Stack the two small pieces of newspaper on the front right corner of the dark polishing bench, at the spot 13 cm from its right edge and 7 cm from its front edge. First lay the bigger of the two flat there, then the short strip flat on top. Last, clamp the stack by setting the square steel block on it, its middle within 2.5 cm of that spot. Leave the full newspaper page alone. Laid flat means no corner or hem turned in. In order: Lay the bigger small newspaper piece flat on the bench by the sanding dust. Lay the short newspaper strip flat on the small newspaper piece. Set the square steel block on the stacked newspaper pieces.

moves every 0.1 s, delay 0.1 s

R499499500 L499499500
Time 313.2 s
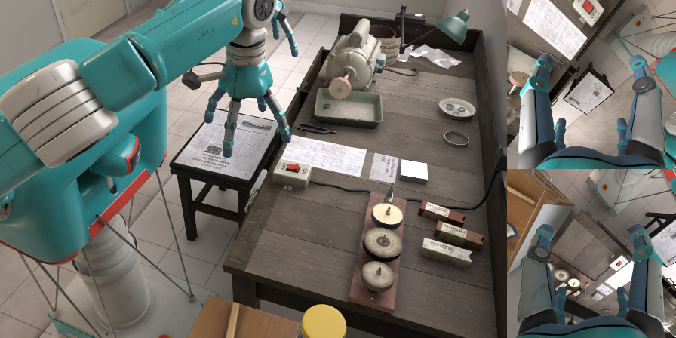C541 R495601398500600500540500592126t500427623i572500623m500572623r428500623e445562348 L506605484500600500460500408126t500573623i573500623m500427623r427500623e478575546

Li502500499r498500499
Li508500496r492500496
Li514500492r486500492
Li519500488r481500488
Li516500489r484500489
Li511500492r489500492
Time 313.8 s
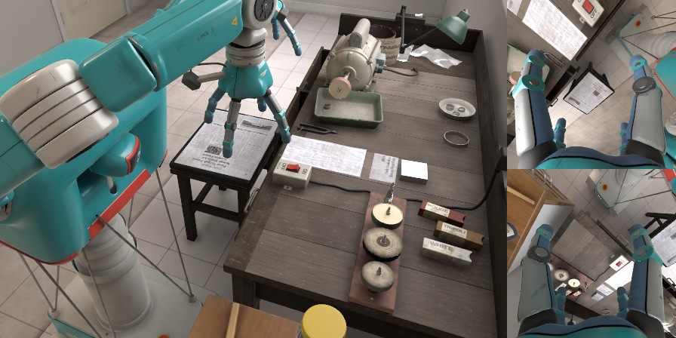C541 R495601398500600500540500592126t500427623i572500623m500572623r428500623e445562348 L506605484500600500460500408126t500573623i584500617m500427623r416500617e478575546

Li506500495r494500495
Li502500498r498500498
Lt500499500i502500499m500501500r498500499
R498498498 L501500501499499500500t500491500m500509500
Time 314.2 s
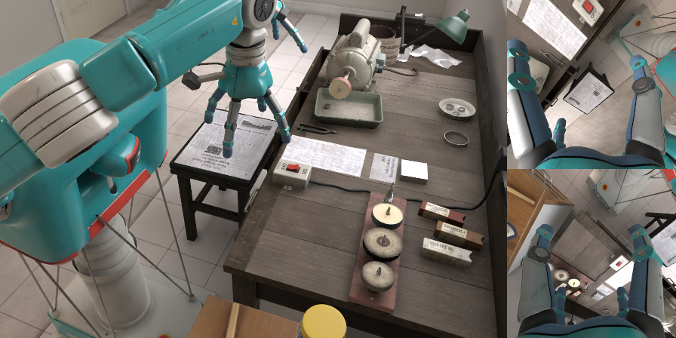C541 R495601398500600500540500592126t500427623i572500623m500572623r428500623e445562348 L506605484500600500460500408126t500573623i595500609m500427623r405500609e478575546

R496498494 L504504502498499501500t500488500m500512500
R493499486 L508510501496497502500t500489500m500511500
R489499478 L512516499494495502500t500492500m500511500
R484498469 L516523497491493502500t500494500m500511500
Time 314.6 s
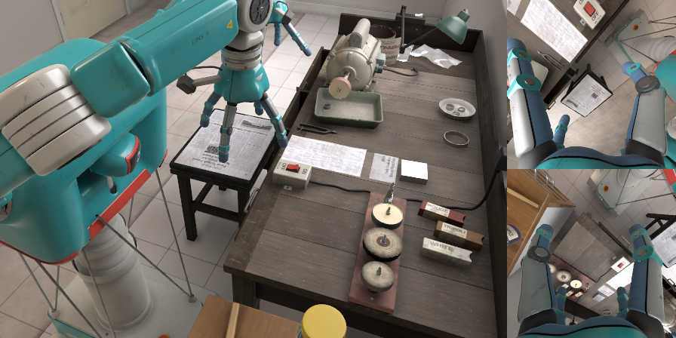C541 R492601392501600500540500592126t500427623i572500623m500572623r428500623e442561341 L510609484497600494465494407106t500559624i597500608m500441623r403500608e479578547

R480498462e480497463 L518529495489492503500t500495500m500511500
R479498458e476498461 L520533494487491504500t500495500m500511500
R478498455e474501460 L521536493486490503500t500494500m500510500
R477499454e473504461 L521537494486489502500t500493500m500504500
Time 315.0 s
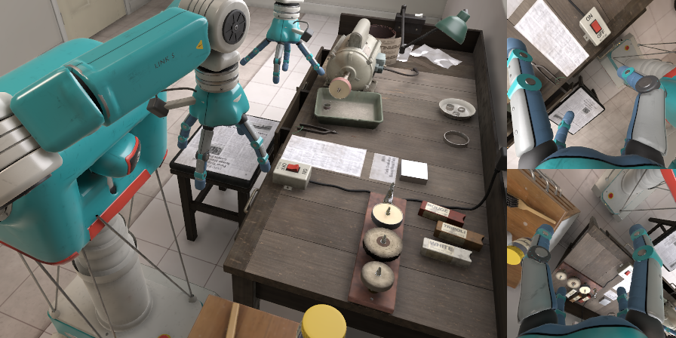C541 R484600376501600500540499592126t500427623i572500623m500572623r428500623e435561329 L517622482494597478476477406089t500554624i596500608m500452623r404500608e478582550

R477499455e471505464 L520538495486490502500t500492500m500504500
R477498455e469506467 L519539495486490502500t500495500m500501500
R477498455 L519540495486490501500t500494499i499500501m500516497r501500501
R477498454 L518540494487490500500t500501500i499500500m500501500r501500500
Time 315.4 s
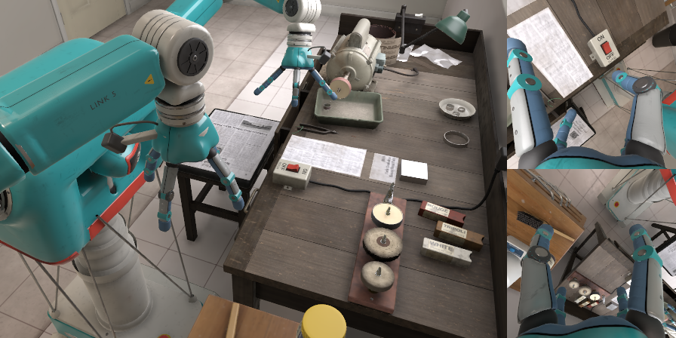C541 R474601357501600500540499592126t500427623i572500623m500572623r428500623e422563313 L526639479496591458492458410076t500546624i596500608m500456623r404500608e478587552

R478498454 L517539493489491500500t500496499m500505499
R478498454e466510477 L515537492491494500500t500499500i501500499m500494501r499500499
R478499455e466509480 L514535493493496499500t500498500i502500498r498500498e515503491
R480498461e470509484 L512530495496497499500i502500498r498500498e515506492
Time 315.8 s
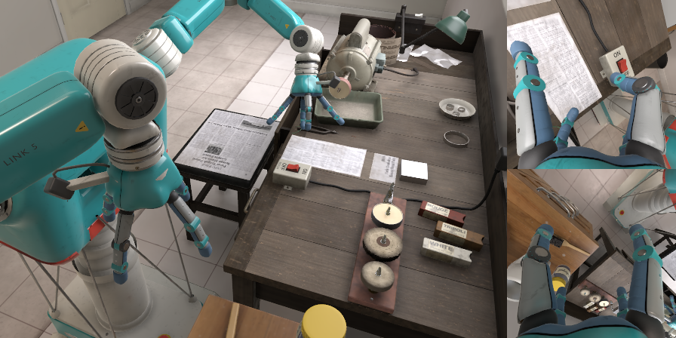C541 R465600337501600500540499592126t500427623i572500623m500572623r428500623e408567301 L533657475500583445502445417069t500543623i593500611m500461623r407500611e481588550

R483498469 L509524497i503500497r497500497e514504492
R488499477 L505516498i502500498r498500498
R492499485 L501510499i502500498r498500498
R496498492 L500505501
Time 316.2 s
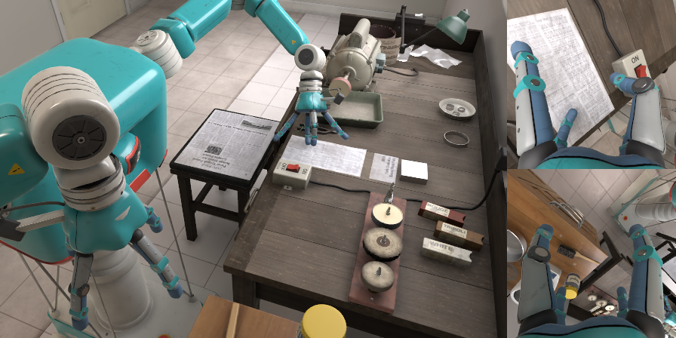C541 R458601324501600500540500592126t500427623i572500623m500572623r428500623e397571296 L537666474502582443503443418072t500543623i593500611m500458623r407500611e487590547

R498498497 L500501501
Li502500498r498500498
hold
Li502500498r498500498
Li502500498r498500498
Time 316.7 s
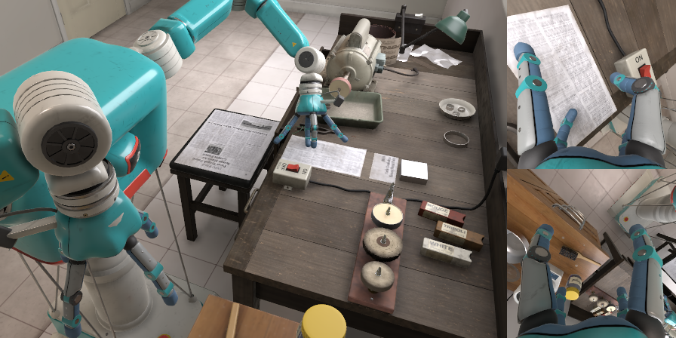C541 R458600323500600500540500592126t500427623i572500623m500572623r428500623e395572295 L537668474502582443503443418072t500543623i591500613m500458623r409500613e488590546

L499498500
R499497501 L498497500i503500497r497500497
hold
hold
hold
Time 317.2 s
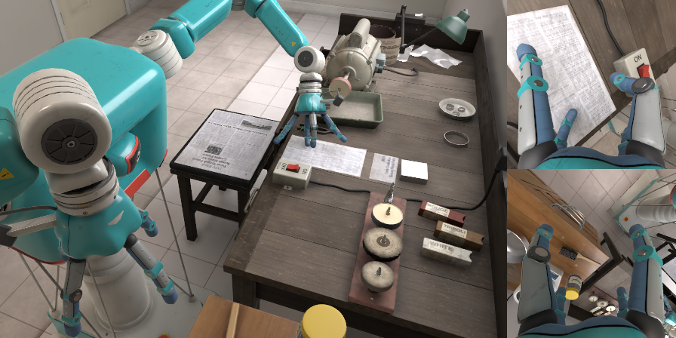C541 R458600323500600500540500592126t500427623i572500623m500572623r428500623e396571295 L537667474502582443503443418072t500543623i590500614m500458623r410500614e487590547

hold
L500502501
L498505501
L491504503
L484502506m500497500
L478501508
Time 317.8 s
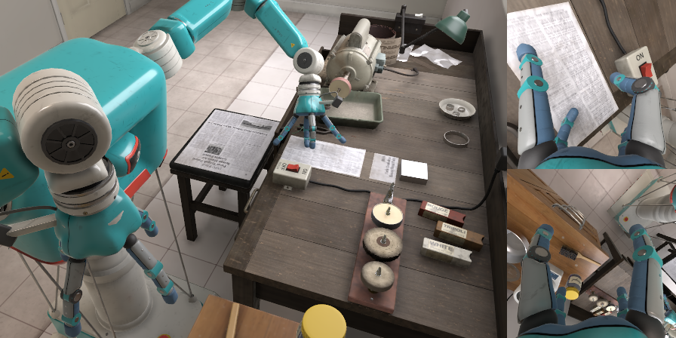C541 R458600323500600500540500592126t500427623i572500623m500572623r428500623e396571295 L536668474502582443502443418068t500543623i590500614m500462623r410500614e487590547

L476500509m500493501
L480500507m500492501
L486500505m500491501
Lm500491501
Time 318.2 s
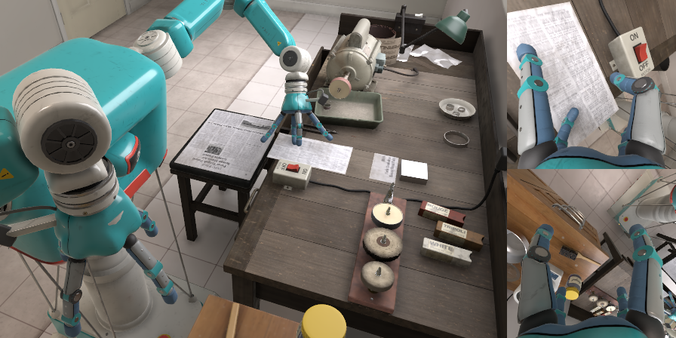C541 R457600323500600500540500592126t500427623i572500623m500572623r428500623e396571295 L527668478503582443502443418068t500543623i590500614m500461623r410500614e480591552

L497501501m500490501
Lm500490501
Lm500489501
L498500501t500495500i506500494m500501501r493500494
L497497502499500500500t500488500m500510501
L497493505498500499500t500488500m500511501r494500495
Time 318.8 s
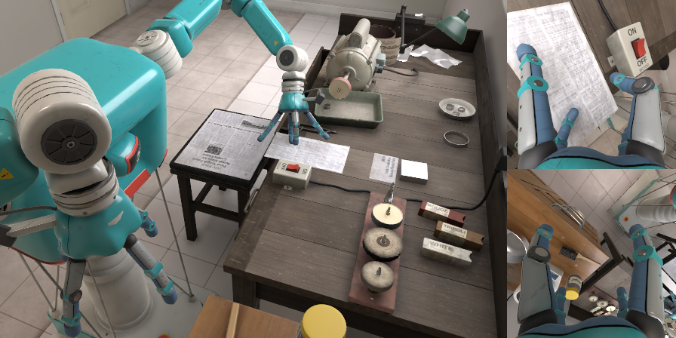C541 R457600323500600500540500592126t500427623i572500623m500572623r428500623e396571295 L526668478502582443503443418068t500542623i590500614m500461623r410500614e478592553

L493489512496500498500t500488500m500512500
L488489520493500498500t500495499i504500496m500507498r498500498
L484493528491500497500t500483494i502500498m500523490r501500501
L482498532490500497500t500496499i504500496m500506498r499500499
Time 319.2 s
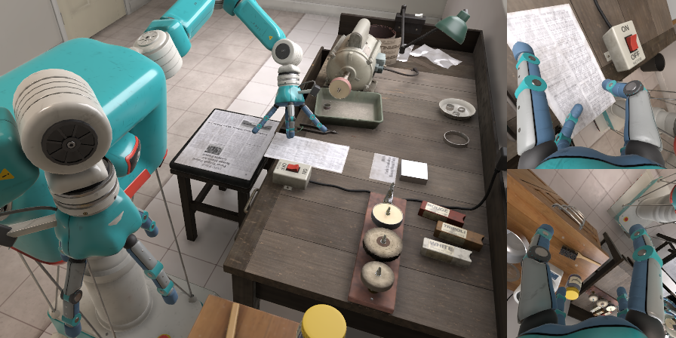C541 R457600323500600500540500592126t500427623i572500623m500572623r428500623e396571295 L523665483504579438501438421043t500528623i592500612m500472623r404500609e470593558

L480500533490501497500t500486495i502500498m500519492r502500501
L482503531491501497500t500505503i505500496m500493504r499500499
L487513524493501498500m500491504r498500498e482503504
L493521514495501499500r498500498e503496499
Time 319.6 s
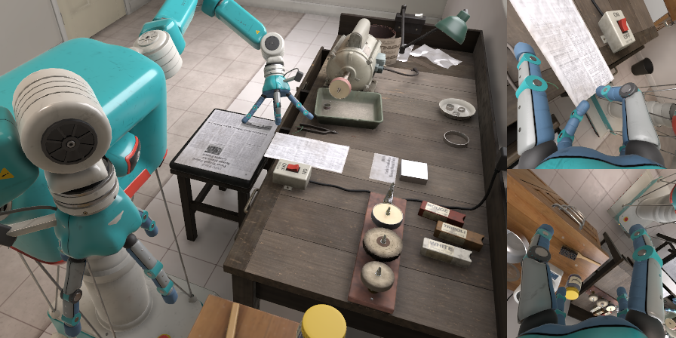C541 R457600323500600500540500592126t500427623i572500623m500572623r428500623e396571295 L515665497507568427498427431017t500517620i591500613m500487618r407500611e453598564

L500523502497500500500r497500497e518495496
L505518491r497500497e525493494
L508509483r498500498e528494492
L509502480e523496493
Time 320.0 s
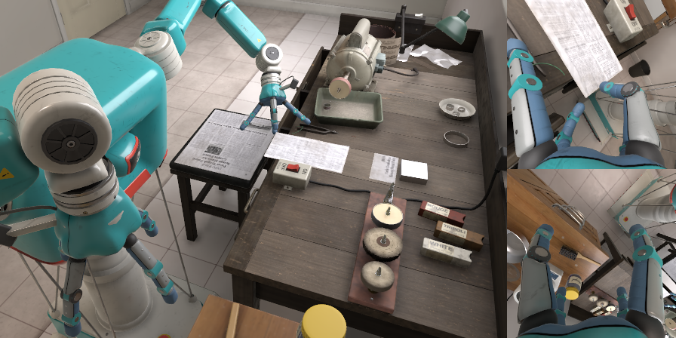C541 R457600323501600500540500592126t500427623i572500623m500572623r428500623e396572295 L514674498507564424497424435036t500525623i596500609m500476623r407500611e458596562

L507499483e519497493
L504499489r498500498
L501499494
Lr498500498
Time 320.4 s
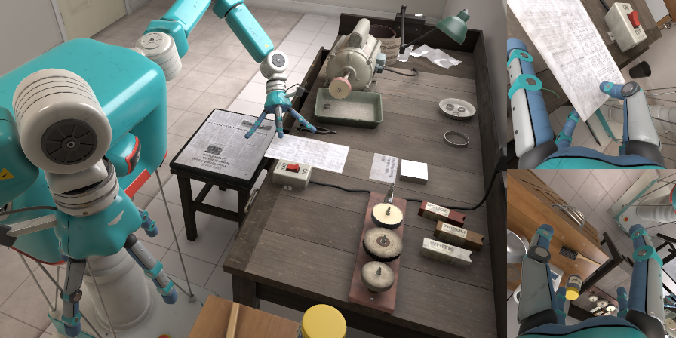C541 R457600323500600500540500592126t500427623i572500623m500572623r428500623e396572295 L518675491507565424497424435036t500525623i596500609m500475623r408500612e466594560

hold
Lr496500496
Lt500495500m500504500
L500498501
L500497501t500495500m500504500
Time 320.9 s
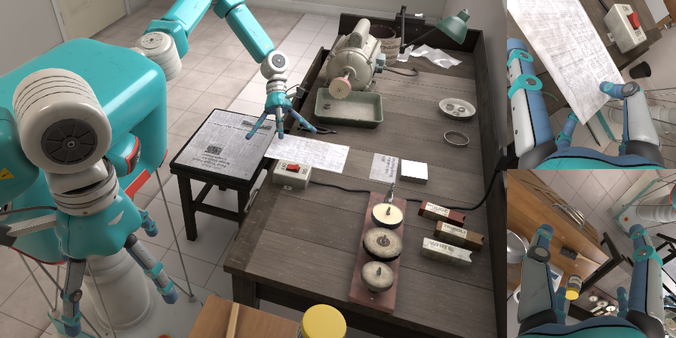C541 R457600323501600500540500592126t500427623i572500623m500572623r428500623e396572295 L518675491507564424497424435035t500524623i596500609m500476623r408500612e466594560

L500496500t500495500m500504500
L499495500t500495500m500504500
L499495500499500501500t500495500m500504500
L499496500t500495500m500504500
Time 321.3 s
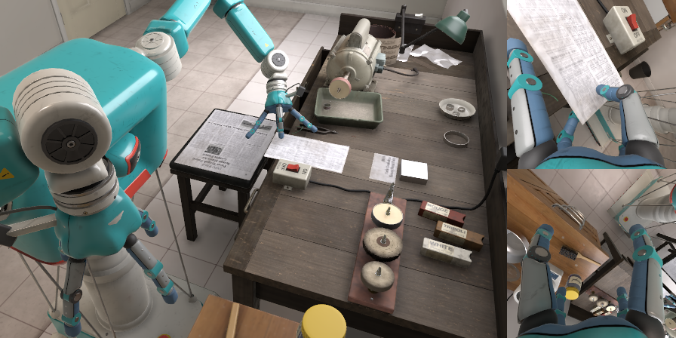C541 R457600323500600500540500592126t500427623i572500623m500572623r428500623e396572295 L518674491507565424497424435024t500517623i596500609m500480623r408500612e466594560

L500496500t500495500m500504500
L499495500t500495500m500505500
L499495500t500495500m500505500
L500496500t500495500m500505500
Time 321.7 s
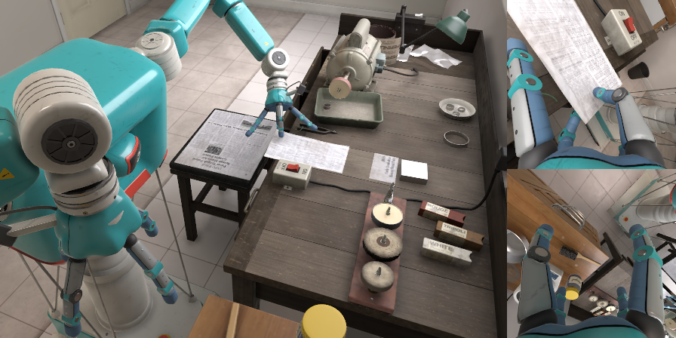C541 R457600323500600500540500592126t500427623i572500623m500572623r428500623e396572295 L518672491507564423498423436013t500511623i596500609m500485623r408500612e465594560

L500496500t500495500m500505500
L499496501t500495500m500505500
L499495501500500501500t500495500m500505500
L500495500t500495500m500505500
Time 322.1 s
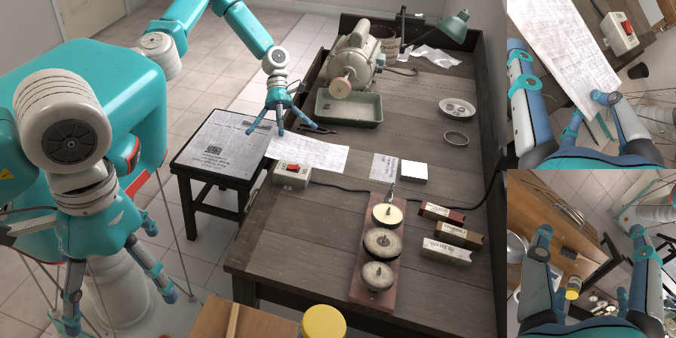C541 R457600323500600500540500592126t500427623i572500623m500572623r428500623e396572295 L518671491507564423497423436002t500506623i596500609m500490623r408500612e464594560

L500494500t500494500m500506500
L500491499501500500500t500495499m500508501
L503484498502500501500m500509500
L507475496504500502500t500493496m500510496
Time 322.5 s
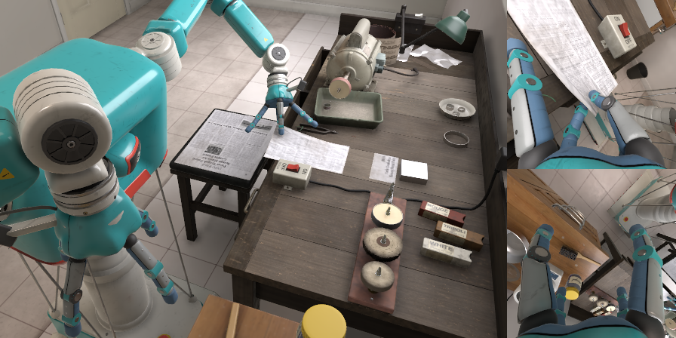C541 R457600323500600500540500592126t500427623i572500623m500572623r428500623e396572295 L518669491506565424498424435000t500504626i596500609m500492626r408500612e463593560

L511464493505500503500t500489494i499500501m500514490r497500498
L513457491506499503500t500486492i496500504m500518487r501500500
L517453489507498502500t500486492i493500506m500519487r503500503
L520451487508496502500r505500504
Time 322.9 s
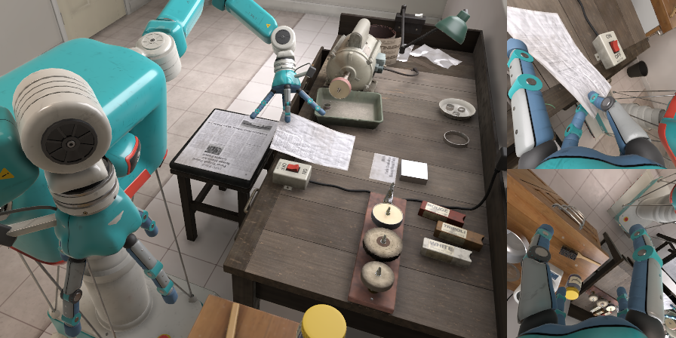C541 R457600323500600500540500592126t500427623i572500623m500572623r428500623e396572295 L522655488504570429502429430000t500501624i595500610m500492626r407500612e462591560

L522451485508494502500i494500504r505500504
L523452483507493502500i495500504r506500504
L523453480507491502500i496500503
L520457476507488501500i494500504r504500503
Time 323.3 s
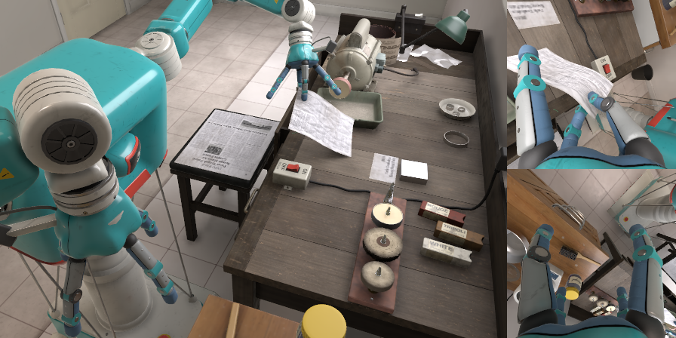C541 R457600323501600500540500592126t500427623i572500623m500572623r428500623e396572295 L532634482507578438509438422000t500501624i587500616m500492626r413500616e470590557

L514462471506485501500i497500502r505500503
L508468468505483502500i499500501
L503476466505482502500i499500500r501500500
L498481465504481502500i499500500r501500500
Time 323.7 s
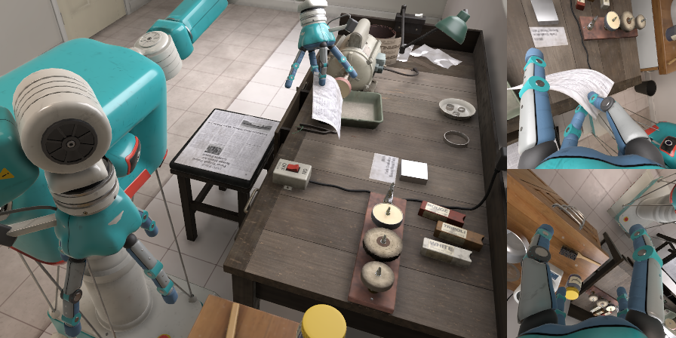C541 R457600323501600500540500592126t500427623i572500623m500572623r428500623e396572295 L539618470518584449527446420000t500501624i584500618m500492626r419500620e482587549

L494485465503481502500i500500499r502500501
L492488465503481502500r504500502e520486475
L489491465502481502500
L487492464501481501500
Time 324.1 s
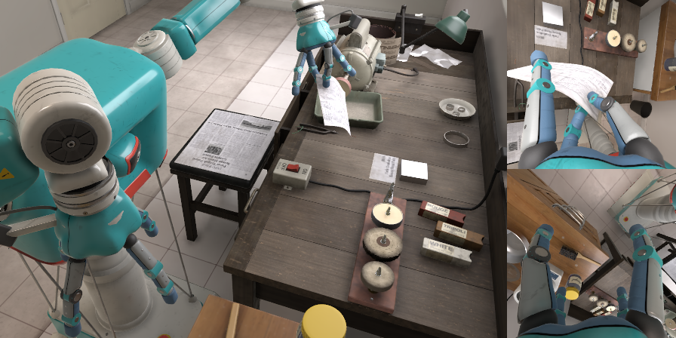C541 R458600323501600500540500592126t500427623i572500623m500572623r428500623e396572295 L538612455528587460550451428000t500501624i580500620m500492626r421500620e492583539

L485496465501481502500r502500501
L482498464501481502500
L479500463501481501500
L478501463500481500500r501500500
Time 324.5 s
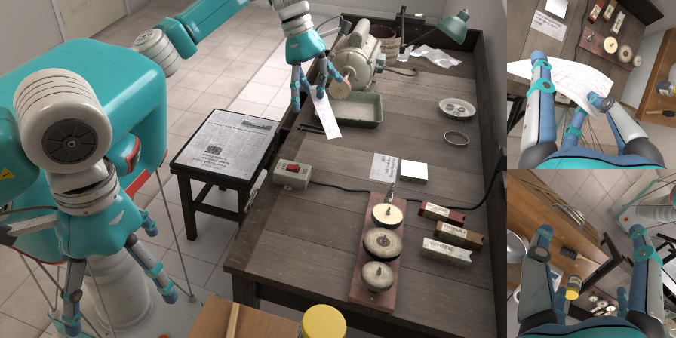C541 R458600323500600500540500592126t500427623i572500623m500572623r428500623e396572295 L532610439536589471569454444000t500501624i580500620m500492626r423500621e500576524

L477503463500481500500
L476506463500481501500r501500500e506483450
L474512462500481500500e503485447
L473518462499483499500e502491445
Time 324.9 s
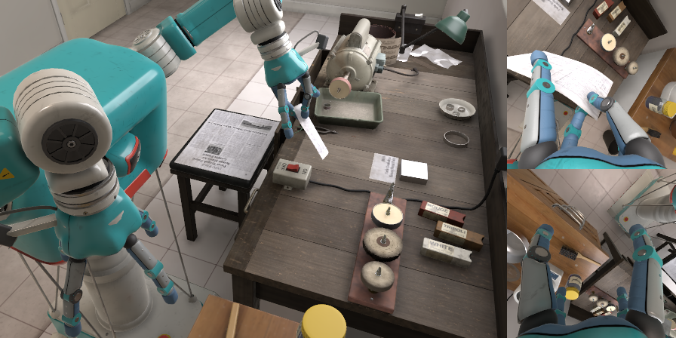C541 R458600323500600500540500592126t500427623i572500623m500572623r428500623e396572295 L521612421543589484583454469000t500500624i580500620m500492626r425500622e505568497

L473527464499485498500e501496447
L474533469499488498500
R499499501 L474537473499491497500
L476539476499493497500
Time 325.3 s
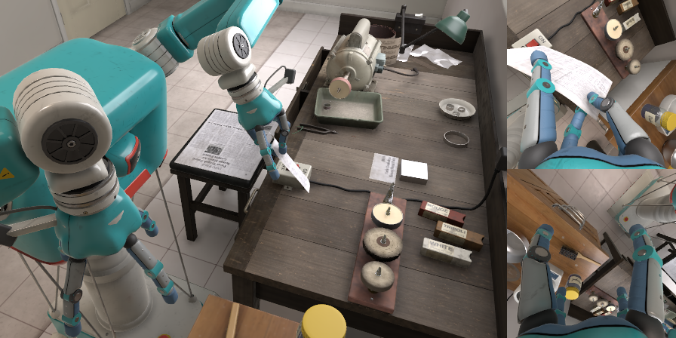C541 R457600323500600500540500592126t500427623i572500623m500572623r428500623e396571295 L511623407548587492586451485000t500500624i580500620m500492626r425500622e505567480

L478539479499494497500
L479539481500496497500
L480538483500497497500
L481539484499498497500
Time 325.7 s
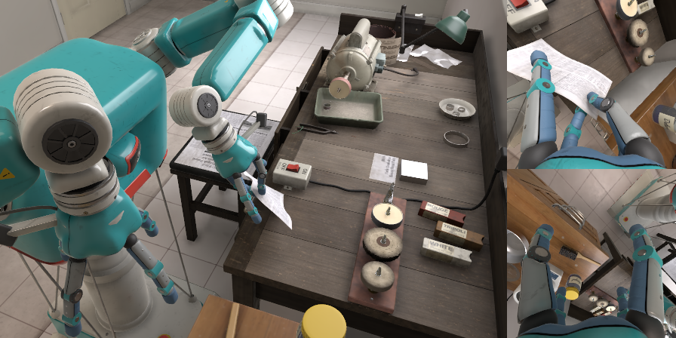C541 R458600323500600500540500592126t500427623i572500623m500572623r428500623e396572295 L502641397553585496585447493000t500500624i580500620m500492626r425500622e503573461

L483538486499499497500
L485536489500499498500e492520471
L486533490500499498500e491520473
L488528491499500498500e492518478
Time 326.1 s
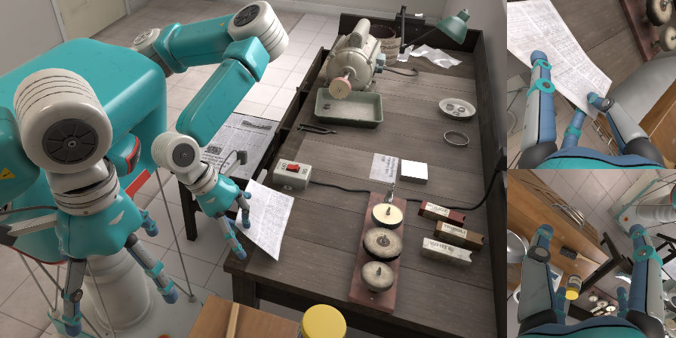C541 R458600323500600500540500592126t500427623i572500623m500572623r428500623e396572295 L495658391556583497582444495000t500500624i580500620m500492626r425500622e500582446

L491520494
L494512497500500499500
L497505499
hold
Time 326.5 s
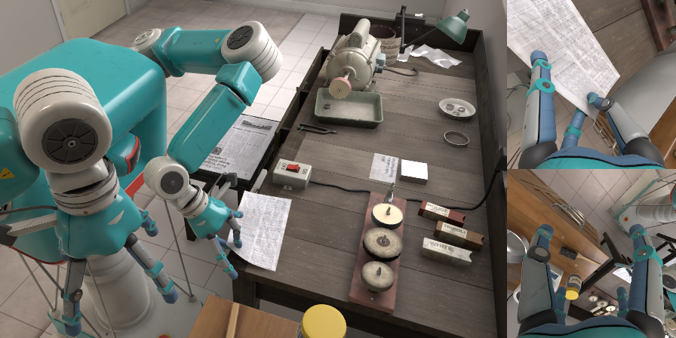C541 R458600323500600500540500592126t500427623i572500623m500572623r428500623e396571295 L491667388558581497581442495000t500500624i580500620m500492626r425500622e497588439

hold
L504497500500500504500t500490493i502500499m500519488
L508496499500500508500t500500497i509500494m500509493r494500497
L511498499500500512500t500517500i514500490m500491497r486500492
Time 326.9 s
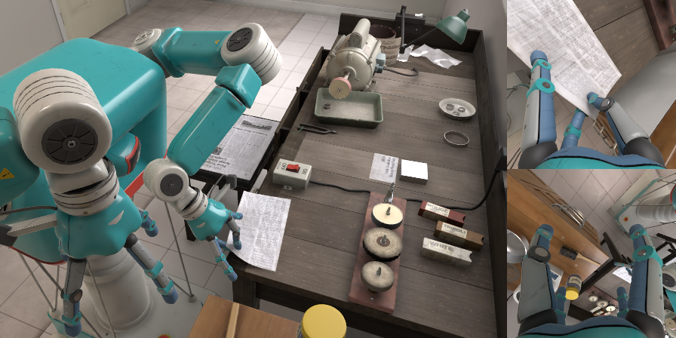C541 R457600323501600500540500592126t500427623i572500623m500572623r428500623e396571295 L491668388557582497582443495000t500500624i581500620m500492626r425500622e498589440

L511501500500500516500t500526500i511500492m500480498r484500490
L508503500501500518500t500524500m500477499r485500490
L505505499501500519500t500517499i504500497m500483500r489500492
L503505499501500519500t500508500i504500496r494500496
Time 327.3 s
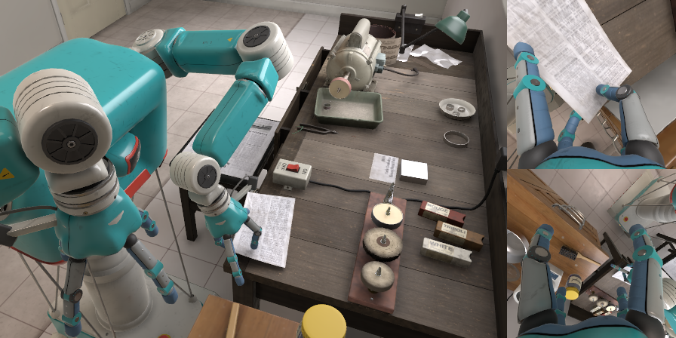C541 R458600323500600500540500592126t500427623i572500623m500572623r428500623e396571295 L496669388537593498593463495030t500522623i592500612m500479623r410500613e505592448

L503504500501500518500t500503500r497500498
L502503500500500518500i503500497m500499500
L502503500500500518500
L501503500501500515500
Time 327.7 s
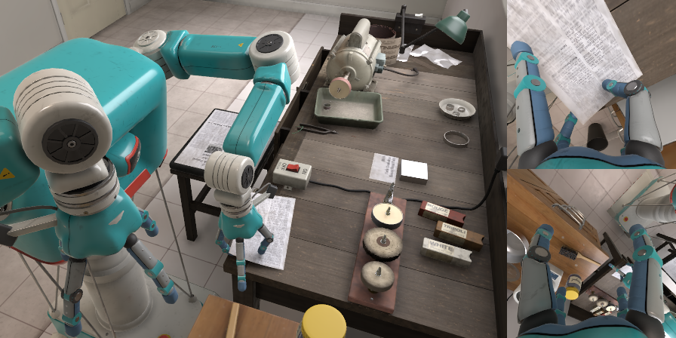C541 R458600323501600500540500592126t500427623i572500623m500572623r428500623e396571295 L497672388510599500599490495046t500529623i593500611m500470623r404500609e510599454

L501502500501500510500
L499500500500501505500
hold
L499501500500500501500
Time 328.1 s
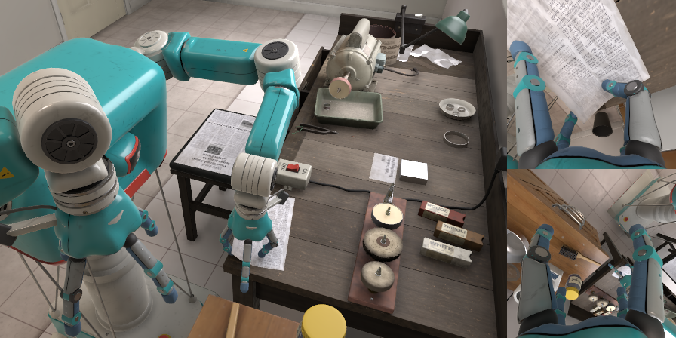C541 R457600323501600500540500592126t500427623i572500623m500572623r428500623e396571295 L497673388494600500600506494045t500529623i593500611m500470623r405500610e512604456

Lt500501501
hold
L498501501t500507501m500495500
L495501502500502500500t500517501m500487500
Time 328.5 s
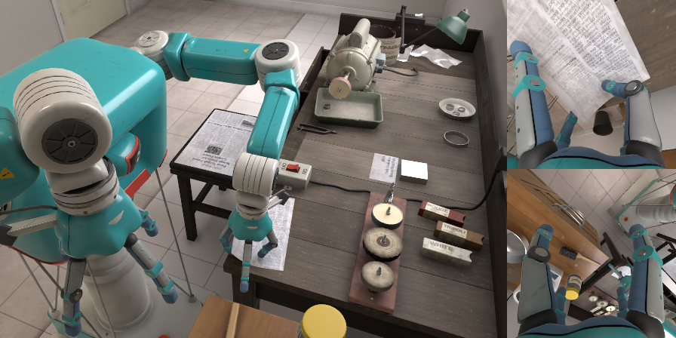C541 R457600323500600500540500592126t500427623i572500623m500572623r428500623e396571295 L497673388493600500600507494045t500528623i594500611m500470623r405500610e512604457

L493501503500504500500t500520500
L497501504501507500500t500519500
L502501505501510500500t500515500
L504502504500509500500
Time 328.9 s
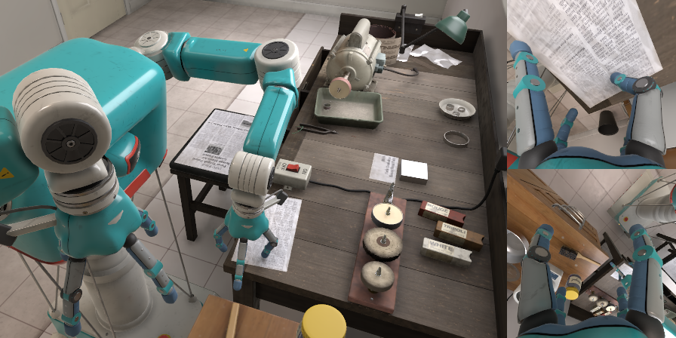C541 R457600323501600500540500592126t500427623i572500623m500572623r428500623e396571295 L495672389493600501599507486073t500545623i594500611m500459623r405500610e512604457

L504501503500506500500
L502498502t500503500
L501494501500501499500t500500501
L500485501t500496500
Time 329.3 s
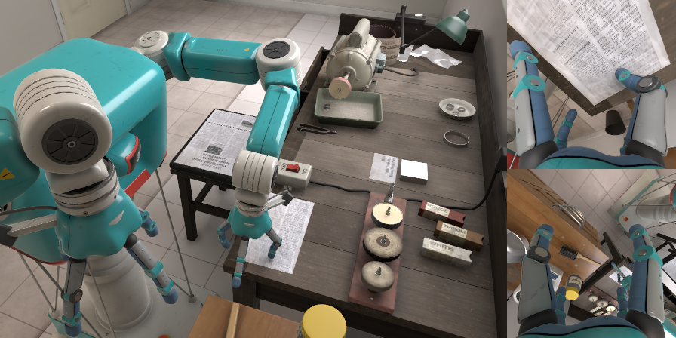C541 R458600323500600500540500592126t500427623i572500623m500572623r428500623e396572295 L497672389493600502597507479080t500551623i594500611m500458623r405500610e512604458

L502477503500501497500t500493500
L512473508499504495500t500493500
L523472513498508494500
L533474518498511493500t500497500
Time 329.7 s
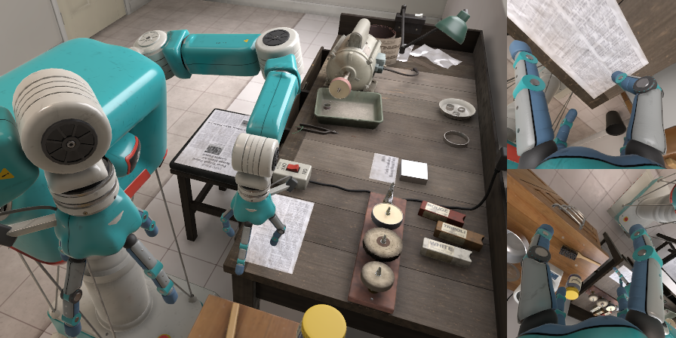C541 R457600323501600500540500592126t500427623i572500623m500572623r428500623e396571295 L501663392498600500597502474074t500545623i594500611m500458623r405500610e513599460

L539477521498512493500
L541478523497513493500
L541479525497514493500
L540483526497515492500e502491534
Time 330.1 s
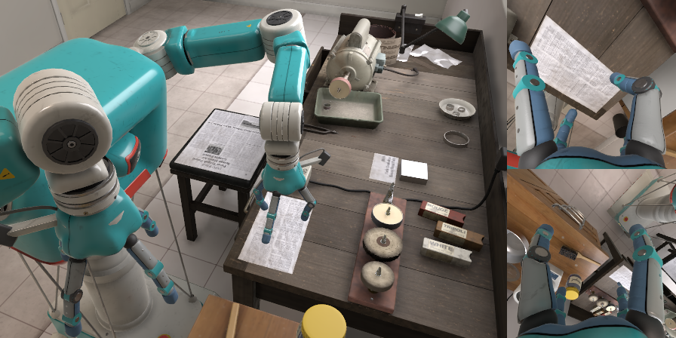C541 R458600323500600500540500592126t500427623i572500623m500572623r428500623e396571295 L518653401508600496590491457072t500543623i594500611m500458623r405500610e515593472

L538487527497516492500
L534490527497517492500
L531492528496517493500
L529495527496516493500
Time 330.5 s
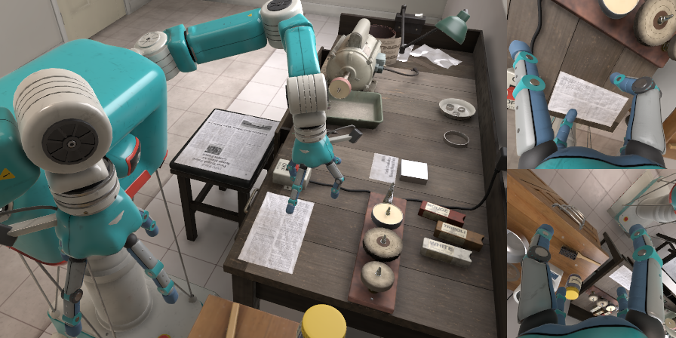C541 R458600323501600500540500592126t500427623i572500623m500572623r428500623e396572295 L534648412517598488575479438072t500543623i594500611m500458623r405500610e516591488

L528498527496516493500
L526500527496517493500
L524501527496517494500
L524502526496517494500
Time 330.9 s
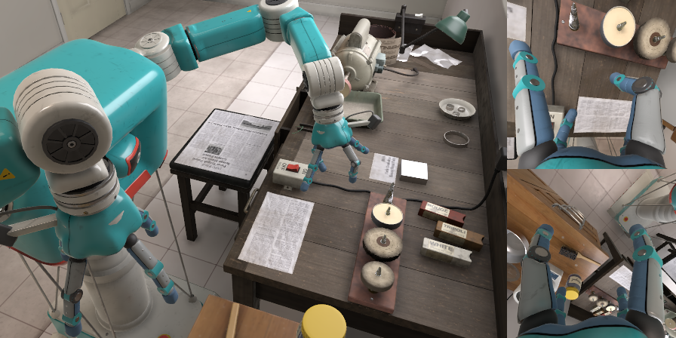C541 R458600323501600500540500592126t500427623i572500623m500572623r428500623e396572295 L546648424522595478555469423072t500543623i594500611m500458623r405500610e515594503

L524502525495516494500
L524502525495516494500e492505526
L524502525495517494500
L525501524494517495500
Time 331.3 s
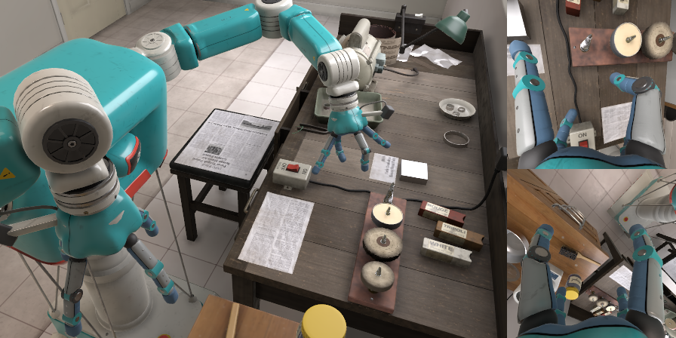C541 R457600323501600500540500592126t500427623i572500623m500572623r428500623e396571295 L558649436523590464528458414072t500543623i594500611m500458623r405500610e511598518

L525502524494517496500
L525503523494516496500
L525505522494517495500
L527510521494517496500
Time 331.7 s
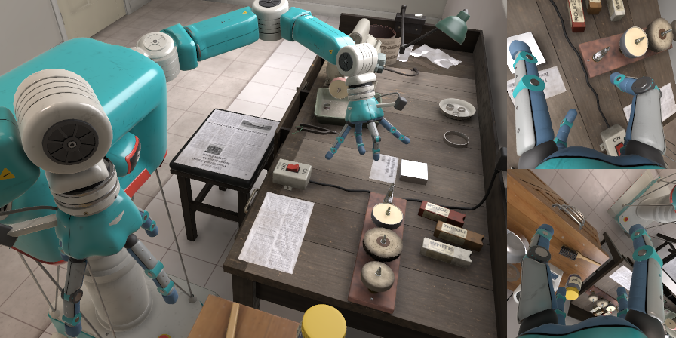C541 R457600323500600500540500592126t500427623i572500623m500572623r428500623e396571295 L568651444518586453508451413072t500543623i594500611m500458623r405500610e510602522

L528516518494516497500
L525522511495512497500
L521526507497508498500
L514524502499504499500
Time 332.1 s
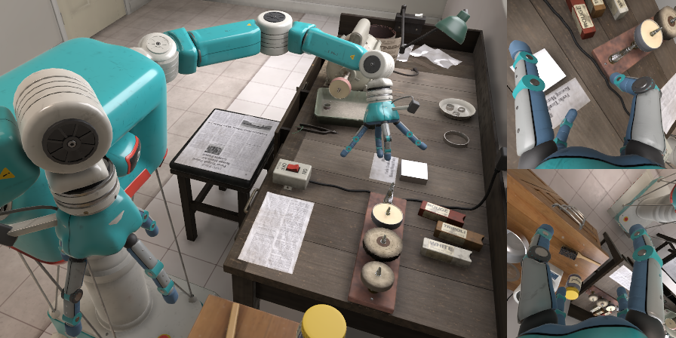C541 R458600323501600500540500592126t500427623i572500623m500572623r428500623e396571295 L579660451510581443488444418072t500543623i594500611m500458623r405500610e512611520

L508520500499502499500
L503513499
L501508500
hold
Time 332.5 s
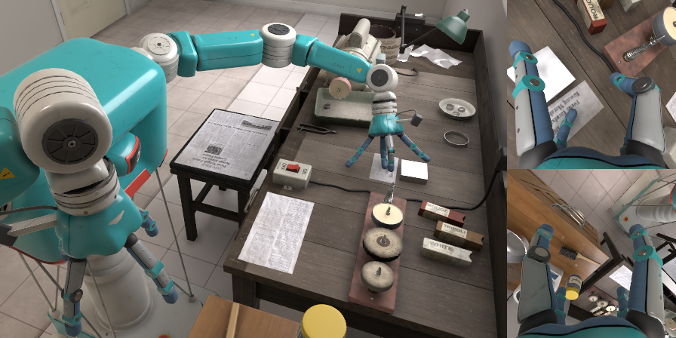C541 R458600323501600500540500592126t500427623i572500623m500572623r428500623e396571295 L583668451509581441485443419071t500543623i594500611m500458623r405500610e514617515

hold
Lm500497501
hold
L498500500m500496501
L494500502500499501500m500495501
L489501505500497502500
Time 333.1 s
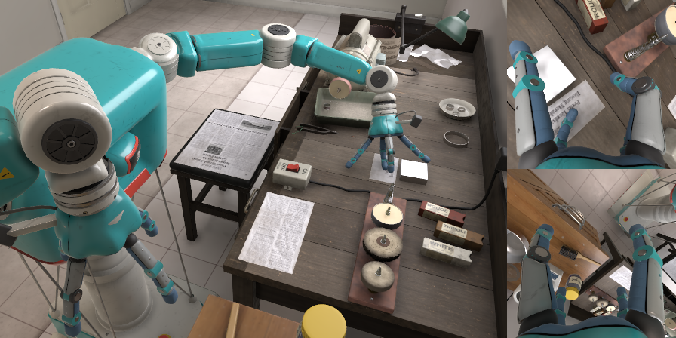C541 R458600323500600500540500592126t500427623i572500623m500572623r428500623e396571295 L582668451509581442485443419070t500543623i594500611m500460623r405500610e514618515

L480501509500494504500i503500497
L471501513500492505500m500494501
L463501517500490507500m500493501
L458501520500489508500m500492501
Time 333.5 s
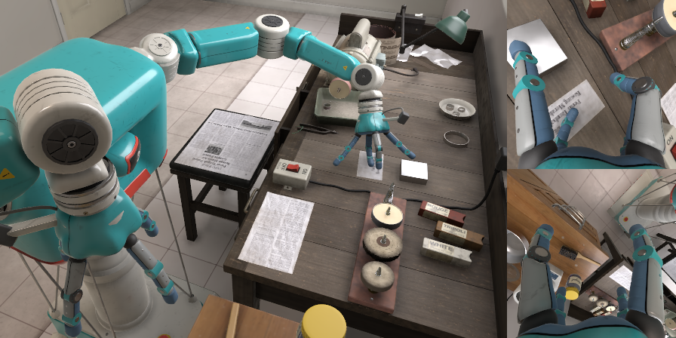C541 R457600323500600500540500592126t500427623i572500623m500572623r428500623e396571295 L573668455511581443496443418069t500543623i594500611m500461623r405500610e510615524

L456501521499488508500m500491501
L455501521499488507500
L455501520499488507500m500490501
L454502520499487507500m500490501
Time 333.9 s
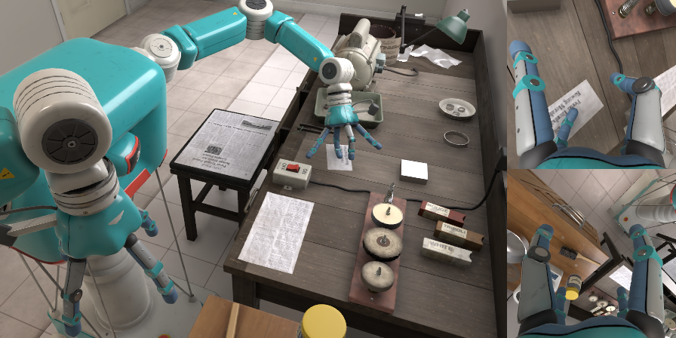C541 R457600323500600500540500592126t500427623i572500623m500572623r428500623e396571295 L556668464513582444516443420069t500543623i594500611m500460623r405500610e500608540

L455501520499487506500m500489500
L455501519498487505500
L459502517498488505500m500488500
L465502515499490504500
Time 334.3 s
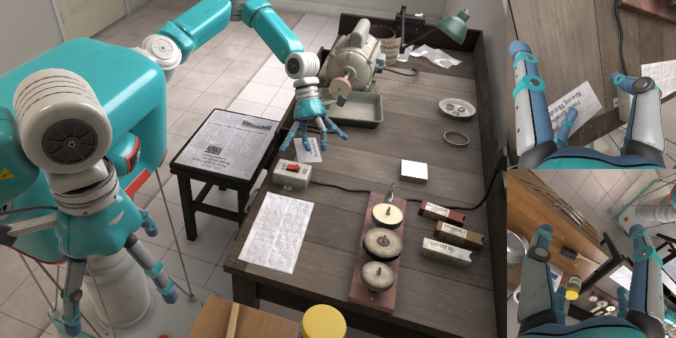C541 R457600323500600500540500592126t500427623i572500623m500572623r428500623e396571295 L538668471518582445535442426070t500543623i594500611m500459623r405500610e486599551

L474501511499493503500m500488501
L483501507499495502500
L491502504m500488501
hold
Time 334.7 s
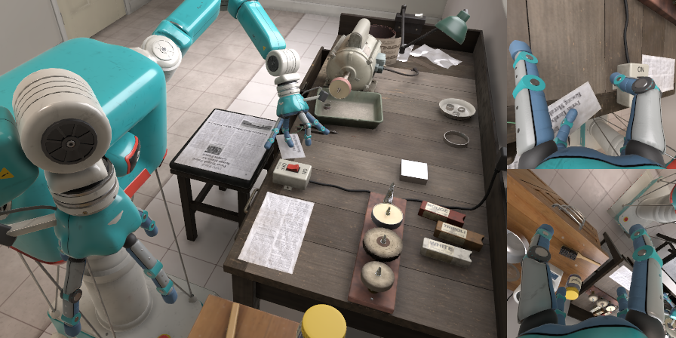C541 R457600323500600500540500592126t500427623i572500623m500572623r428500623e396571295 L529668475521581446543443430071t500543623i594500611m500459623r405500610e477593554

Lm500487501
hold
L497501500t500496500i503500498m500498501
L497498501t500488500m500510501
L495494503499500499500t500488500m500512500
L489490509497503496500t500488500m500512500
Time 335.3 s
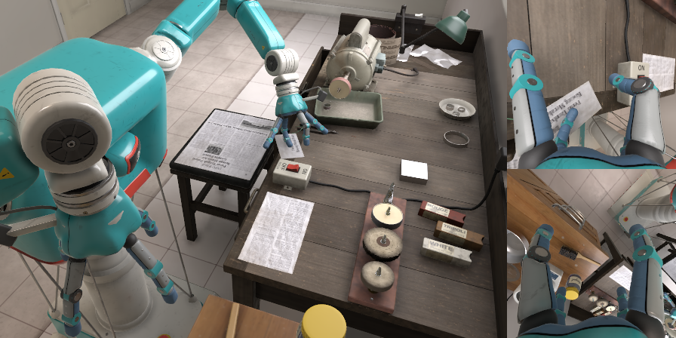C541 R457600323500600500540500592126t500427623i572500623m500572623r428500623e396571295 L528668476521582446544443430065t500539623i595500610m500460624r405500610e476592555

L483489516496507493500t500498500m500504499
L479493521496509492500t500495499i498500501m500508498r500500499
L477497524495511492500t500498500i501500500m500503500r499500499e466490508
L476499526494512491500t500496499i500500501m500506499r499500499e464499510
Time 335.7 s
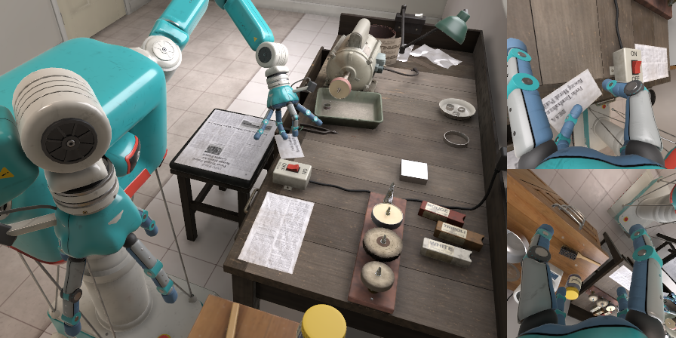C541 R457600323501600500540500592126t500427623i572500623m500572623r428500623e396571295 L522664482523577440533436430045t500529623i596500609m500471623r405500610e466586557

L475500527493513491500t500498501i502500499m500502501
L477506524493513492500t500498500i500500501m500503499
L483516518494510494500t500495498i498500502m500508497r500500499
L493522510497506496500t500498499i499500500m500503499r498500498
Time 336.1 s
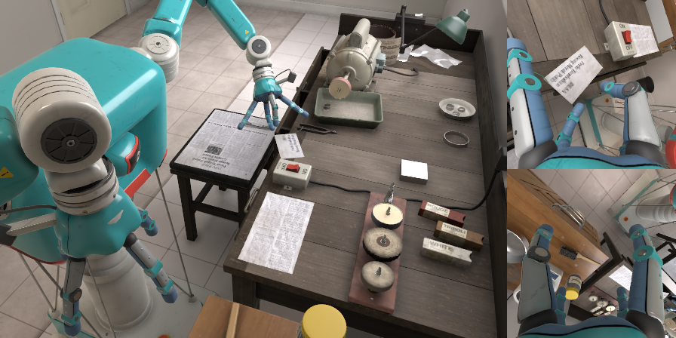C541 R457600323501600500540500592126t500427623i572500623m500572623r428500623e396571295 L512665492520568429512426433037t500526623i596500608m500475623r406500611e452587561

L504522501499503499500t500500501i501500499m500498501r497500497
L512516493499501500500r498500498
L517507488i503500497r498500498
L517501488
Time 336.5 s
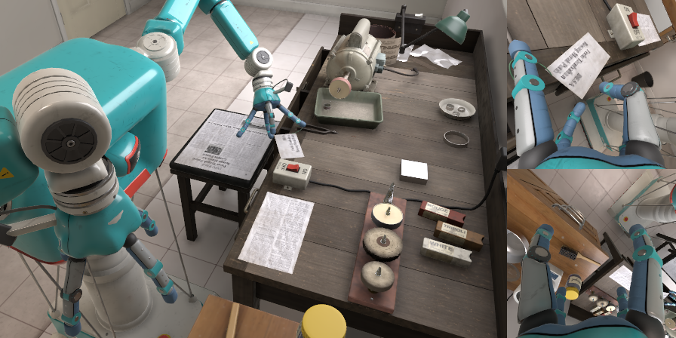C541 R457600323501600500540500592126t500427623i572500623m500572623r428500623e396571295 L512674493517564425506423436034t500524623i594500610m500477622r407500612e457592562

L513499490r498500498
L507498494i503500497r498500498
hold
hold
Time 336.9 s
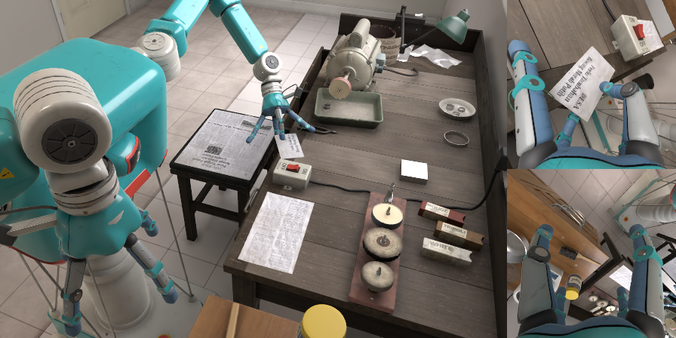C541 R458600323501600500540500592126t500427623i572500623m500572623r428500623e396571295 L518675489517564425506423436036t500525623i594500610m500475623r409500613e464593560

Lt500498499i502500498r494500495
L500498500t500494499m500504500
L500497500t500494500
L499496500m500505500
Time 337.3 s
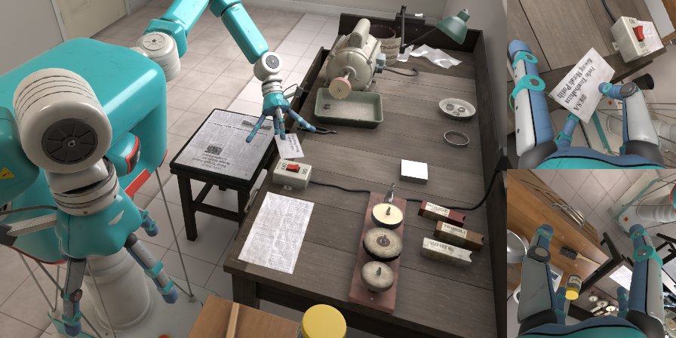C541 R457600323501600500540500592126t500427623i572500623m500572623r428500623e396571295 L518674489518564425506423436031t500521623i594500611m500477623r406500611e464593560

L499496500t500496500m500505500
L499496500t500495500m500505500
L500496500t500495500m500505500
L500495500500500501500t500495500m500505500
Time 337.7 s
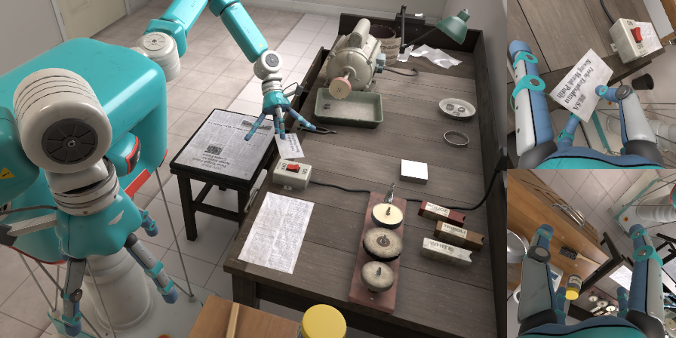C541 R457600323500600500540500592126t500427623i572500623m500572623r428500623e396571295 L518673489518564425506423436020t500516623i594500611m500482623r404500609e464592560

L499495501t500495500m500505500
L499496501t500495500m500505500
L499496500t500495500m500505500
L500495500t500495500m500505500
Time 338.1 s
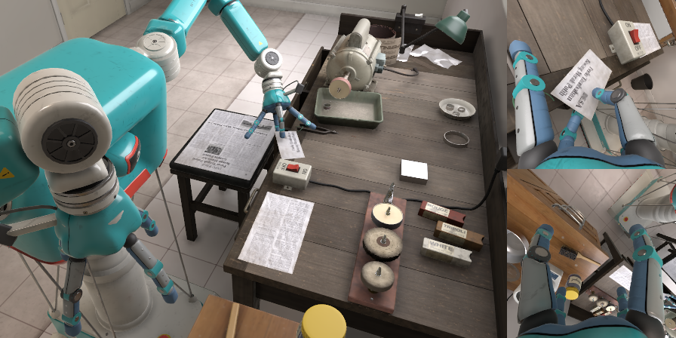C541 R457600323501600500540500592126t500427623i572500623m500572623r428500623e396571295 L518672489517564425507424436009t500510623i594500611m500487623r404500609e463592560

L500495500t500495500m500505500
L499496500t500495500m500506500
L499496500t500495500m500506500
L500495500t500494500m500507501
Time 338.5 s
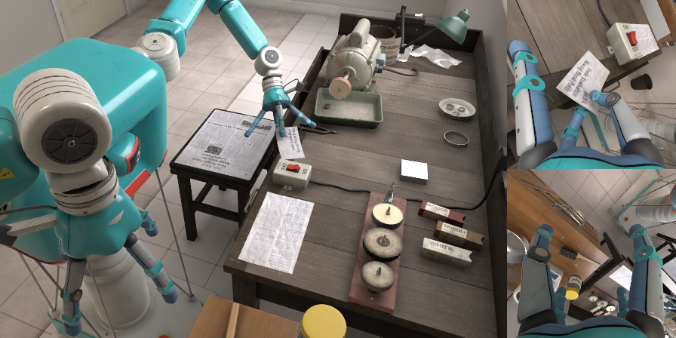C541 R457600323500600500540500592126t500427623i572500623m500572623r428500623e396571295 L518670489517564425507424436000t500505624i594500611m500492624r404500609e462592560

L500492500500500501500m500508501
L502486498t500495498m500510499
L504478497500501501500t500490495i502500498m500514494
L506468494501502502500t500487492i499500500m500520490r503500502
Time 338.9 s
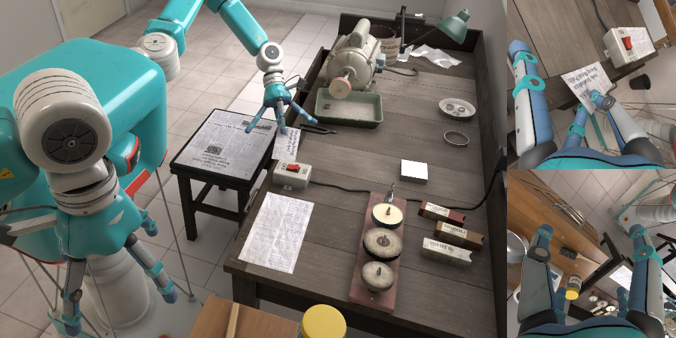C541 R457600323500600500540500592126t500427623i572500623m500572623r428500623e396571295 L519664488516565425507424436000t500505626i594500611m500493628r404500609e460590561

L508459491501503503500t500484491i496500503m500523488r506500505
L508455482501504503500i495500504m500523488
L505457473501506502500i496500503r505500504
L501468462502509502500i498500502r505500504
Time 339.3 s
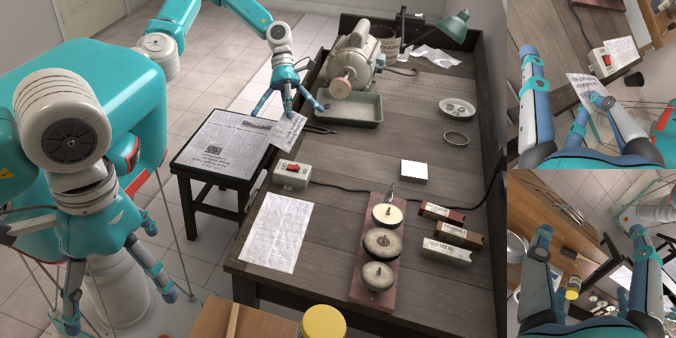C541 R457600323501600500540500592126t500427623i572500623m500572623r428500623e396571295 L522649482510567426507425434000t500502625i587500616m500494628r409500613e460589560

L496479453502510501500i498500501r506500504
L492489449501511500500r506500504
L490495448501511500500i499500501
L490498447501511500500i497500502r504500503
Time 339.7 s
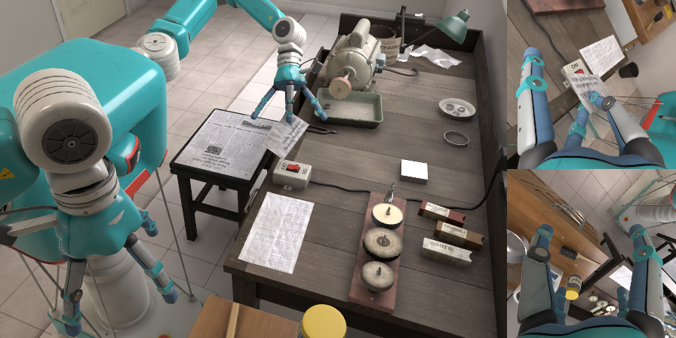C541 R457600323501600500540500592126t500427623i572500623m500572623r428500623e396571295 L520642462498569427497427431000t500502625i585500618m500494628r415500617e473590555

L490499447501510500500i496500502r504500502e544505471
L489500448501510500500i498500501r502500501e542502467
L489503450501510499500i499500500r500500499
L488512455501508500500i498500501r501500501
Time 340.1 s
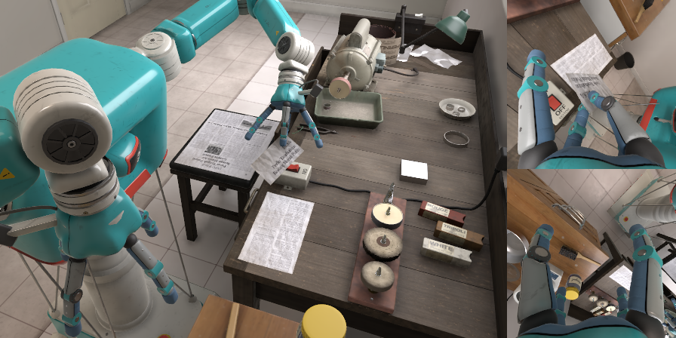C541 R458600323501600500540500592126t500427623i572500623m500572623r428500623e396572295 L516642439486570430487429431000t500502625i582500619m500494628r419500620e492592543

L488520460500507500500r503500501
L489528469500505500500i496500502r504500502
L490532478r501500500
L491532486r502500501
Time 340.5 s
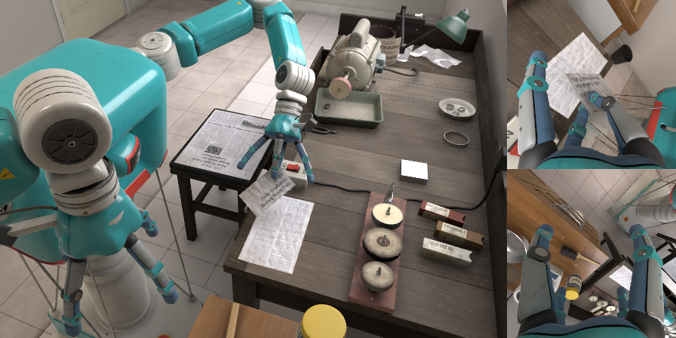C541 R458600323501600500540500592126t500427623i572500623m500572623r428500623e396572295 L511652423480571432480429432000t500502625i579500621m500494628r422500621e506596528

L492530490i498500501r502500501
L494522494
L497514497
L498505499i499500500
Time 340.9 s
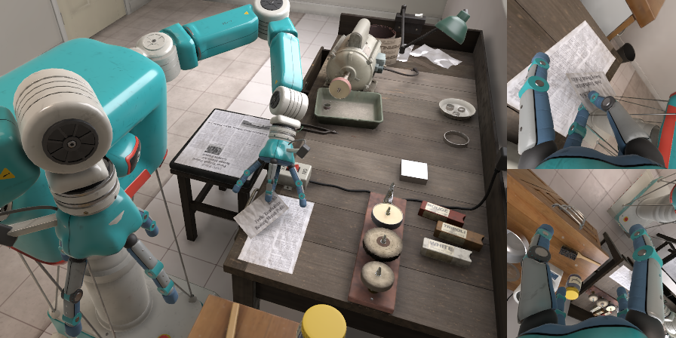C541 R458600323500600500540500592126t500427623i572500623m500572623r428500623e396572295 L508664419480571432480429432000t500502625i577500622m500494628r423500622e510601522

Lr501500500
Li499500500
Lr501500500
L499498500t500487492
L498497496503500499500t500496496i505500498m500511493r495500497e503492490
L497496493506500497500t500515500i514500492m500492497r486500492e504482483
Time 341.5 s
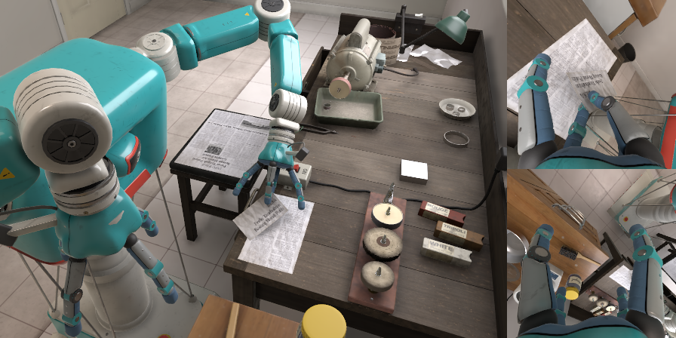C541 R458600323500600500540500592126t500427623i572500623m500572623r428500623e396572295 L508665419480571432480429432000t500502625i575500622m500494628r425500622e511602522

L496498490510498495500t500524499i516500491m500476497r485500491e506479474
L496503490514497495500t500523499i516500489m500475496r484500490e506477468
L497504493516497494500t500517499m500479498r489500492e505476464
L498509497517496494500t500508499m500490498e504482467
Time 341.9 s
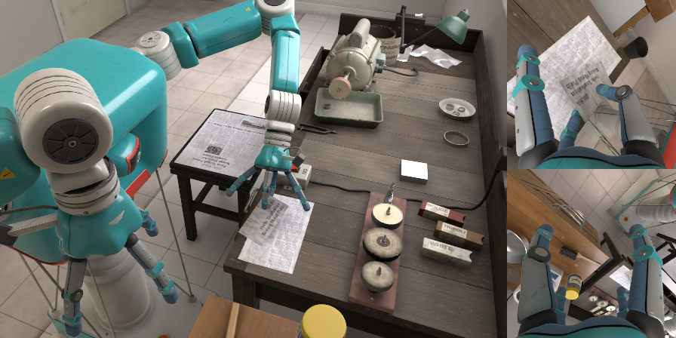C541 R458600323501600500540500592126t500427623i572500623m500572623r428500623e396572295 L507665415486581442478441422029t500522624i591500613m500480624r410500614e513593511

L499507497516495494500t500503500m500497500
L499507498516494494500i502500498
L500505497516494495500
L500503497515494495500
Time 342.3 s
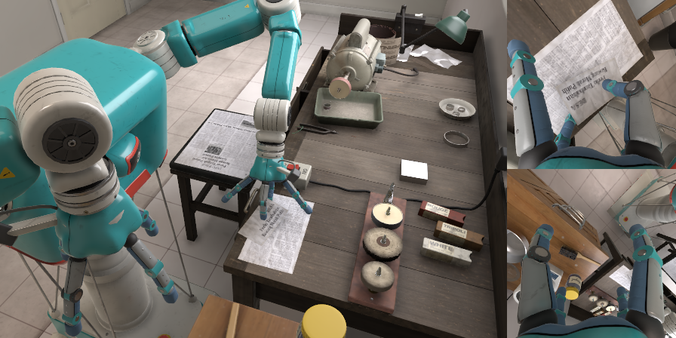C541 R458600323500600500540500592126t500427623i572500623m500572623r428500623e396572295 L507669414497593463480464409046t500529623i595500610m500471623r404500609e514586497

L500502498515493495500i502500498
L500503498516493495500
L500504498516494496500i503500497
L500504498515494497500
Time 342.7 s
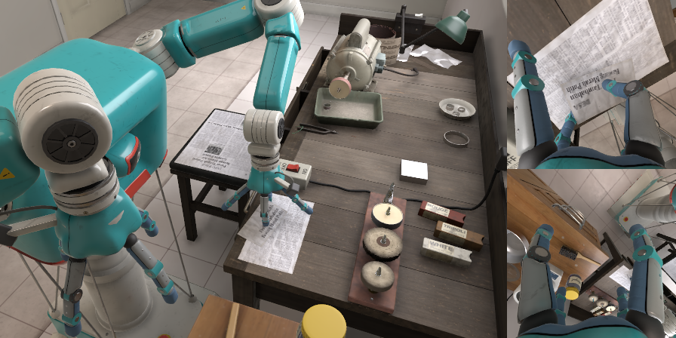C541 R457600323500600500540500592126t500427623i572500623m500572623r428500623e396572295 L508671413507599486488487402045t500529623i594500610m500471623r404500609e513582482

L500503498512495498500
L500501499509496498500
hold
hold
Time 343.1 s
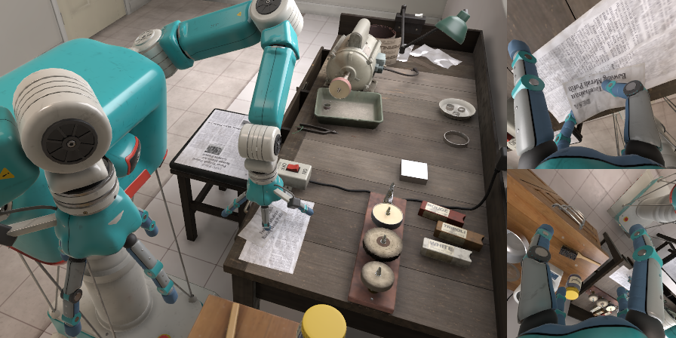C541 R457600323501600500540500592126t500427623i572500623m500572623r428500623e396572295 L508672413511599505495505400045t500528623i594500610m500471623r404500609e511581471

L500501501501500500500
hold
Lt500502501
L499501503t500506501m500496500
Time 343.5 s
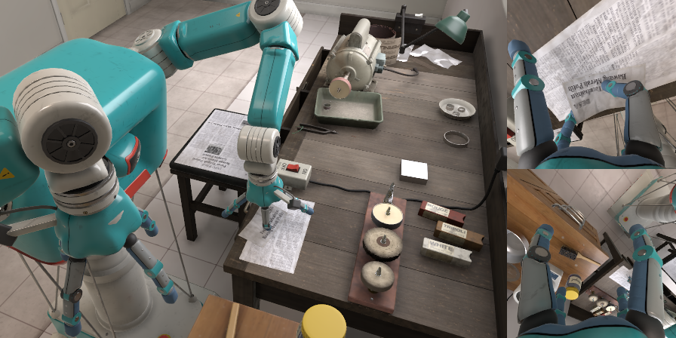C541 R457600323501600500540500592126t500427623i572500623m500572623r428500623e396572295 L508672413511599506496507400044t500528623i594500610m500471623r404500609e510581470

L498501508500504500500t500516501m500488500
L497501513500508500500t500520500m500487500
L496501512500510501500t500519499
L496501509500509501500t500514499e500497506
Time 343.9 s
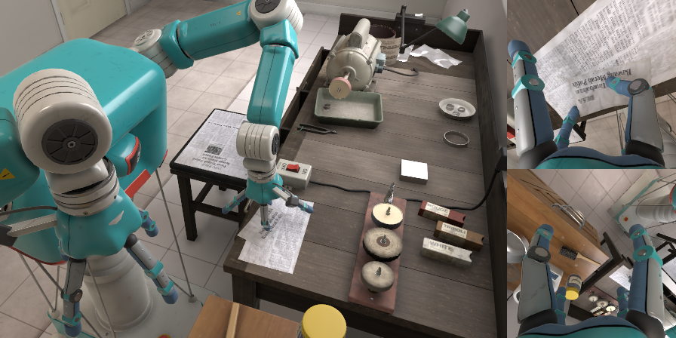C541 R458600323500600500540500592126t500427623i572500623m500572623r428500623e396572295 L508672415512599505491507401063t500539623i594500610m500463624r404500609e511581472

L497498504500506500500e499497502
L498494502t500503500e499497502
L500486501499501500500t500495501e498493507
L501478501497500500500t500492501
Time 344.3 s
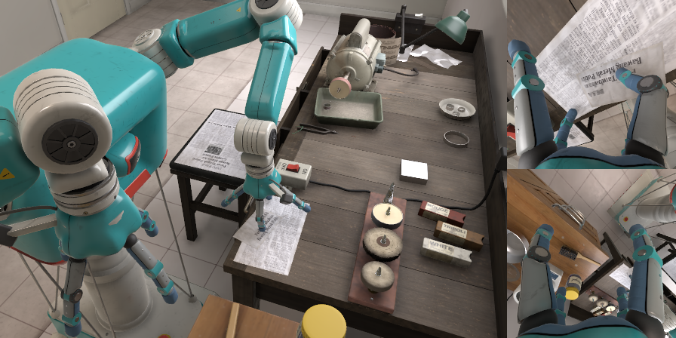C541 R458600323500600500540500592126t500427623i572500623m500572623r428500623e396572295 L507672417512599505482507402081t500552622i594500610m500458623r404500609e511579474

L506474504495496499500t500492501
L512473507493492498500
L517475509491489496500
L520480510491487495500
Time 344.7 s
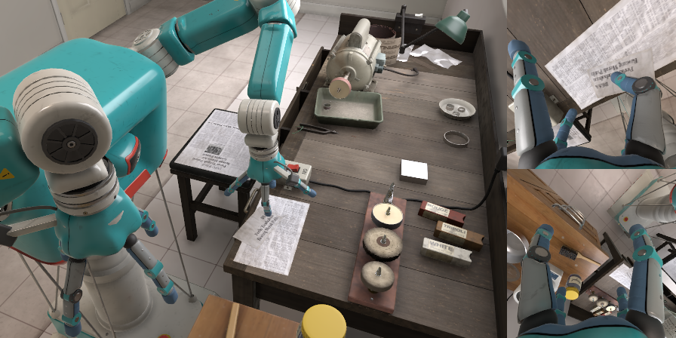C541 R458600323500600500540500592126t500427623i572500623m500572623r428500623e396572295 L510662419513599498488500401073t500544623i594500610m500458623r404500609e509574483

L522482510491486494500
L522482509491487493500
L521481509492487492500
L521481509492487492500
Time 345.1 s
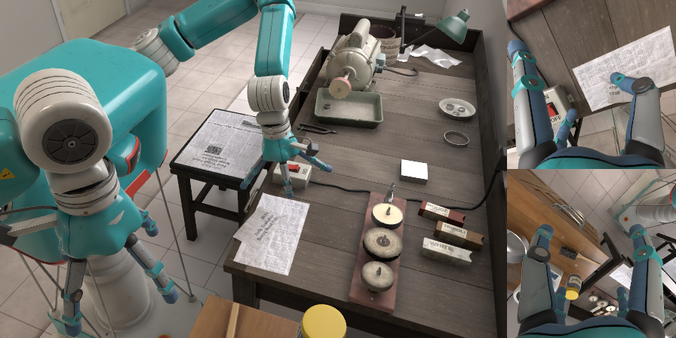C541 R458600323500600500540500592126t500427623i572500623m500572623r428500623e396572295 L520654423523596488507486401072t500543623i595500610m500458623r404500609e507571494

L520483508493488492500
L518485506495490493500e495494509
L514488504496492495500e496495505
L509492503497495496500
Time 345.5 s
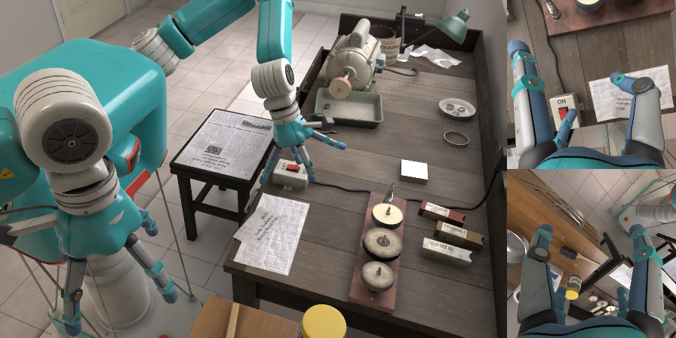C541 R458600323500600500540500592126t500427623i572500623m500572623r428500623e396572295 L529647426536592484522474406072t500543623i595500610m500458623r404500609e505569500

L503496502499498498500
hold
hold
hold
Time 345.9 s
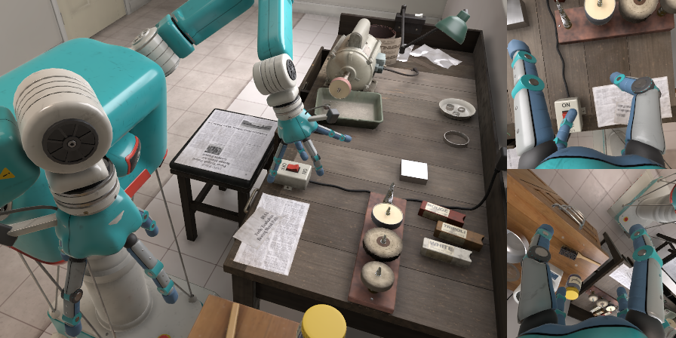C541 R458600323500600500540500592126t500427623i572500623m500572623r428500623e396572295 L531645426540590483525471408072t500543623i595500610m500458623r404500609e504568501

L496500498
L491502495499500501500
L483505490499500502500
L476507485498500503500
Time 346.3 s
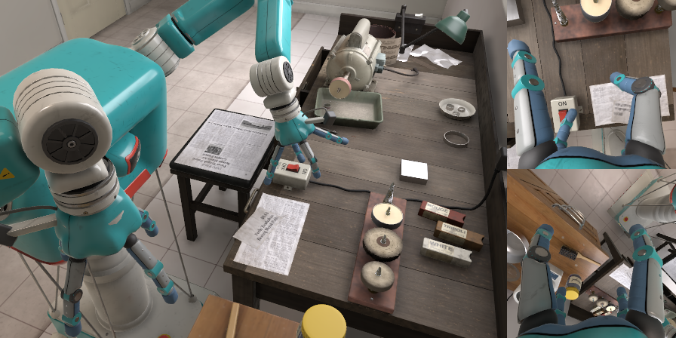C541 R458600323500600500540500592126t500427623i572500623m500572623r428500623e396572295 L529646425539590482526471408072t500543623i595500610m500458623r404500609e505568500

L468510479497500504500
L462512476496500505500e502499473
L459513474496500505500
L458513474496500505500
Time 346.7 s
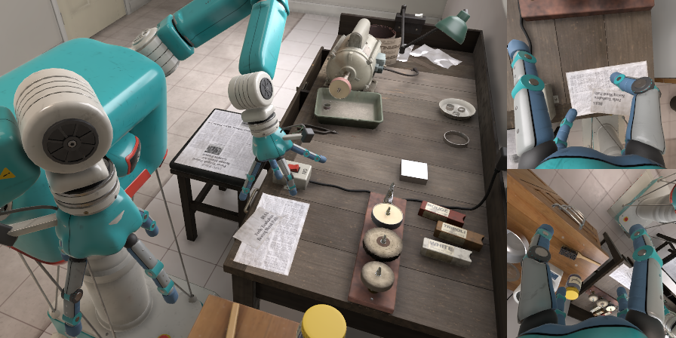C541 R458600323500600500540500592126t500427623i572500623m500572623r428500623e396572295 L515651415534592478527468409072t500543623i595500610m500458623r404500609e506568491

L458514474496501505500
L458514473496500505500e500506463
L460515474496500505500e498507462
L463517476496500505500
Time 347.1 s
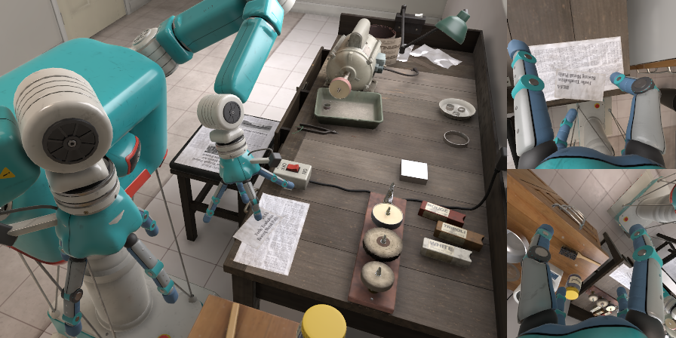C541 R458600323500600500540500592126t500427623i572500623m500572623r428500623e396572295 L496658403527592473530465411072t500543623i595500610m500458623r404500609e506570476

L474521483497500504500
L487524490498500502500
L495520495
L499513498
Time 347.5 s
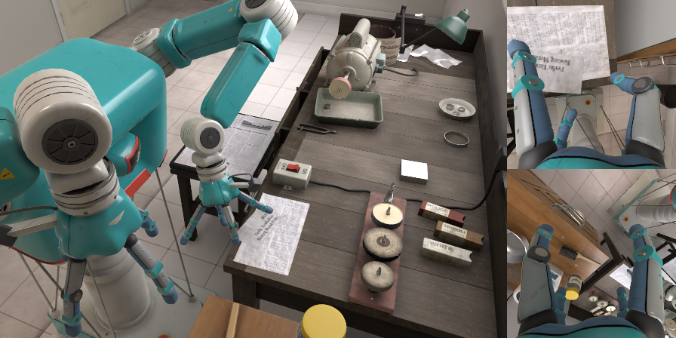C541 R458600323500600500540500592126t500427623i572500623m500572623r428500623e396571295 L487667396523592469531463413072t500543623i595500610m500458623r404500609e506576464

L500505500
hold
hold
L504500499
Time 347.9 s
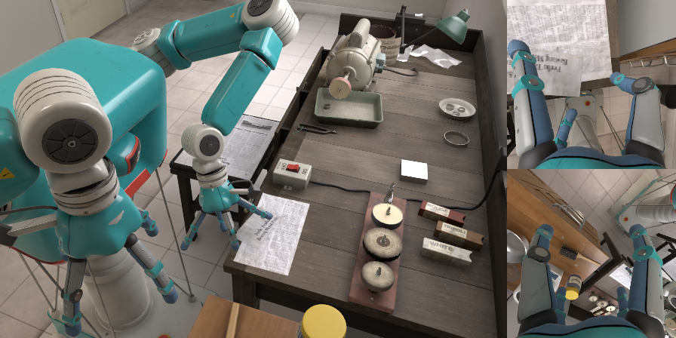C541 R458600323500600500540500592126t500427623i572500623m500572623r428500623e396571295 L487670396523592469531463413072t500543623i595500610m500458623r404500609e507579462

L508501497e500501500
L510501497e500500501
L510500496
L509498497
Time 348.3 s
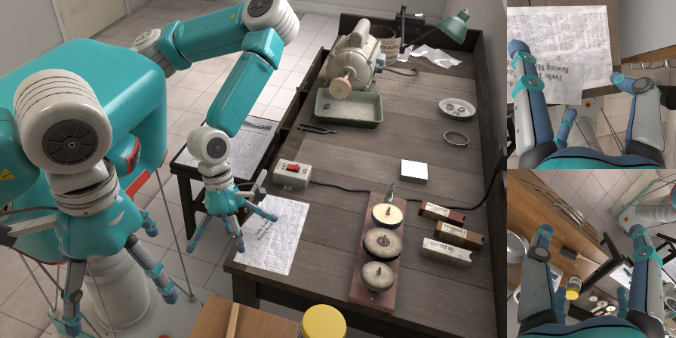C541 R458600323500600500540500592126t500427623i572500623m500572623r428500623e396572295 L491671395523592469531463413072t500543623i595500610m500458623r404500609e507580462

L506496498
L503494499
L502492499
L505492498
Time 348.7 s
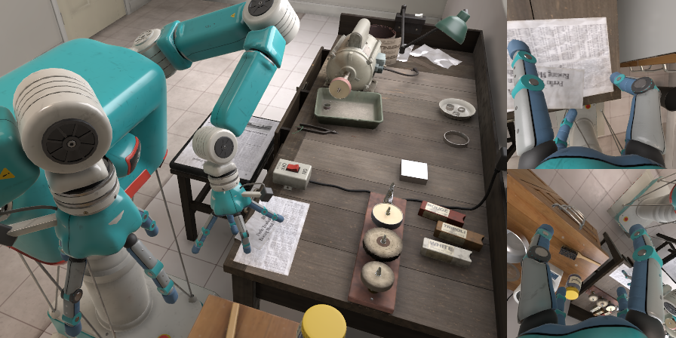C541 R458600323501600500540500592126t500427623i572500623m500572623r428500623e396572295 L493670394523592469531463413072t500543623i595500610m500458623r404500609e508580463

L507494497
L509496497
L511498496
L513499495
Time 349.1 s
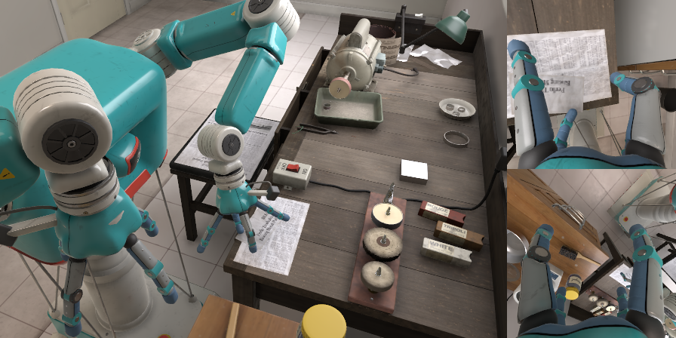C541 R458600323500600500540500592126t500427623i572500623m500572623r428500623e396572295 L497668393523592469531463412072t500543623i595500610m500458623r404500609e508579464

L512499496
L511498496e500500500
L508498497
L504499498
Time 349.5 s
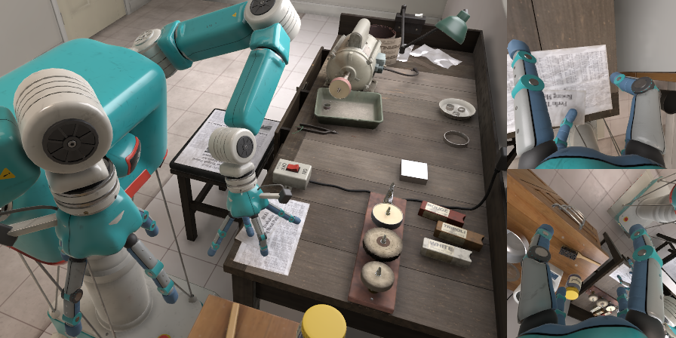C541 R458600323500600500540500592126t500427623i572500623m500572623r428500623e396572295 L502668391523592469531463412072t500543623i595500610m500458623r404500609e508580465

hold
hold
hold
L496498501
L493497502
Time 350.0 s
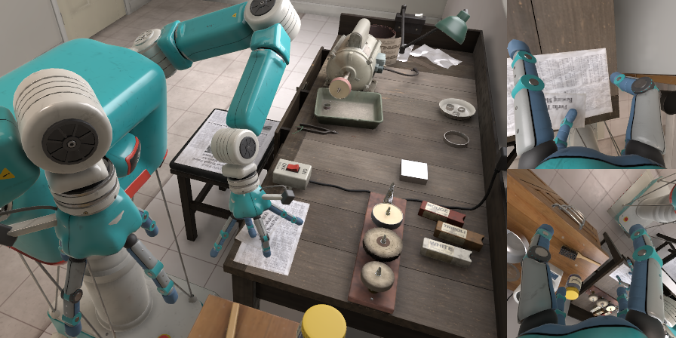C541 R458600323500600500540500592126t500427623i572500623m500572623r428500623e396572295 L503668390523592469531463412072t500543623i595500610m500458623r404500609e508580465

L489497502
L486498502
L486499502
L488500502
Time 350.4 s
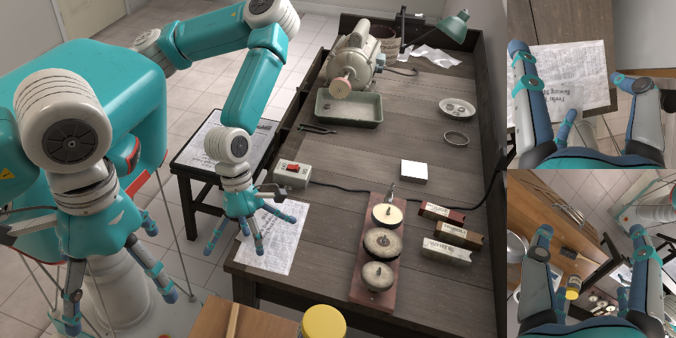C541 R458600323500600500540500592126t500427623i572500623m500572623r428500623e396572295 L499668391523592469531463413072t500543623i595500610m500458623r404500609e508579464

L493502502
L498504501
L502503501
L505500500
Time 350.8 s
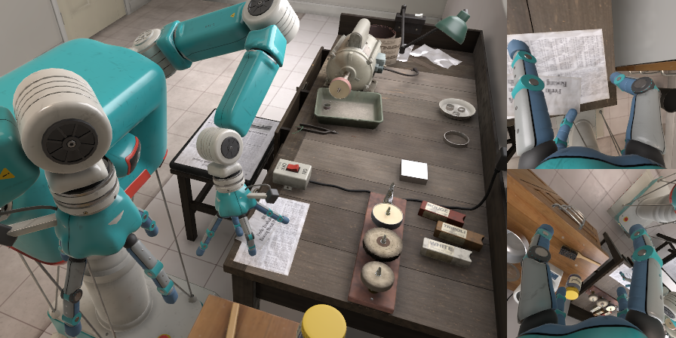C541 R458600323500600500540500592126t500427623i572500623m500572623r428500623e396572295 L496669391523592469531463413072t500543623i595500610m500458623r404500609e508580463

L508499500
L509499500
L508499500m500498500
L506499501e500498502
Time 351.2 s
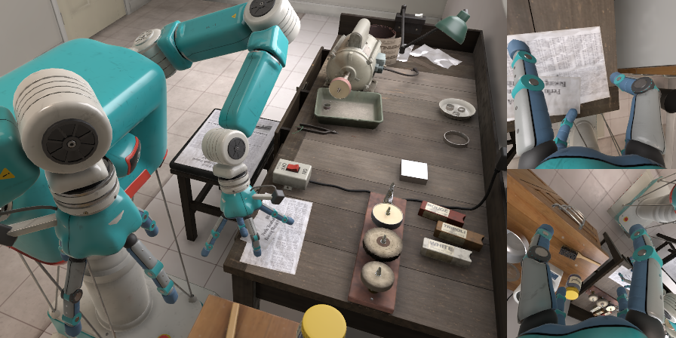C541 R458600323500600500540500592126t500427623i572500623m500572623r428500623e396572295 L499669391523592469531463412072t500543623i595500610m500458623r404500609e508580464

L504499501
hold
Lm500498500
hold
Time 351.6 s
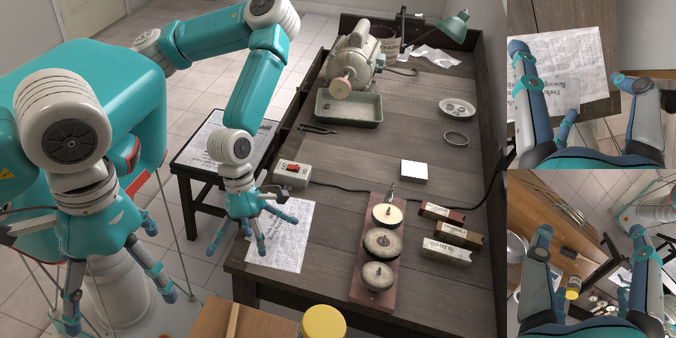C541 R458600323500600500540500592126t500427623i572500623m500572623r428500623e396572295 L501669392523592469531463412072t500543623i595500610m500458623r404500609e508580465

hold
L499496500
L499492500
L500485500
L502478502500500499500m500501500
L509473508500498495500
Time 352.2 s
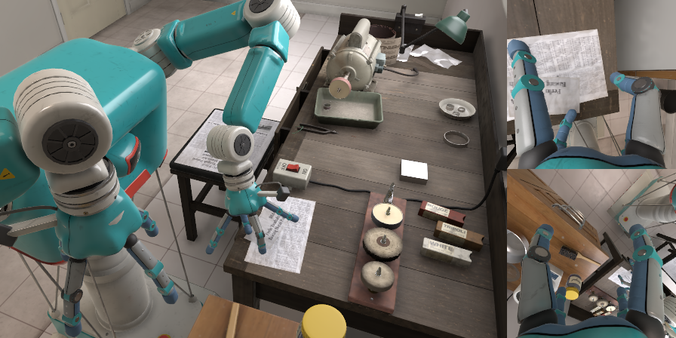C541 R458600323500600500540500592126t500427623i572500623m500572623r428500623e396572295 L501666392523592469531463413074t500543623i595500610m500456623r404500609e508578466

L517472515500495491500
L524475521500493488500e492480516
L530478524501492485500
L531480525502492485500
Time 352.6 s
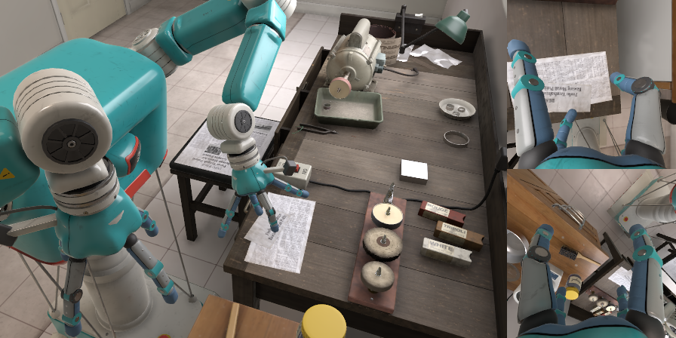C541 R458600323500600500540500592126t500427623i572500623m500572623r428500623e396572295 L508655397536589471532459415073t500543623i595500610m500457623r404500609e505570472

L530481525502493485500
L526484521502494487500
L520487516502495490500e495492506
L514491511502496493500
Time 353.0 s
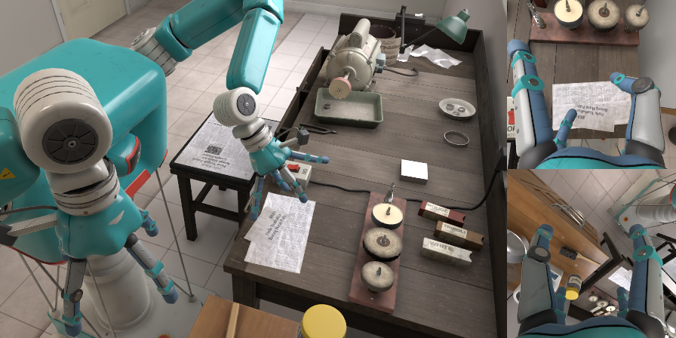C541 R458600323500600500540500592126t500427623i572500623m500572623r428500623e396572295 L522647408557579478532454417073t500543623i595500610m500457623r404500609e503565479

L509493507502498495500
L504496504
hold
hold
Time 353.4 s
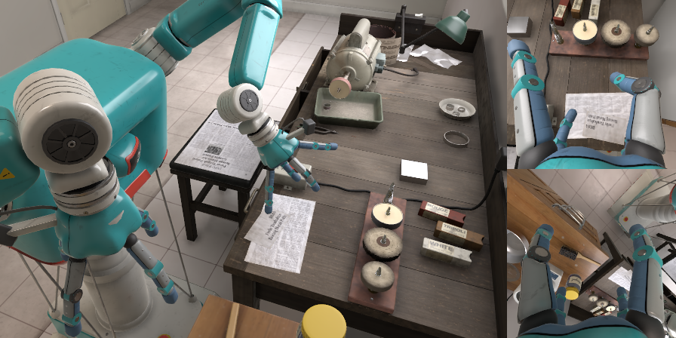C541 R458600323500600500540500592126t500427623i572500623m500572623r428500623e396572295 L527644411563575482531454417073t500543623i595500610m500457623r404500609e502564480

hold
Lt500501500i501500499m500499501r501500501
Lt500508502i496500503m500491502r506500505
Lt500519502i487500509m500481502r515500511
Lt500524500i482500511m500475500r521500513
Lt500521498i484500508m500478498r518500510
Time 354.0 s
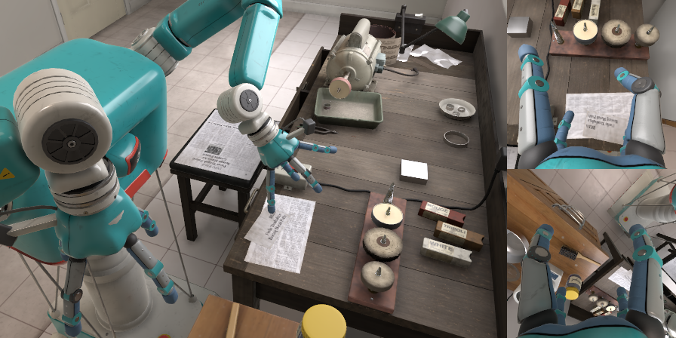C541 R458600323500600500540500592126t500427623i572500623m500572623r428500623e396572295 L527645411563576482531454417097t500555626i585500617m500445625r412500615e502564480

Lt500513498i491500504r512500506
Li497500500
Li501500498
Li503500498
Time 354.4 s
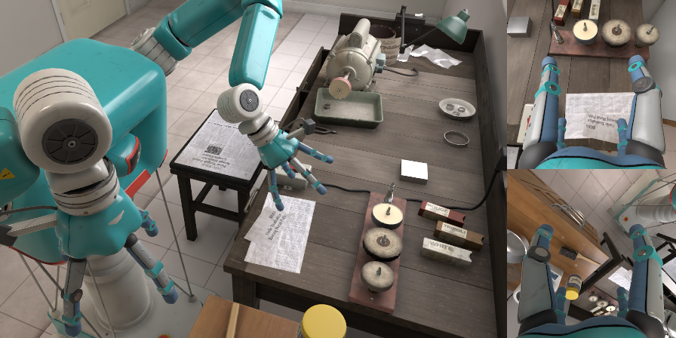C541 R458600323500600500540500592126t500427623i572500623m500572623r428500623e396572295 L526645411563576482531454417126t500573624i569500626m500428623r427500623e502564480

L501499502t500497500i502500498m500502501r502500501
L504498506t500489503i488500502m500516505r517500505
L510498512t500497500i501500497m500503500r503500500
L518498519t500492502i489500501m500514503r514500503
L525497526t500478502i469500499m500534501r533500501e502503530
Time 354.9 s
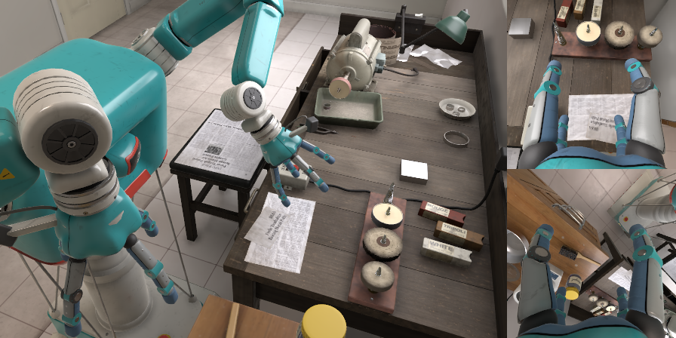C541 R458600323501600500540500592126t500427623i572500623m500572623r428500623e396572295 L529644414563575482531454417117t500566625i561500628m500436626r436500626e503564483

L531496532499500500500t500500499i504500498m500498499r498500499e501504537
L534495536t500490500i486500500m500516500r516500500e500507541
L536496538t500514496i522500495m500479495r479500495e498508540
L537497538e496509537
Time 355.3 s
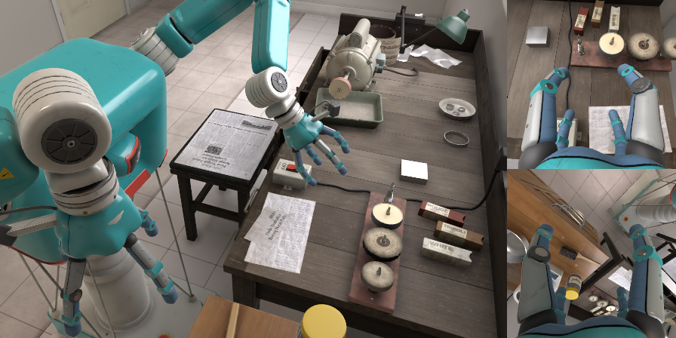C541 R457600323501600500540500592126t500427623i572500623m500572623r428500623e396571295 L542644427563576482532454417097t500558626i552500628m500448627r447500627e504566499

L538497537m500482496e498515536
L540498535e500519532
L542500532e500516523
L545502527e502512511
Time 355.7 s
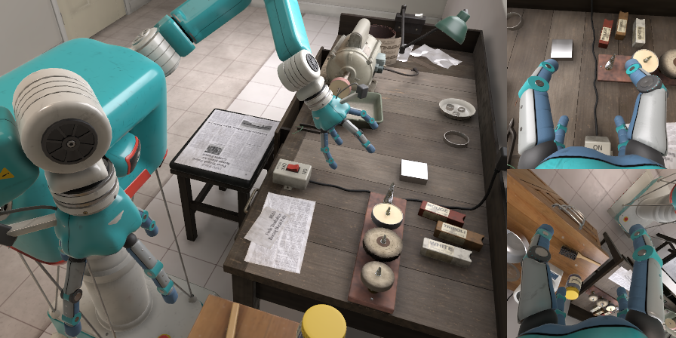C541 R458600323501600500540500592126t500427623i572500623m500572623r428500623e396572295 L559643443563576482532454417120t500567623i567500624m500434624r434500624e503572514

L547504522500500499500e505511503
L549507517e510512493
L550510510e514514484
L547512503e517517477
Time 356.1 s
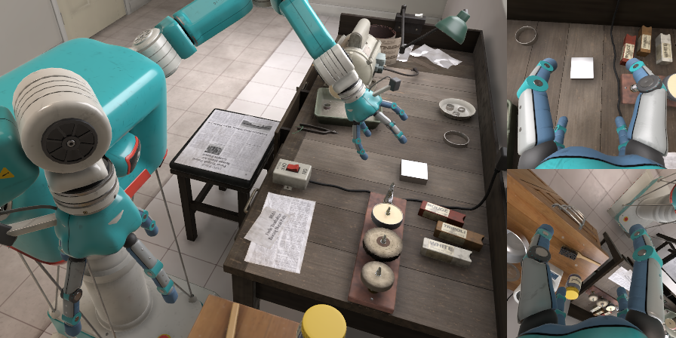C541 R457600323501600500540500592126t500427623i572500623m500572623r428500623e396571295 L579646453563576482532454417122t500567623i568500623m500432623r433500623e505577515

L543514498e518521474
L537515494499500499500e517523474
L531515492e514523476
L523512493
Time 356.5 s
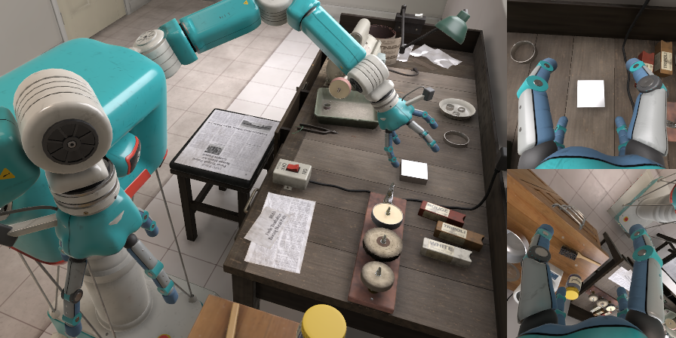C541 R458600323501600500540500592126t500427623i572500623m500572623r428500623e396572295 L598653453563576482532454417122t500568623i568500623m500432623r433500623e512586505

L515508495
L508504498
L502500499
hold
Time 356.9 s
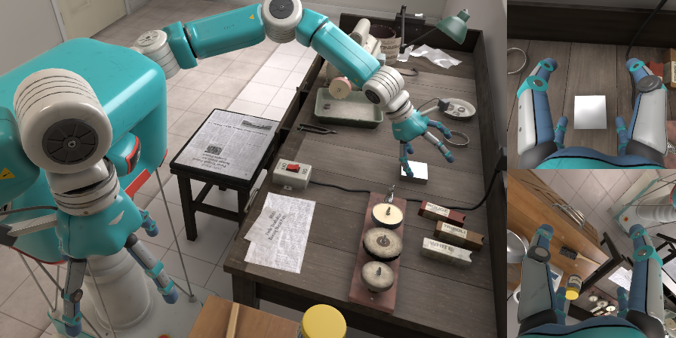C541 R458600323500600500540500592126t500427623i572500623m500572623r428500623e396571295 L606658451563576482532454417122t500568623i568500623m500432623r433500623e516593498

hold
hold
L502501500
L504505500
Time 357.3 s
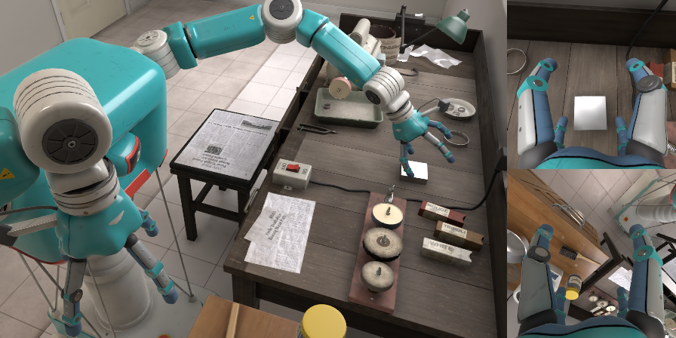C541 R458600323500600500540500592126t500427623i572500623m500572623r428500623e396571295 L606658451563575482531454417122t500568623i568500623m500432623r433500623e516593498

L505510500
L505512499
L504511499
L502508499
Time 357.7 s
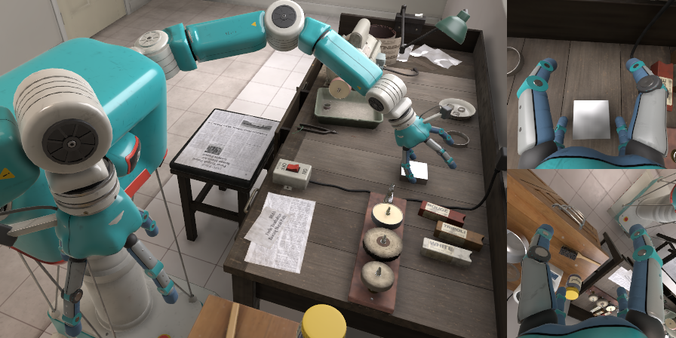C541 R458600323500600500540500592126t500427623i572500623m500572623r428500623e396571295 L608663450563575482531454417122t500568623i568500623m500432623r433500623e517597496

L500504500
hold
hold
L498499501t500491500i492500500m500508500r508500500
L496501502t500487500i489500500m500512500r512500500
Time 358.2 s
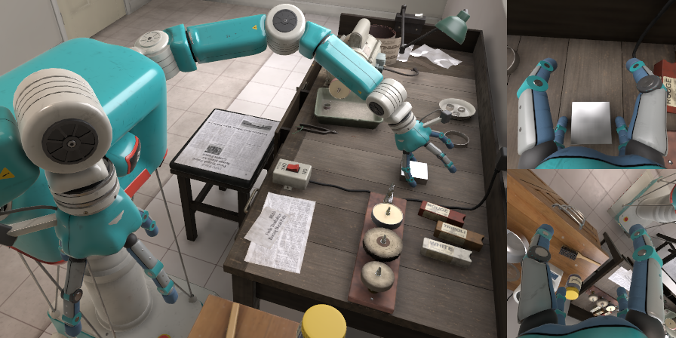C541 R458600323500600500540500592126t500427623i572500623m500572623r428500623e396571295 L609665450563575482531454417122t500568623i568500623m500432623r433500623e517599495

L496501502i489500500m500511500r512500500
L496501501t500493500i489500500m500511500r511500500
L496501501t500496500i489500500m500511500r512500500
L496501501t500496500i489500500m500511500r512500500
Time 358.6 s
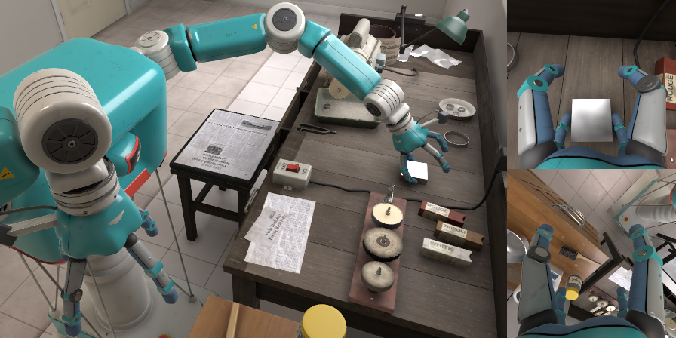C541 R458600323500600500540500592126t500427623i572500623m500572623r428500623e396571295 L608666451563575482531454417097t500555623i556500623m500445623r445500623e517598496

Lt500495500i489500500m500498500r499500500
Lt500493500i489500500
Lt500492500i488500500
L498500501t500492500i488500500
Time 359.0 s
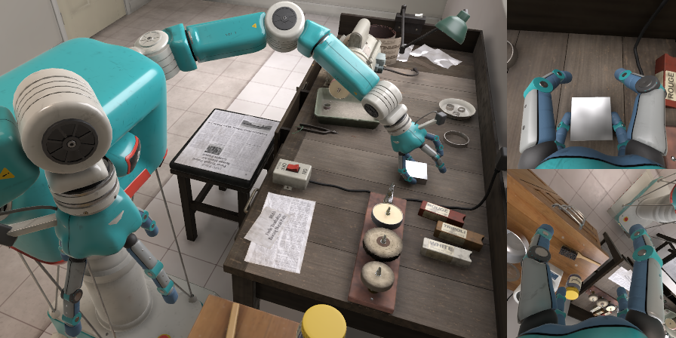C541 R458600323500600500540500592126t500427623i572500623m500572623r428500623e396571295 L607666451563575482531454417089t500548623i541500624m500446623r447500623e517598497

Lt500493500i488500500
L498500501t500489500i494500500
Lt500489500i494500500
Lt500488500
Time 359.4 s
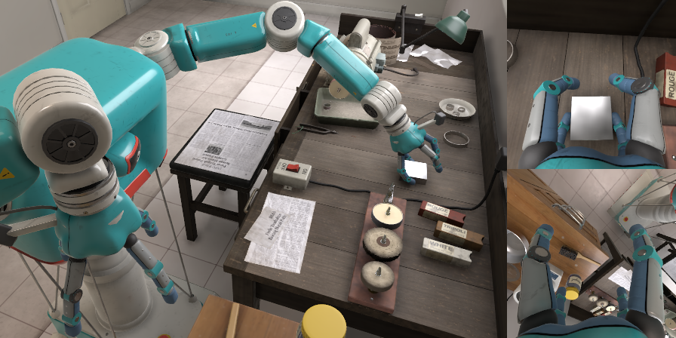C541 R458600323500600500540500592126t500427623i572500623m500572623r428500623e396571295 L607667451563575482531454417080t500539623i530500624m500446623r446500623e517598497

Lt500498499i493500498m500506500r507500500
Lt500491496i479500491m500524498r525500498
Lt500480490i466500479m500543490r543500490
Lt500473485i463500471m500553480r553500480
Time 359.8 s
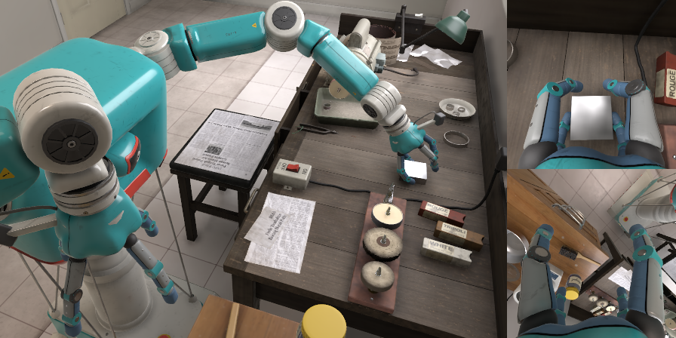C541 R458600323500600500540500592126t500427623i572500623m500572623r428500623e396571295 L606667451563575482531454417068t500530622i522500622m500449623r449500623e517598497

Lt500481489i476500481
Lt500493497i493500498
Lt500502503i506500511
Lt500507506i513500515m500543487r544500487
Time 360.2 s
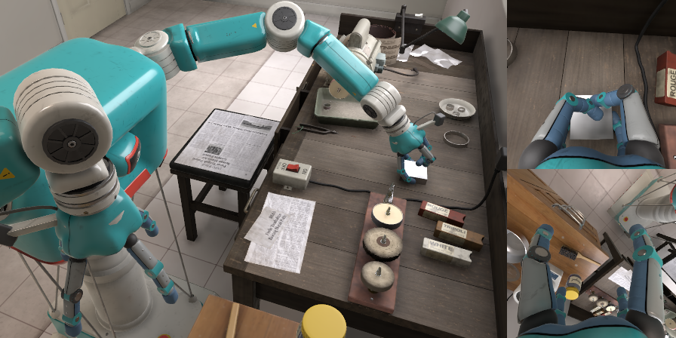C541 R458600323500600500540500592126t500427623i572500623m500572623r428500623e396571295 L606667451563575482531454417042t500506610i489500599m500451623r450500623e517598497

L499495500t500511506i516500513m500534493r534500493
L499491500t500514506i518500510m500523497r523500497
L499486500t500500499i499500498m500540490r540500490
L499481500t500488492i484500485m500552480r552500480
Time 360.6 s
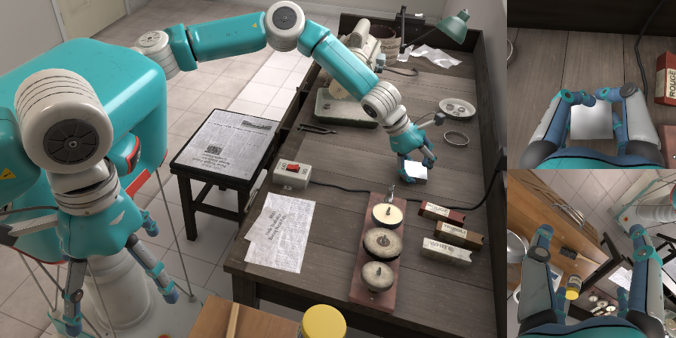C541 R458600323500600500540500592126t500427623i572500623m500572623r428500623e396571295 L606667451563576482532454417054t500517618i504500615m500450623r450500623e517598497

L499482500t500485491i482500483
L499486500t500492495i490500491
Lt500501501i503500504m500548483r548500483
Lt500509506i514500514m500539490r539500490
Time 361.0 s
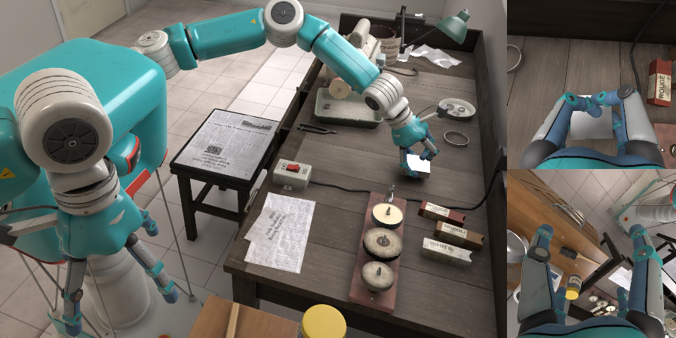C541 R458600323500600500540500592126t500427623i572500623m500572623r428500623e396571295 L607661451563575482531454417043t500507611i490500601m500450623r451500623e516595498

Lt500514507i519500515m500529495r529500495
Lt500501501i504500503m500544486r544500486
Lt500491494i489500489m500552480r552500480
Lt500488492i484500485
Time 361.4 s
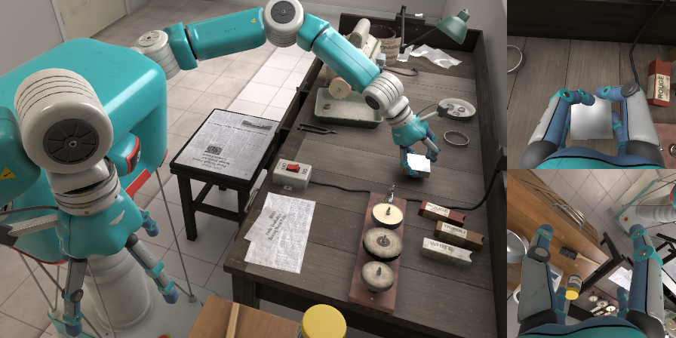C541 R458600323500600500540500592126t500427623i572500623m500572623r428500623e396571295 L607661451563575482531453417054t500517617i504500614m500450624r450500624e516595498

Lt500493496i490500491
Lt500502502i503500504m500546485r546500485
Lt500509506i514500513m500537491r537500491
Lt500513507i518500514m500530495r530500495
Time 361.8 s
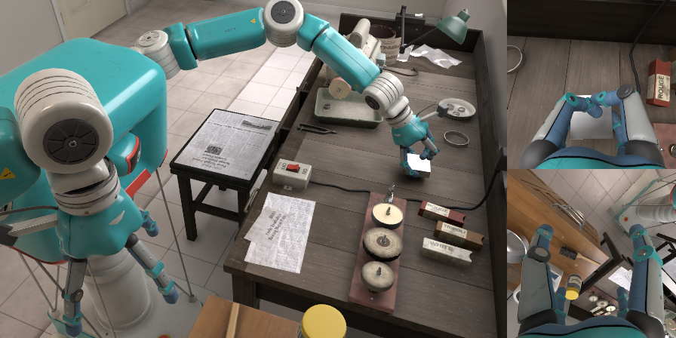C541 R458600323500600500540500592126t500427623i572500623m500572623r428500623e396571295 L607661451563575482531453417044t500508612i491500603m500450623r451500624e516595498

Lt500498499i501500500m500548484r548500484
Lt500490493i489500488m500552480r552500480
Li485500486
Lt500495497i493500494r551500480
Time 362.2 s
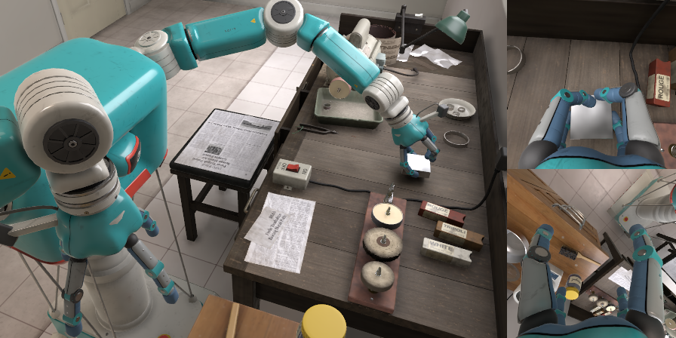C541 R458600323500600500540500592126t500427623i572500623m500572623r428500623e396571295 L607661451563575482531454417048t500511615i498500610m500450624r451500624e516595498

Lt500503502i504500506m500547485r546500485
Lt500509506i514500513m500537491r537500491
Lt500512506i517500512m500530494r530500494
Lt500498498i499500498m500548483r547500483
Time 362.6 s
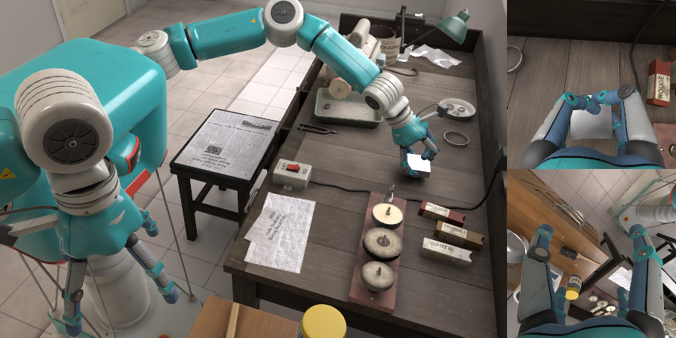C541 R458600323500600500540500592126t500427623i572500623m500572623r428500623e396571295 L607661451563575482531454417048t500511615i495500608m500450624r451500624e516595498

Lt500490493i488500488m500552480r551500480
Li486500487
Lt500496498i494500495r551500480
Lt500503502i505500505m500547484r546500484
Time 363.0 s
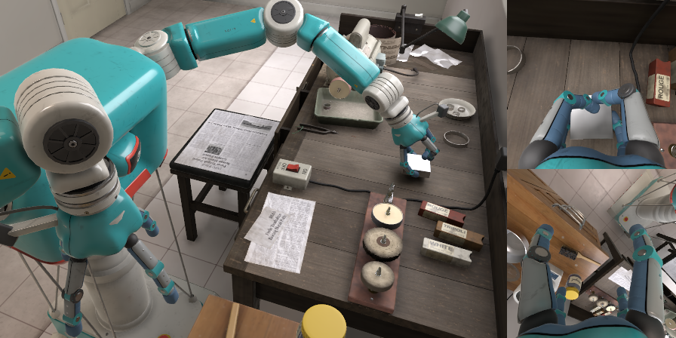C541 R458600323500600500540500592126t500427623i572500623m500572623r428500623e396571295 L607661451563575482531453417045t500508612i492500604m500450623r451500624e516595498

Lt500509506i514500512m500537491r537500491
Lt500504503i508500508m500544487r543500487
Lt500496497i496500497m500552480r551500480
Lt500492494i490500490
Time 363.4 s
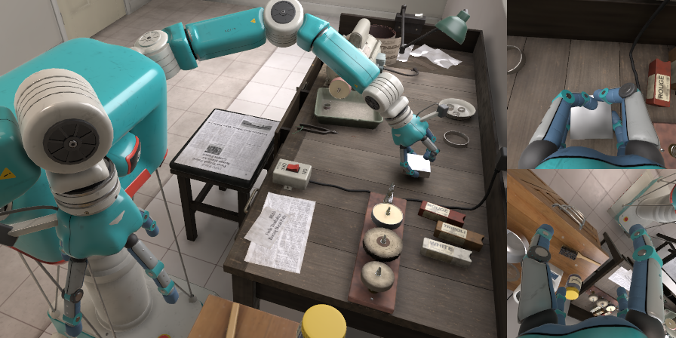C541 R458600323500600500540500592126t500427623i572500623m500572623r428500623e396571295 L607661451563575482531453417051t500514616i500500612m500450623r451500624e516595498

L496493501t500494496i491500491
L493489502t500501501i501500501m500547485r546500485
L486483502500503500500t500508505i512500510m500537491r537500491
L478478501500506500500t500512506i517500513m500530494r529500494
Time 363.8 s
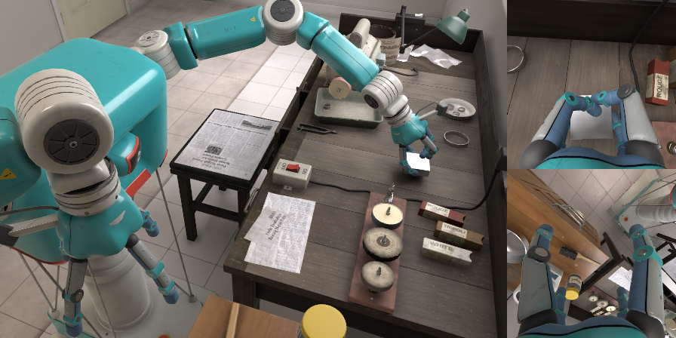C541 R458600323500600500540500592126t500427623i572500623m500572623r428500623e396571295 L606660451563575482531454417045t500508613i491500604m500450623r451500624e516594499

L469478499500511500500t500498499i500500501m500548484r547500484e488479524
L463481496500516501500t500491494i489500490m500552480r551500480e486481527
L459485493500518501500t500489493i485500486
L458485490500519500500t500495497i492500493
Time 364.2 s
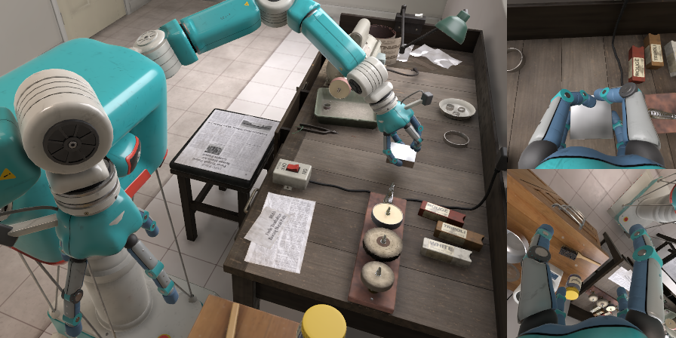C541 R458600323500600500540500592126t500427623i572500623m500572623r428500623e396572295 L594653451560575472518454413048t500511615i498500610m500450623r451500624e511586509

L456488487500519500500t500502501i504500504m500547484r546500484
L455489483500519500500t500509505i514500512m500538491r536500491
L454491479501519500500t500512506i518500513m500530494r529500494
L454493475501518500500t500499499i501500500m500548483r547500483
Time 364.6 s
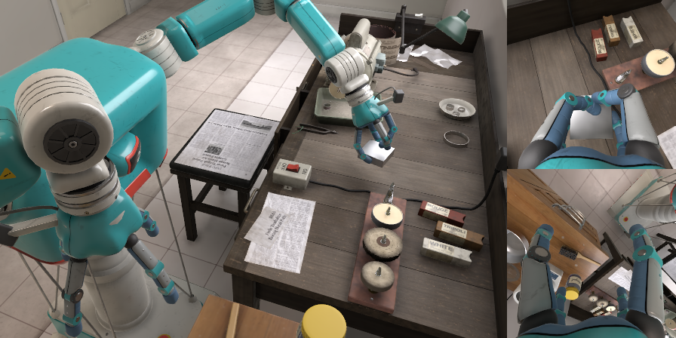C541 R458600323500600500540500592126t500427623i572500623m500572623r428500623e396571295 L575649444550575456493453412048t500511614i494500607m500450623r451500624e506582520

L454497472500517501500t500491494i489500489m500552480r551500480
L454498469500516501500t500489493i485500487e500494494
L456500469500515501500t500495497i493500494e502493489
L455500467500515500500t500502502i504500505m500547485r546500484
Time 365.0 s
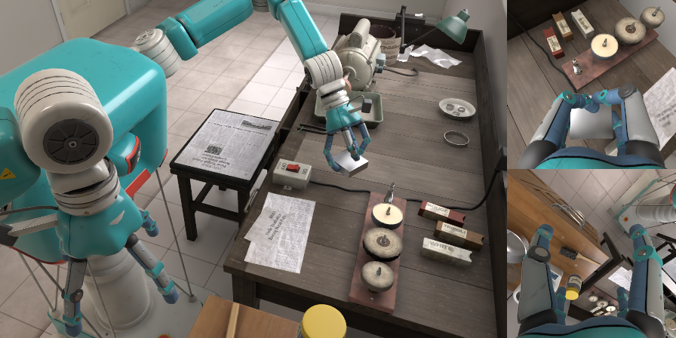C541 R458600323500600500540500592126t500427623i572500623m500572623r428500623e396572295 L556648432537575445471454416046t500509612i493500605m500450623r451500624e505581520

L456500468500514500500t500509506i514500512m500537491r537500491
L456500468501514500500t500512507i517500513m500530495r529500495
L457502469501514500500t500498499i500500499m500548484r547500484
L457503471500514501500t500490493i488500488m500552480r551500479e506496477
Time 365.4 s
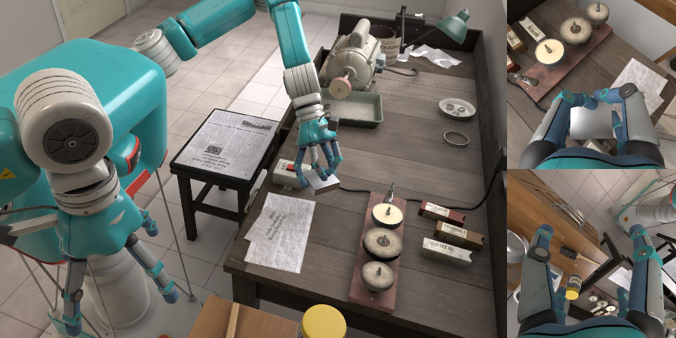C541 R458600323500600500540500592126t500427623i572500623m500572623r428500623e396572295 L537649417524575439453454425052t500515617i501500612m500450623r451500624e507579513

L460508474500513501500i485500486r551500480
L465512478500510500500t500495497i493500494
L470518483500507500500t500503502i505500506m500547485r546500485
L475520486500506500500t500509506i514500513m500537491r537500491
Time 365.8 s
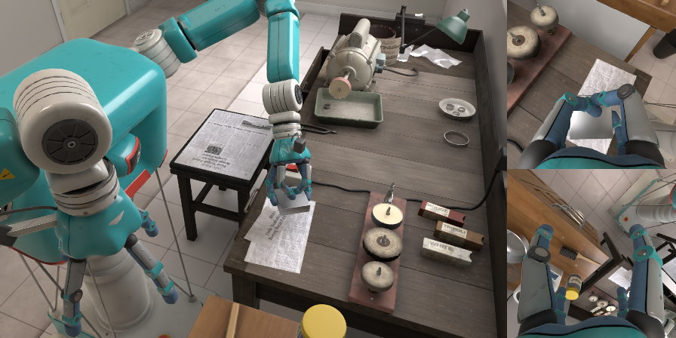C541 R458600323500600500540500592126t500427623i572500623m500572623r428500623e396572295 L520654405512575435440454435044t500507612i490500602m500450623r451500623e510580503

L483520491501504500500t500512506i517500513m500530494r529500494
L490519496t500498499i499500499m500548484r547500484
L495515499t500490493i488500488m500552480r551500480
L497510500i485500486
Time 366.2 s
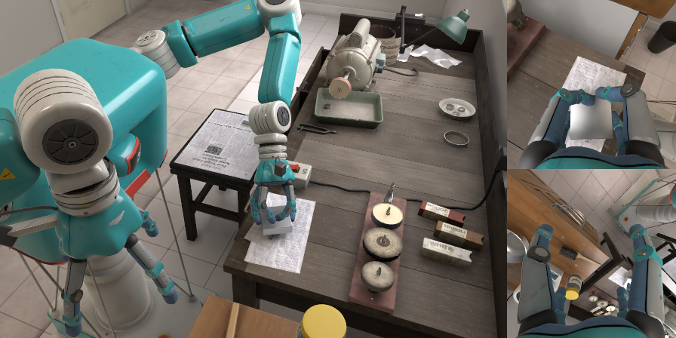C541 R458600323500600500540500592126t500427623i572500623m500572623r428500623e396572295 L512664401509575435436454438054t500516617i503500614m500450623r451500623e514588498

L499504501500500500500t500495497i493500494
Lt500503502i505500506m500547485r546500485
Lt500509506i514500513m500537491r537500491
L499500501t500512506i518500513m500530495r529500494
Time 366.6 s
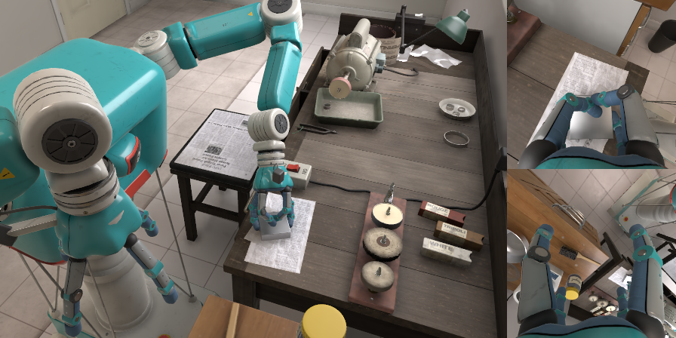C541 R458600323501600500540500592126t500427623i572500623m500572623r428500623e396572295 L512667401509575435436454438045t500508612i491500604m500450623r451500623e516592498

Lt500498499i500500499m500548484r547500484
Lt500490493i488500488m500552480r551500480
L499499501t500493496i491500492m500547485r547500484
L499498501t500518507i520500511m500526497r525500497
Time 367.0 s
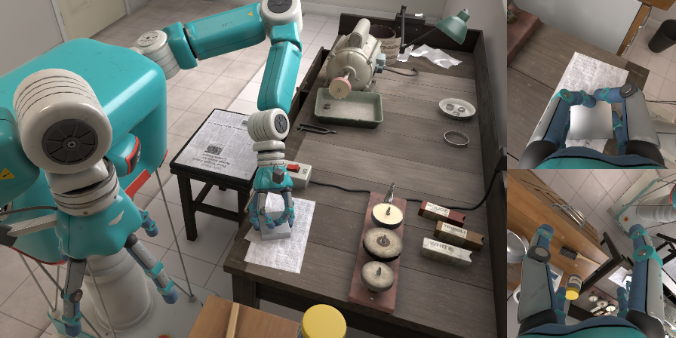C541 R458600323500600500540500592126t500427623i572500623m500572623r428500623e396572295 L512667401509575435436454438048t500511614i498500610m500450623r451500623e515591497

L499497501t500544512i553500520m500497501r496500501
Lt500549509i561500517m500486500r486500500
L499495501t500535502i553500505m500485499r484500499
L500493501t500519498m500485498r485500498e498492500
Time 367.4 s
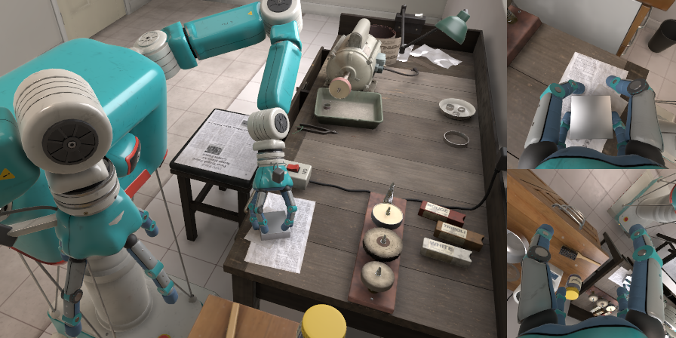C541 R458600323500600500540500592126t500427623i572500623m500572623r428500623e396572295 L512667401508575435436454438085t500545625i532500625m500447624r446500624e515591498

L500490500m500487498r494500499e497488500
L499484499m500495499r500500499
L499477501t500501500m500502500r502500500
L500469503r502500500
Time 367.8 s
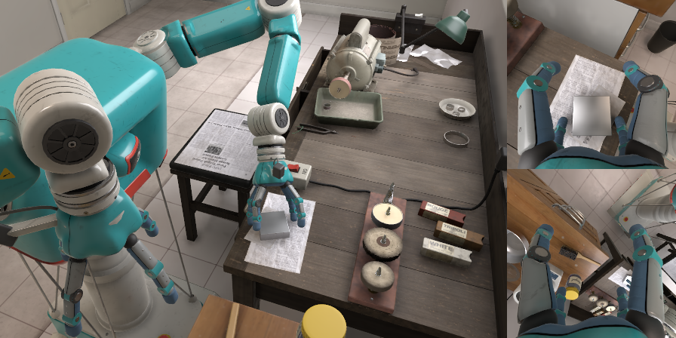C541 R458600323500600500540500592126t500427623i572500623m500572623r428500623e396572295 L512663401508576435437454438119t500564623i563500623m500432623r434500623e514587497

L501463508
L502460515m500502500e482472520
L503463518e483479525
L502469518e486488525
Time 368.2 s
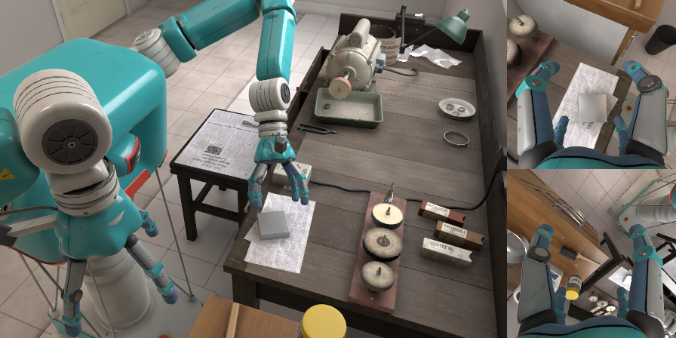C541 R458600323500600500540500592126t500427623i572500623m500572623r428500623e396572295 L512648404508575435437454438115t500564623i564500623m500435623r436500623e508575503

L501477515e491496521
L501484510e494499514
L501491505
hold
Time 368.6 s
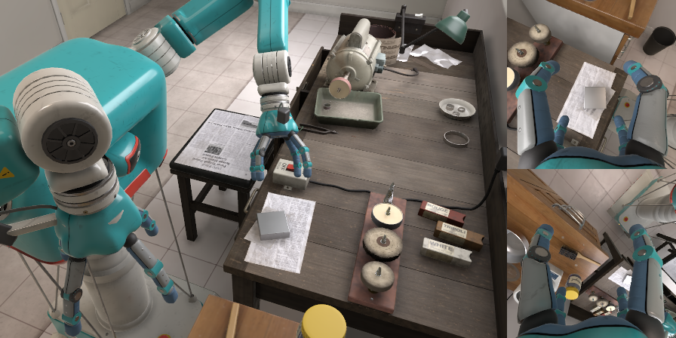C541 R457600323500600500540500592126t500427623i572500623m500572623r428500623e396572295 L513638410508575435437453438114t500564623i564500623m500436623r436500623e504572512

hold
hold
hold
hold
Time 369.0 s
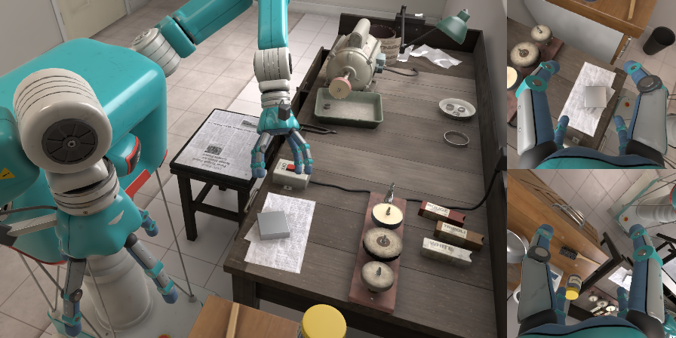C541 R458600323501600500540500592126t500427623i572500623m500572623r428500623e396572295 L514637411508575435437453438114t500564623i564500623m500436623r436500623e503572513

hold
hold
hold
hold
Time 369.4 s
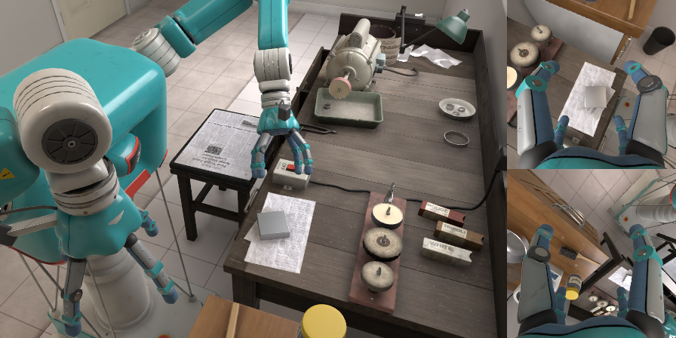C541 R458600323501600500540500592126t500427623i572500623m500572623r428500623e396572295 L514637411508575435437453438114t500564623i564500623m500436623r436500623e503572513

hold
hold
hold
hold
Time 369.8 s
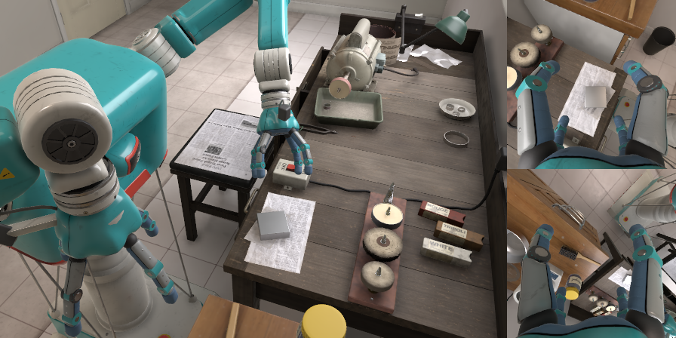C541 R458600323500600500540500592126t500427623i572500623m500572623r428500623e396572295 L514637411508575435437453438114t500564623i564500623m500436623r436500623e503572513

done
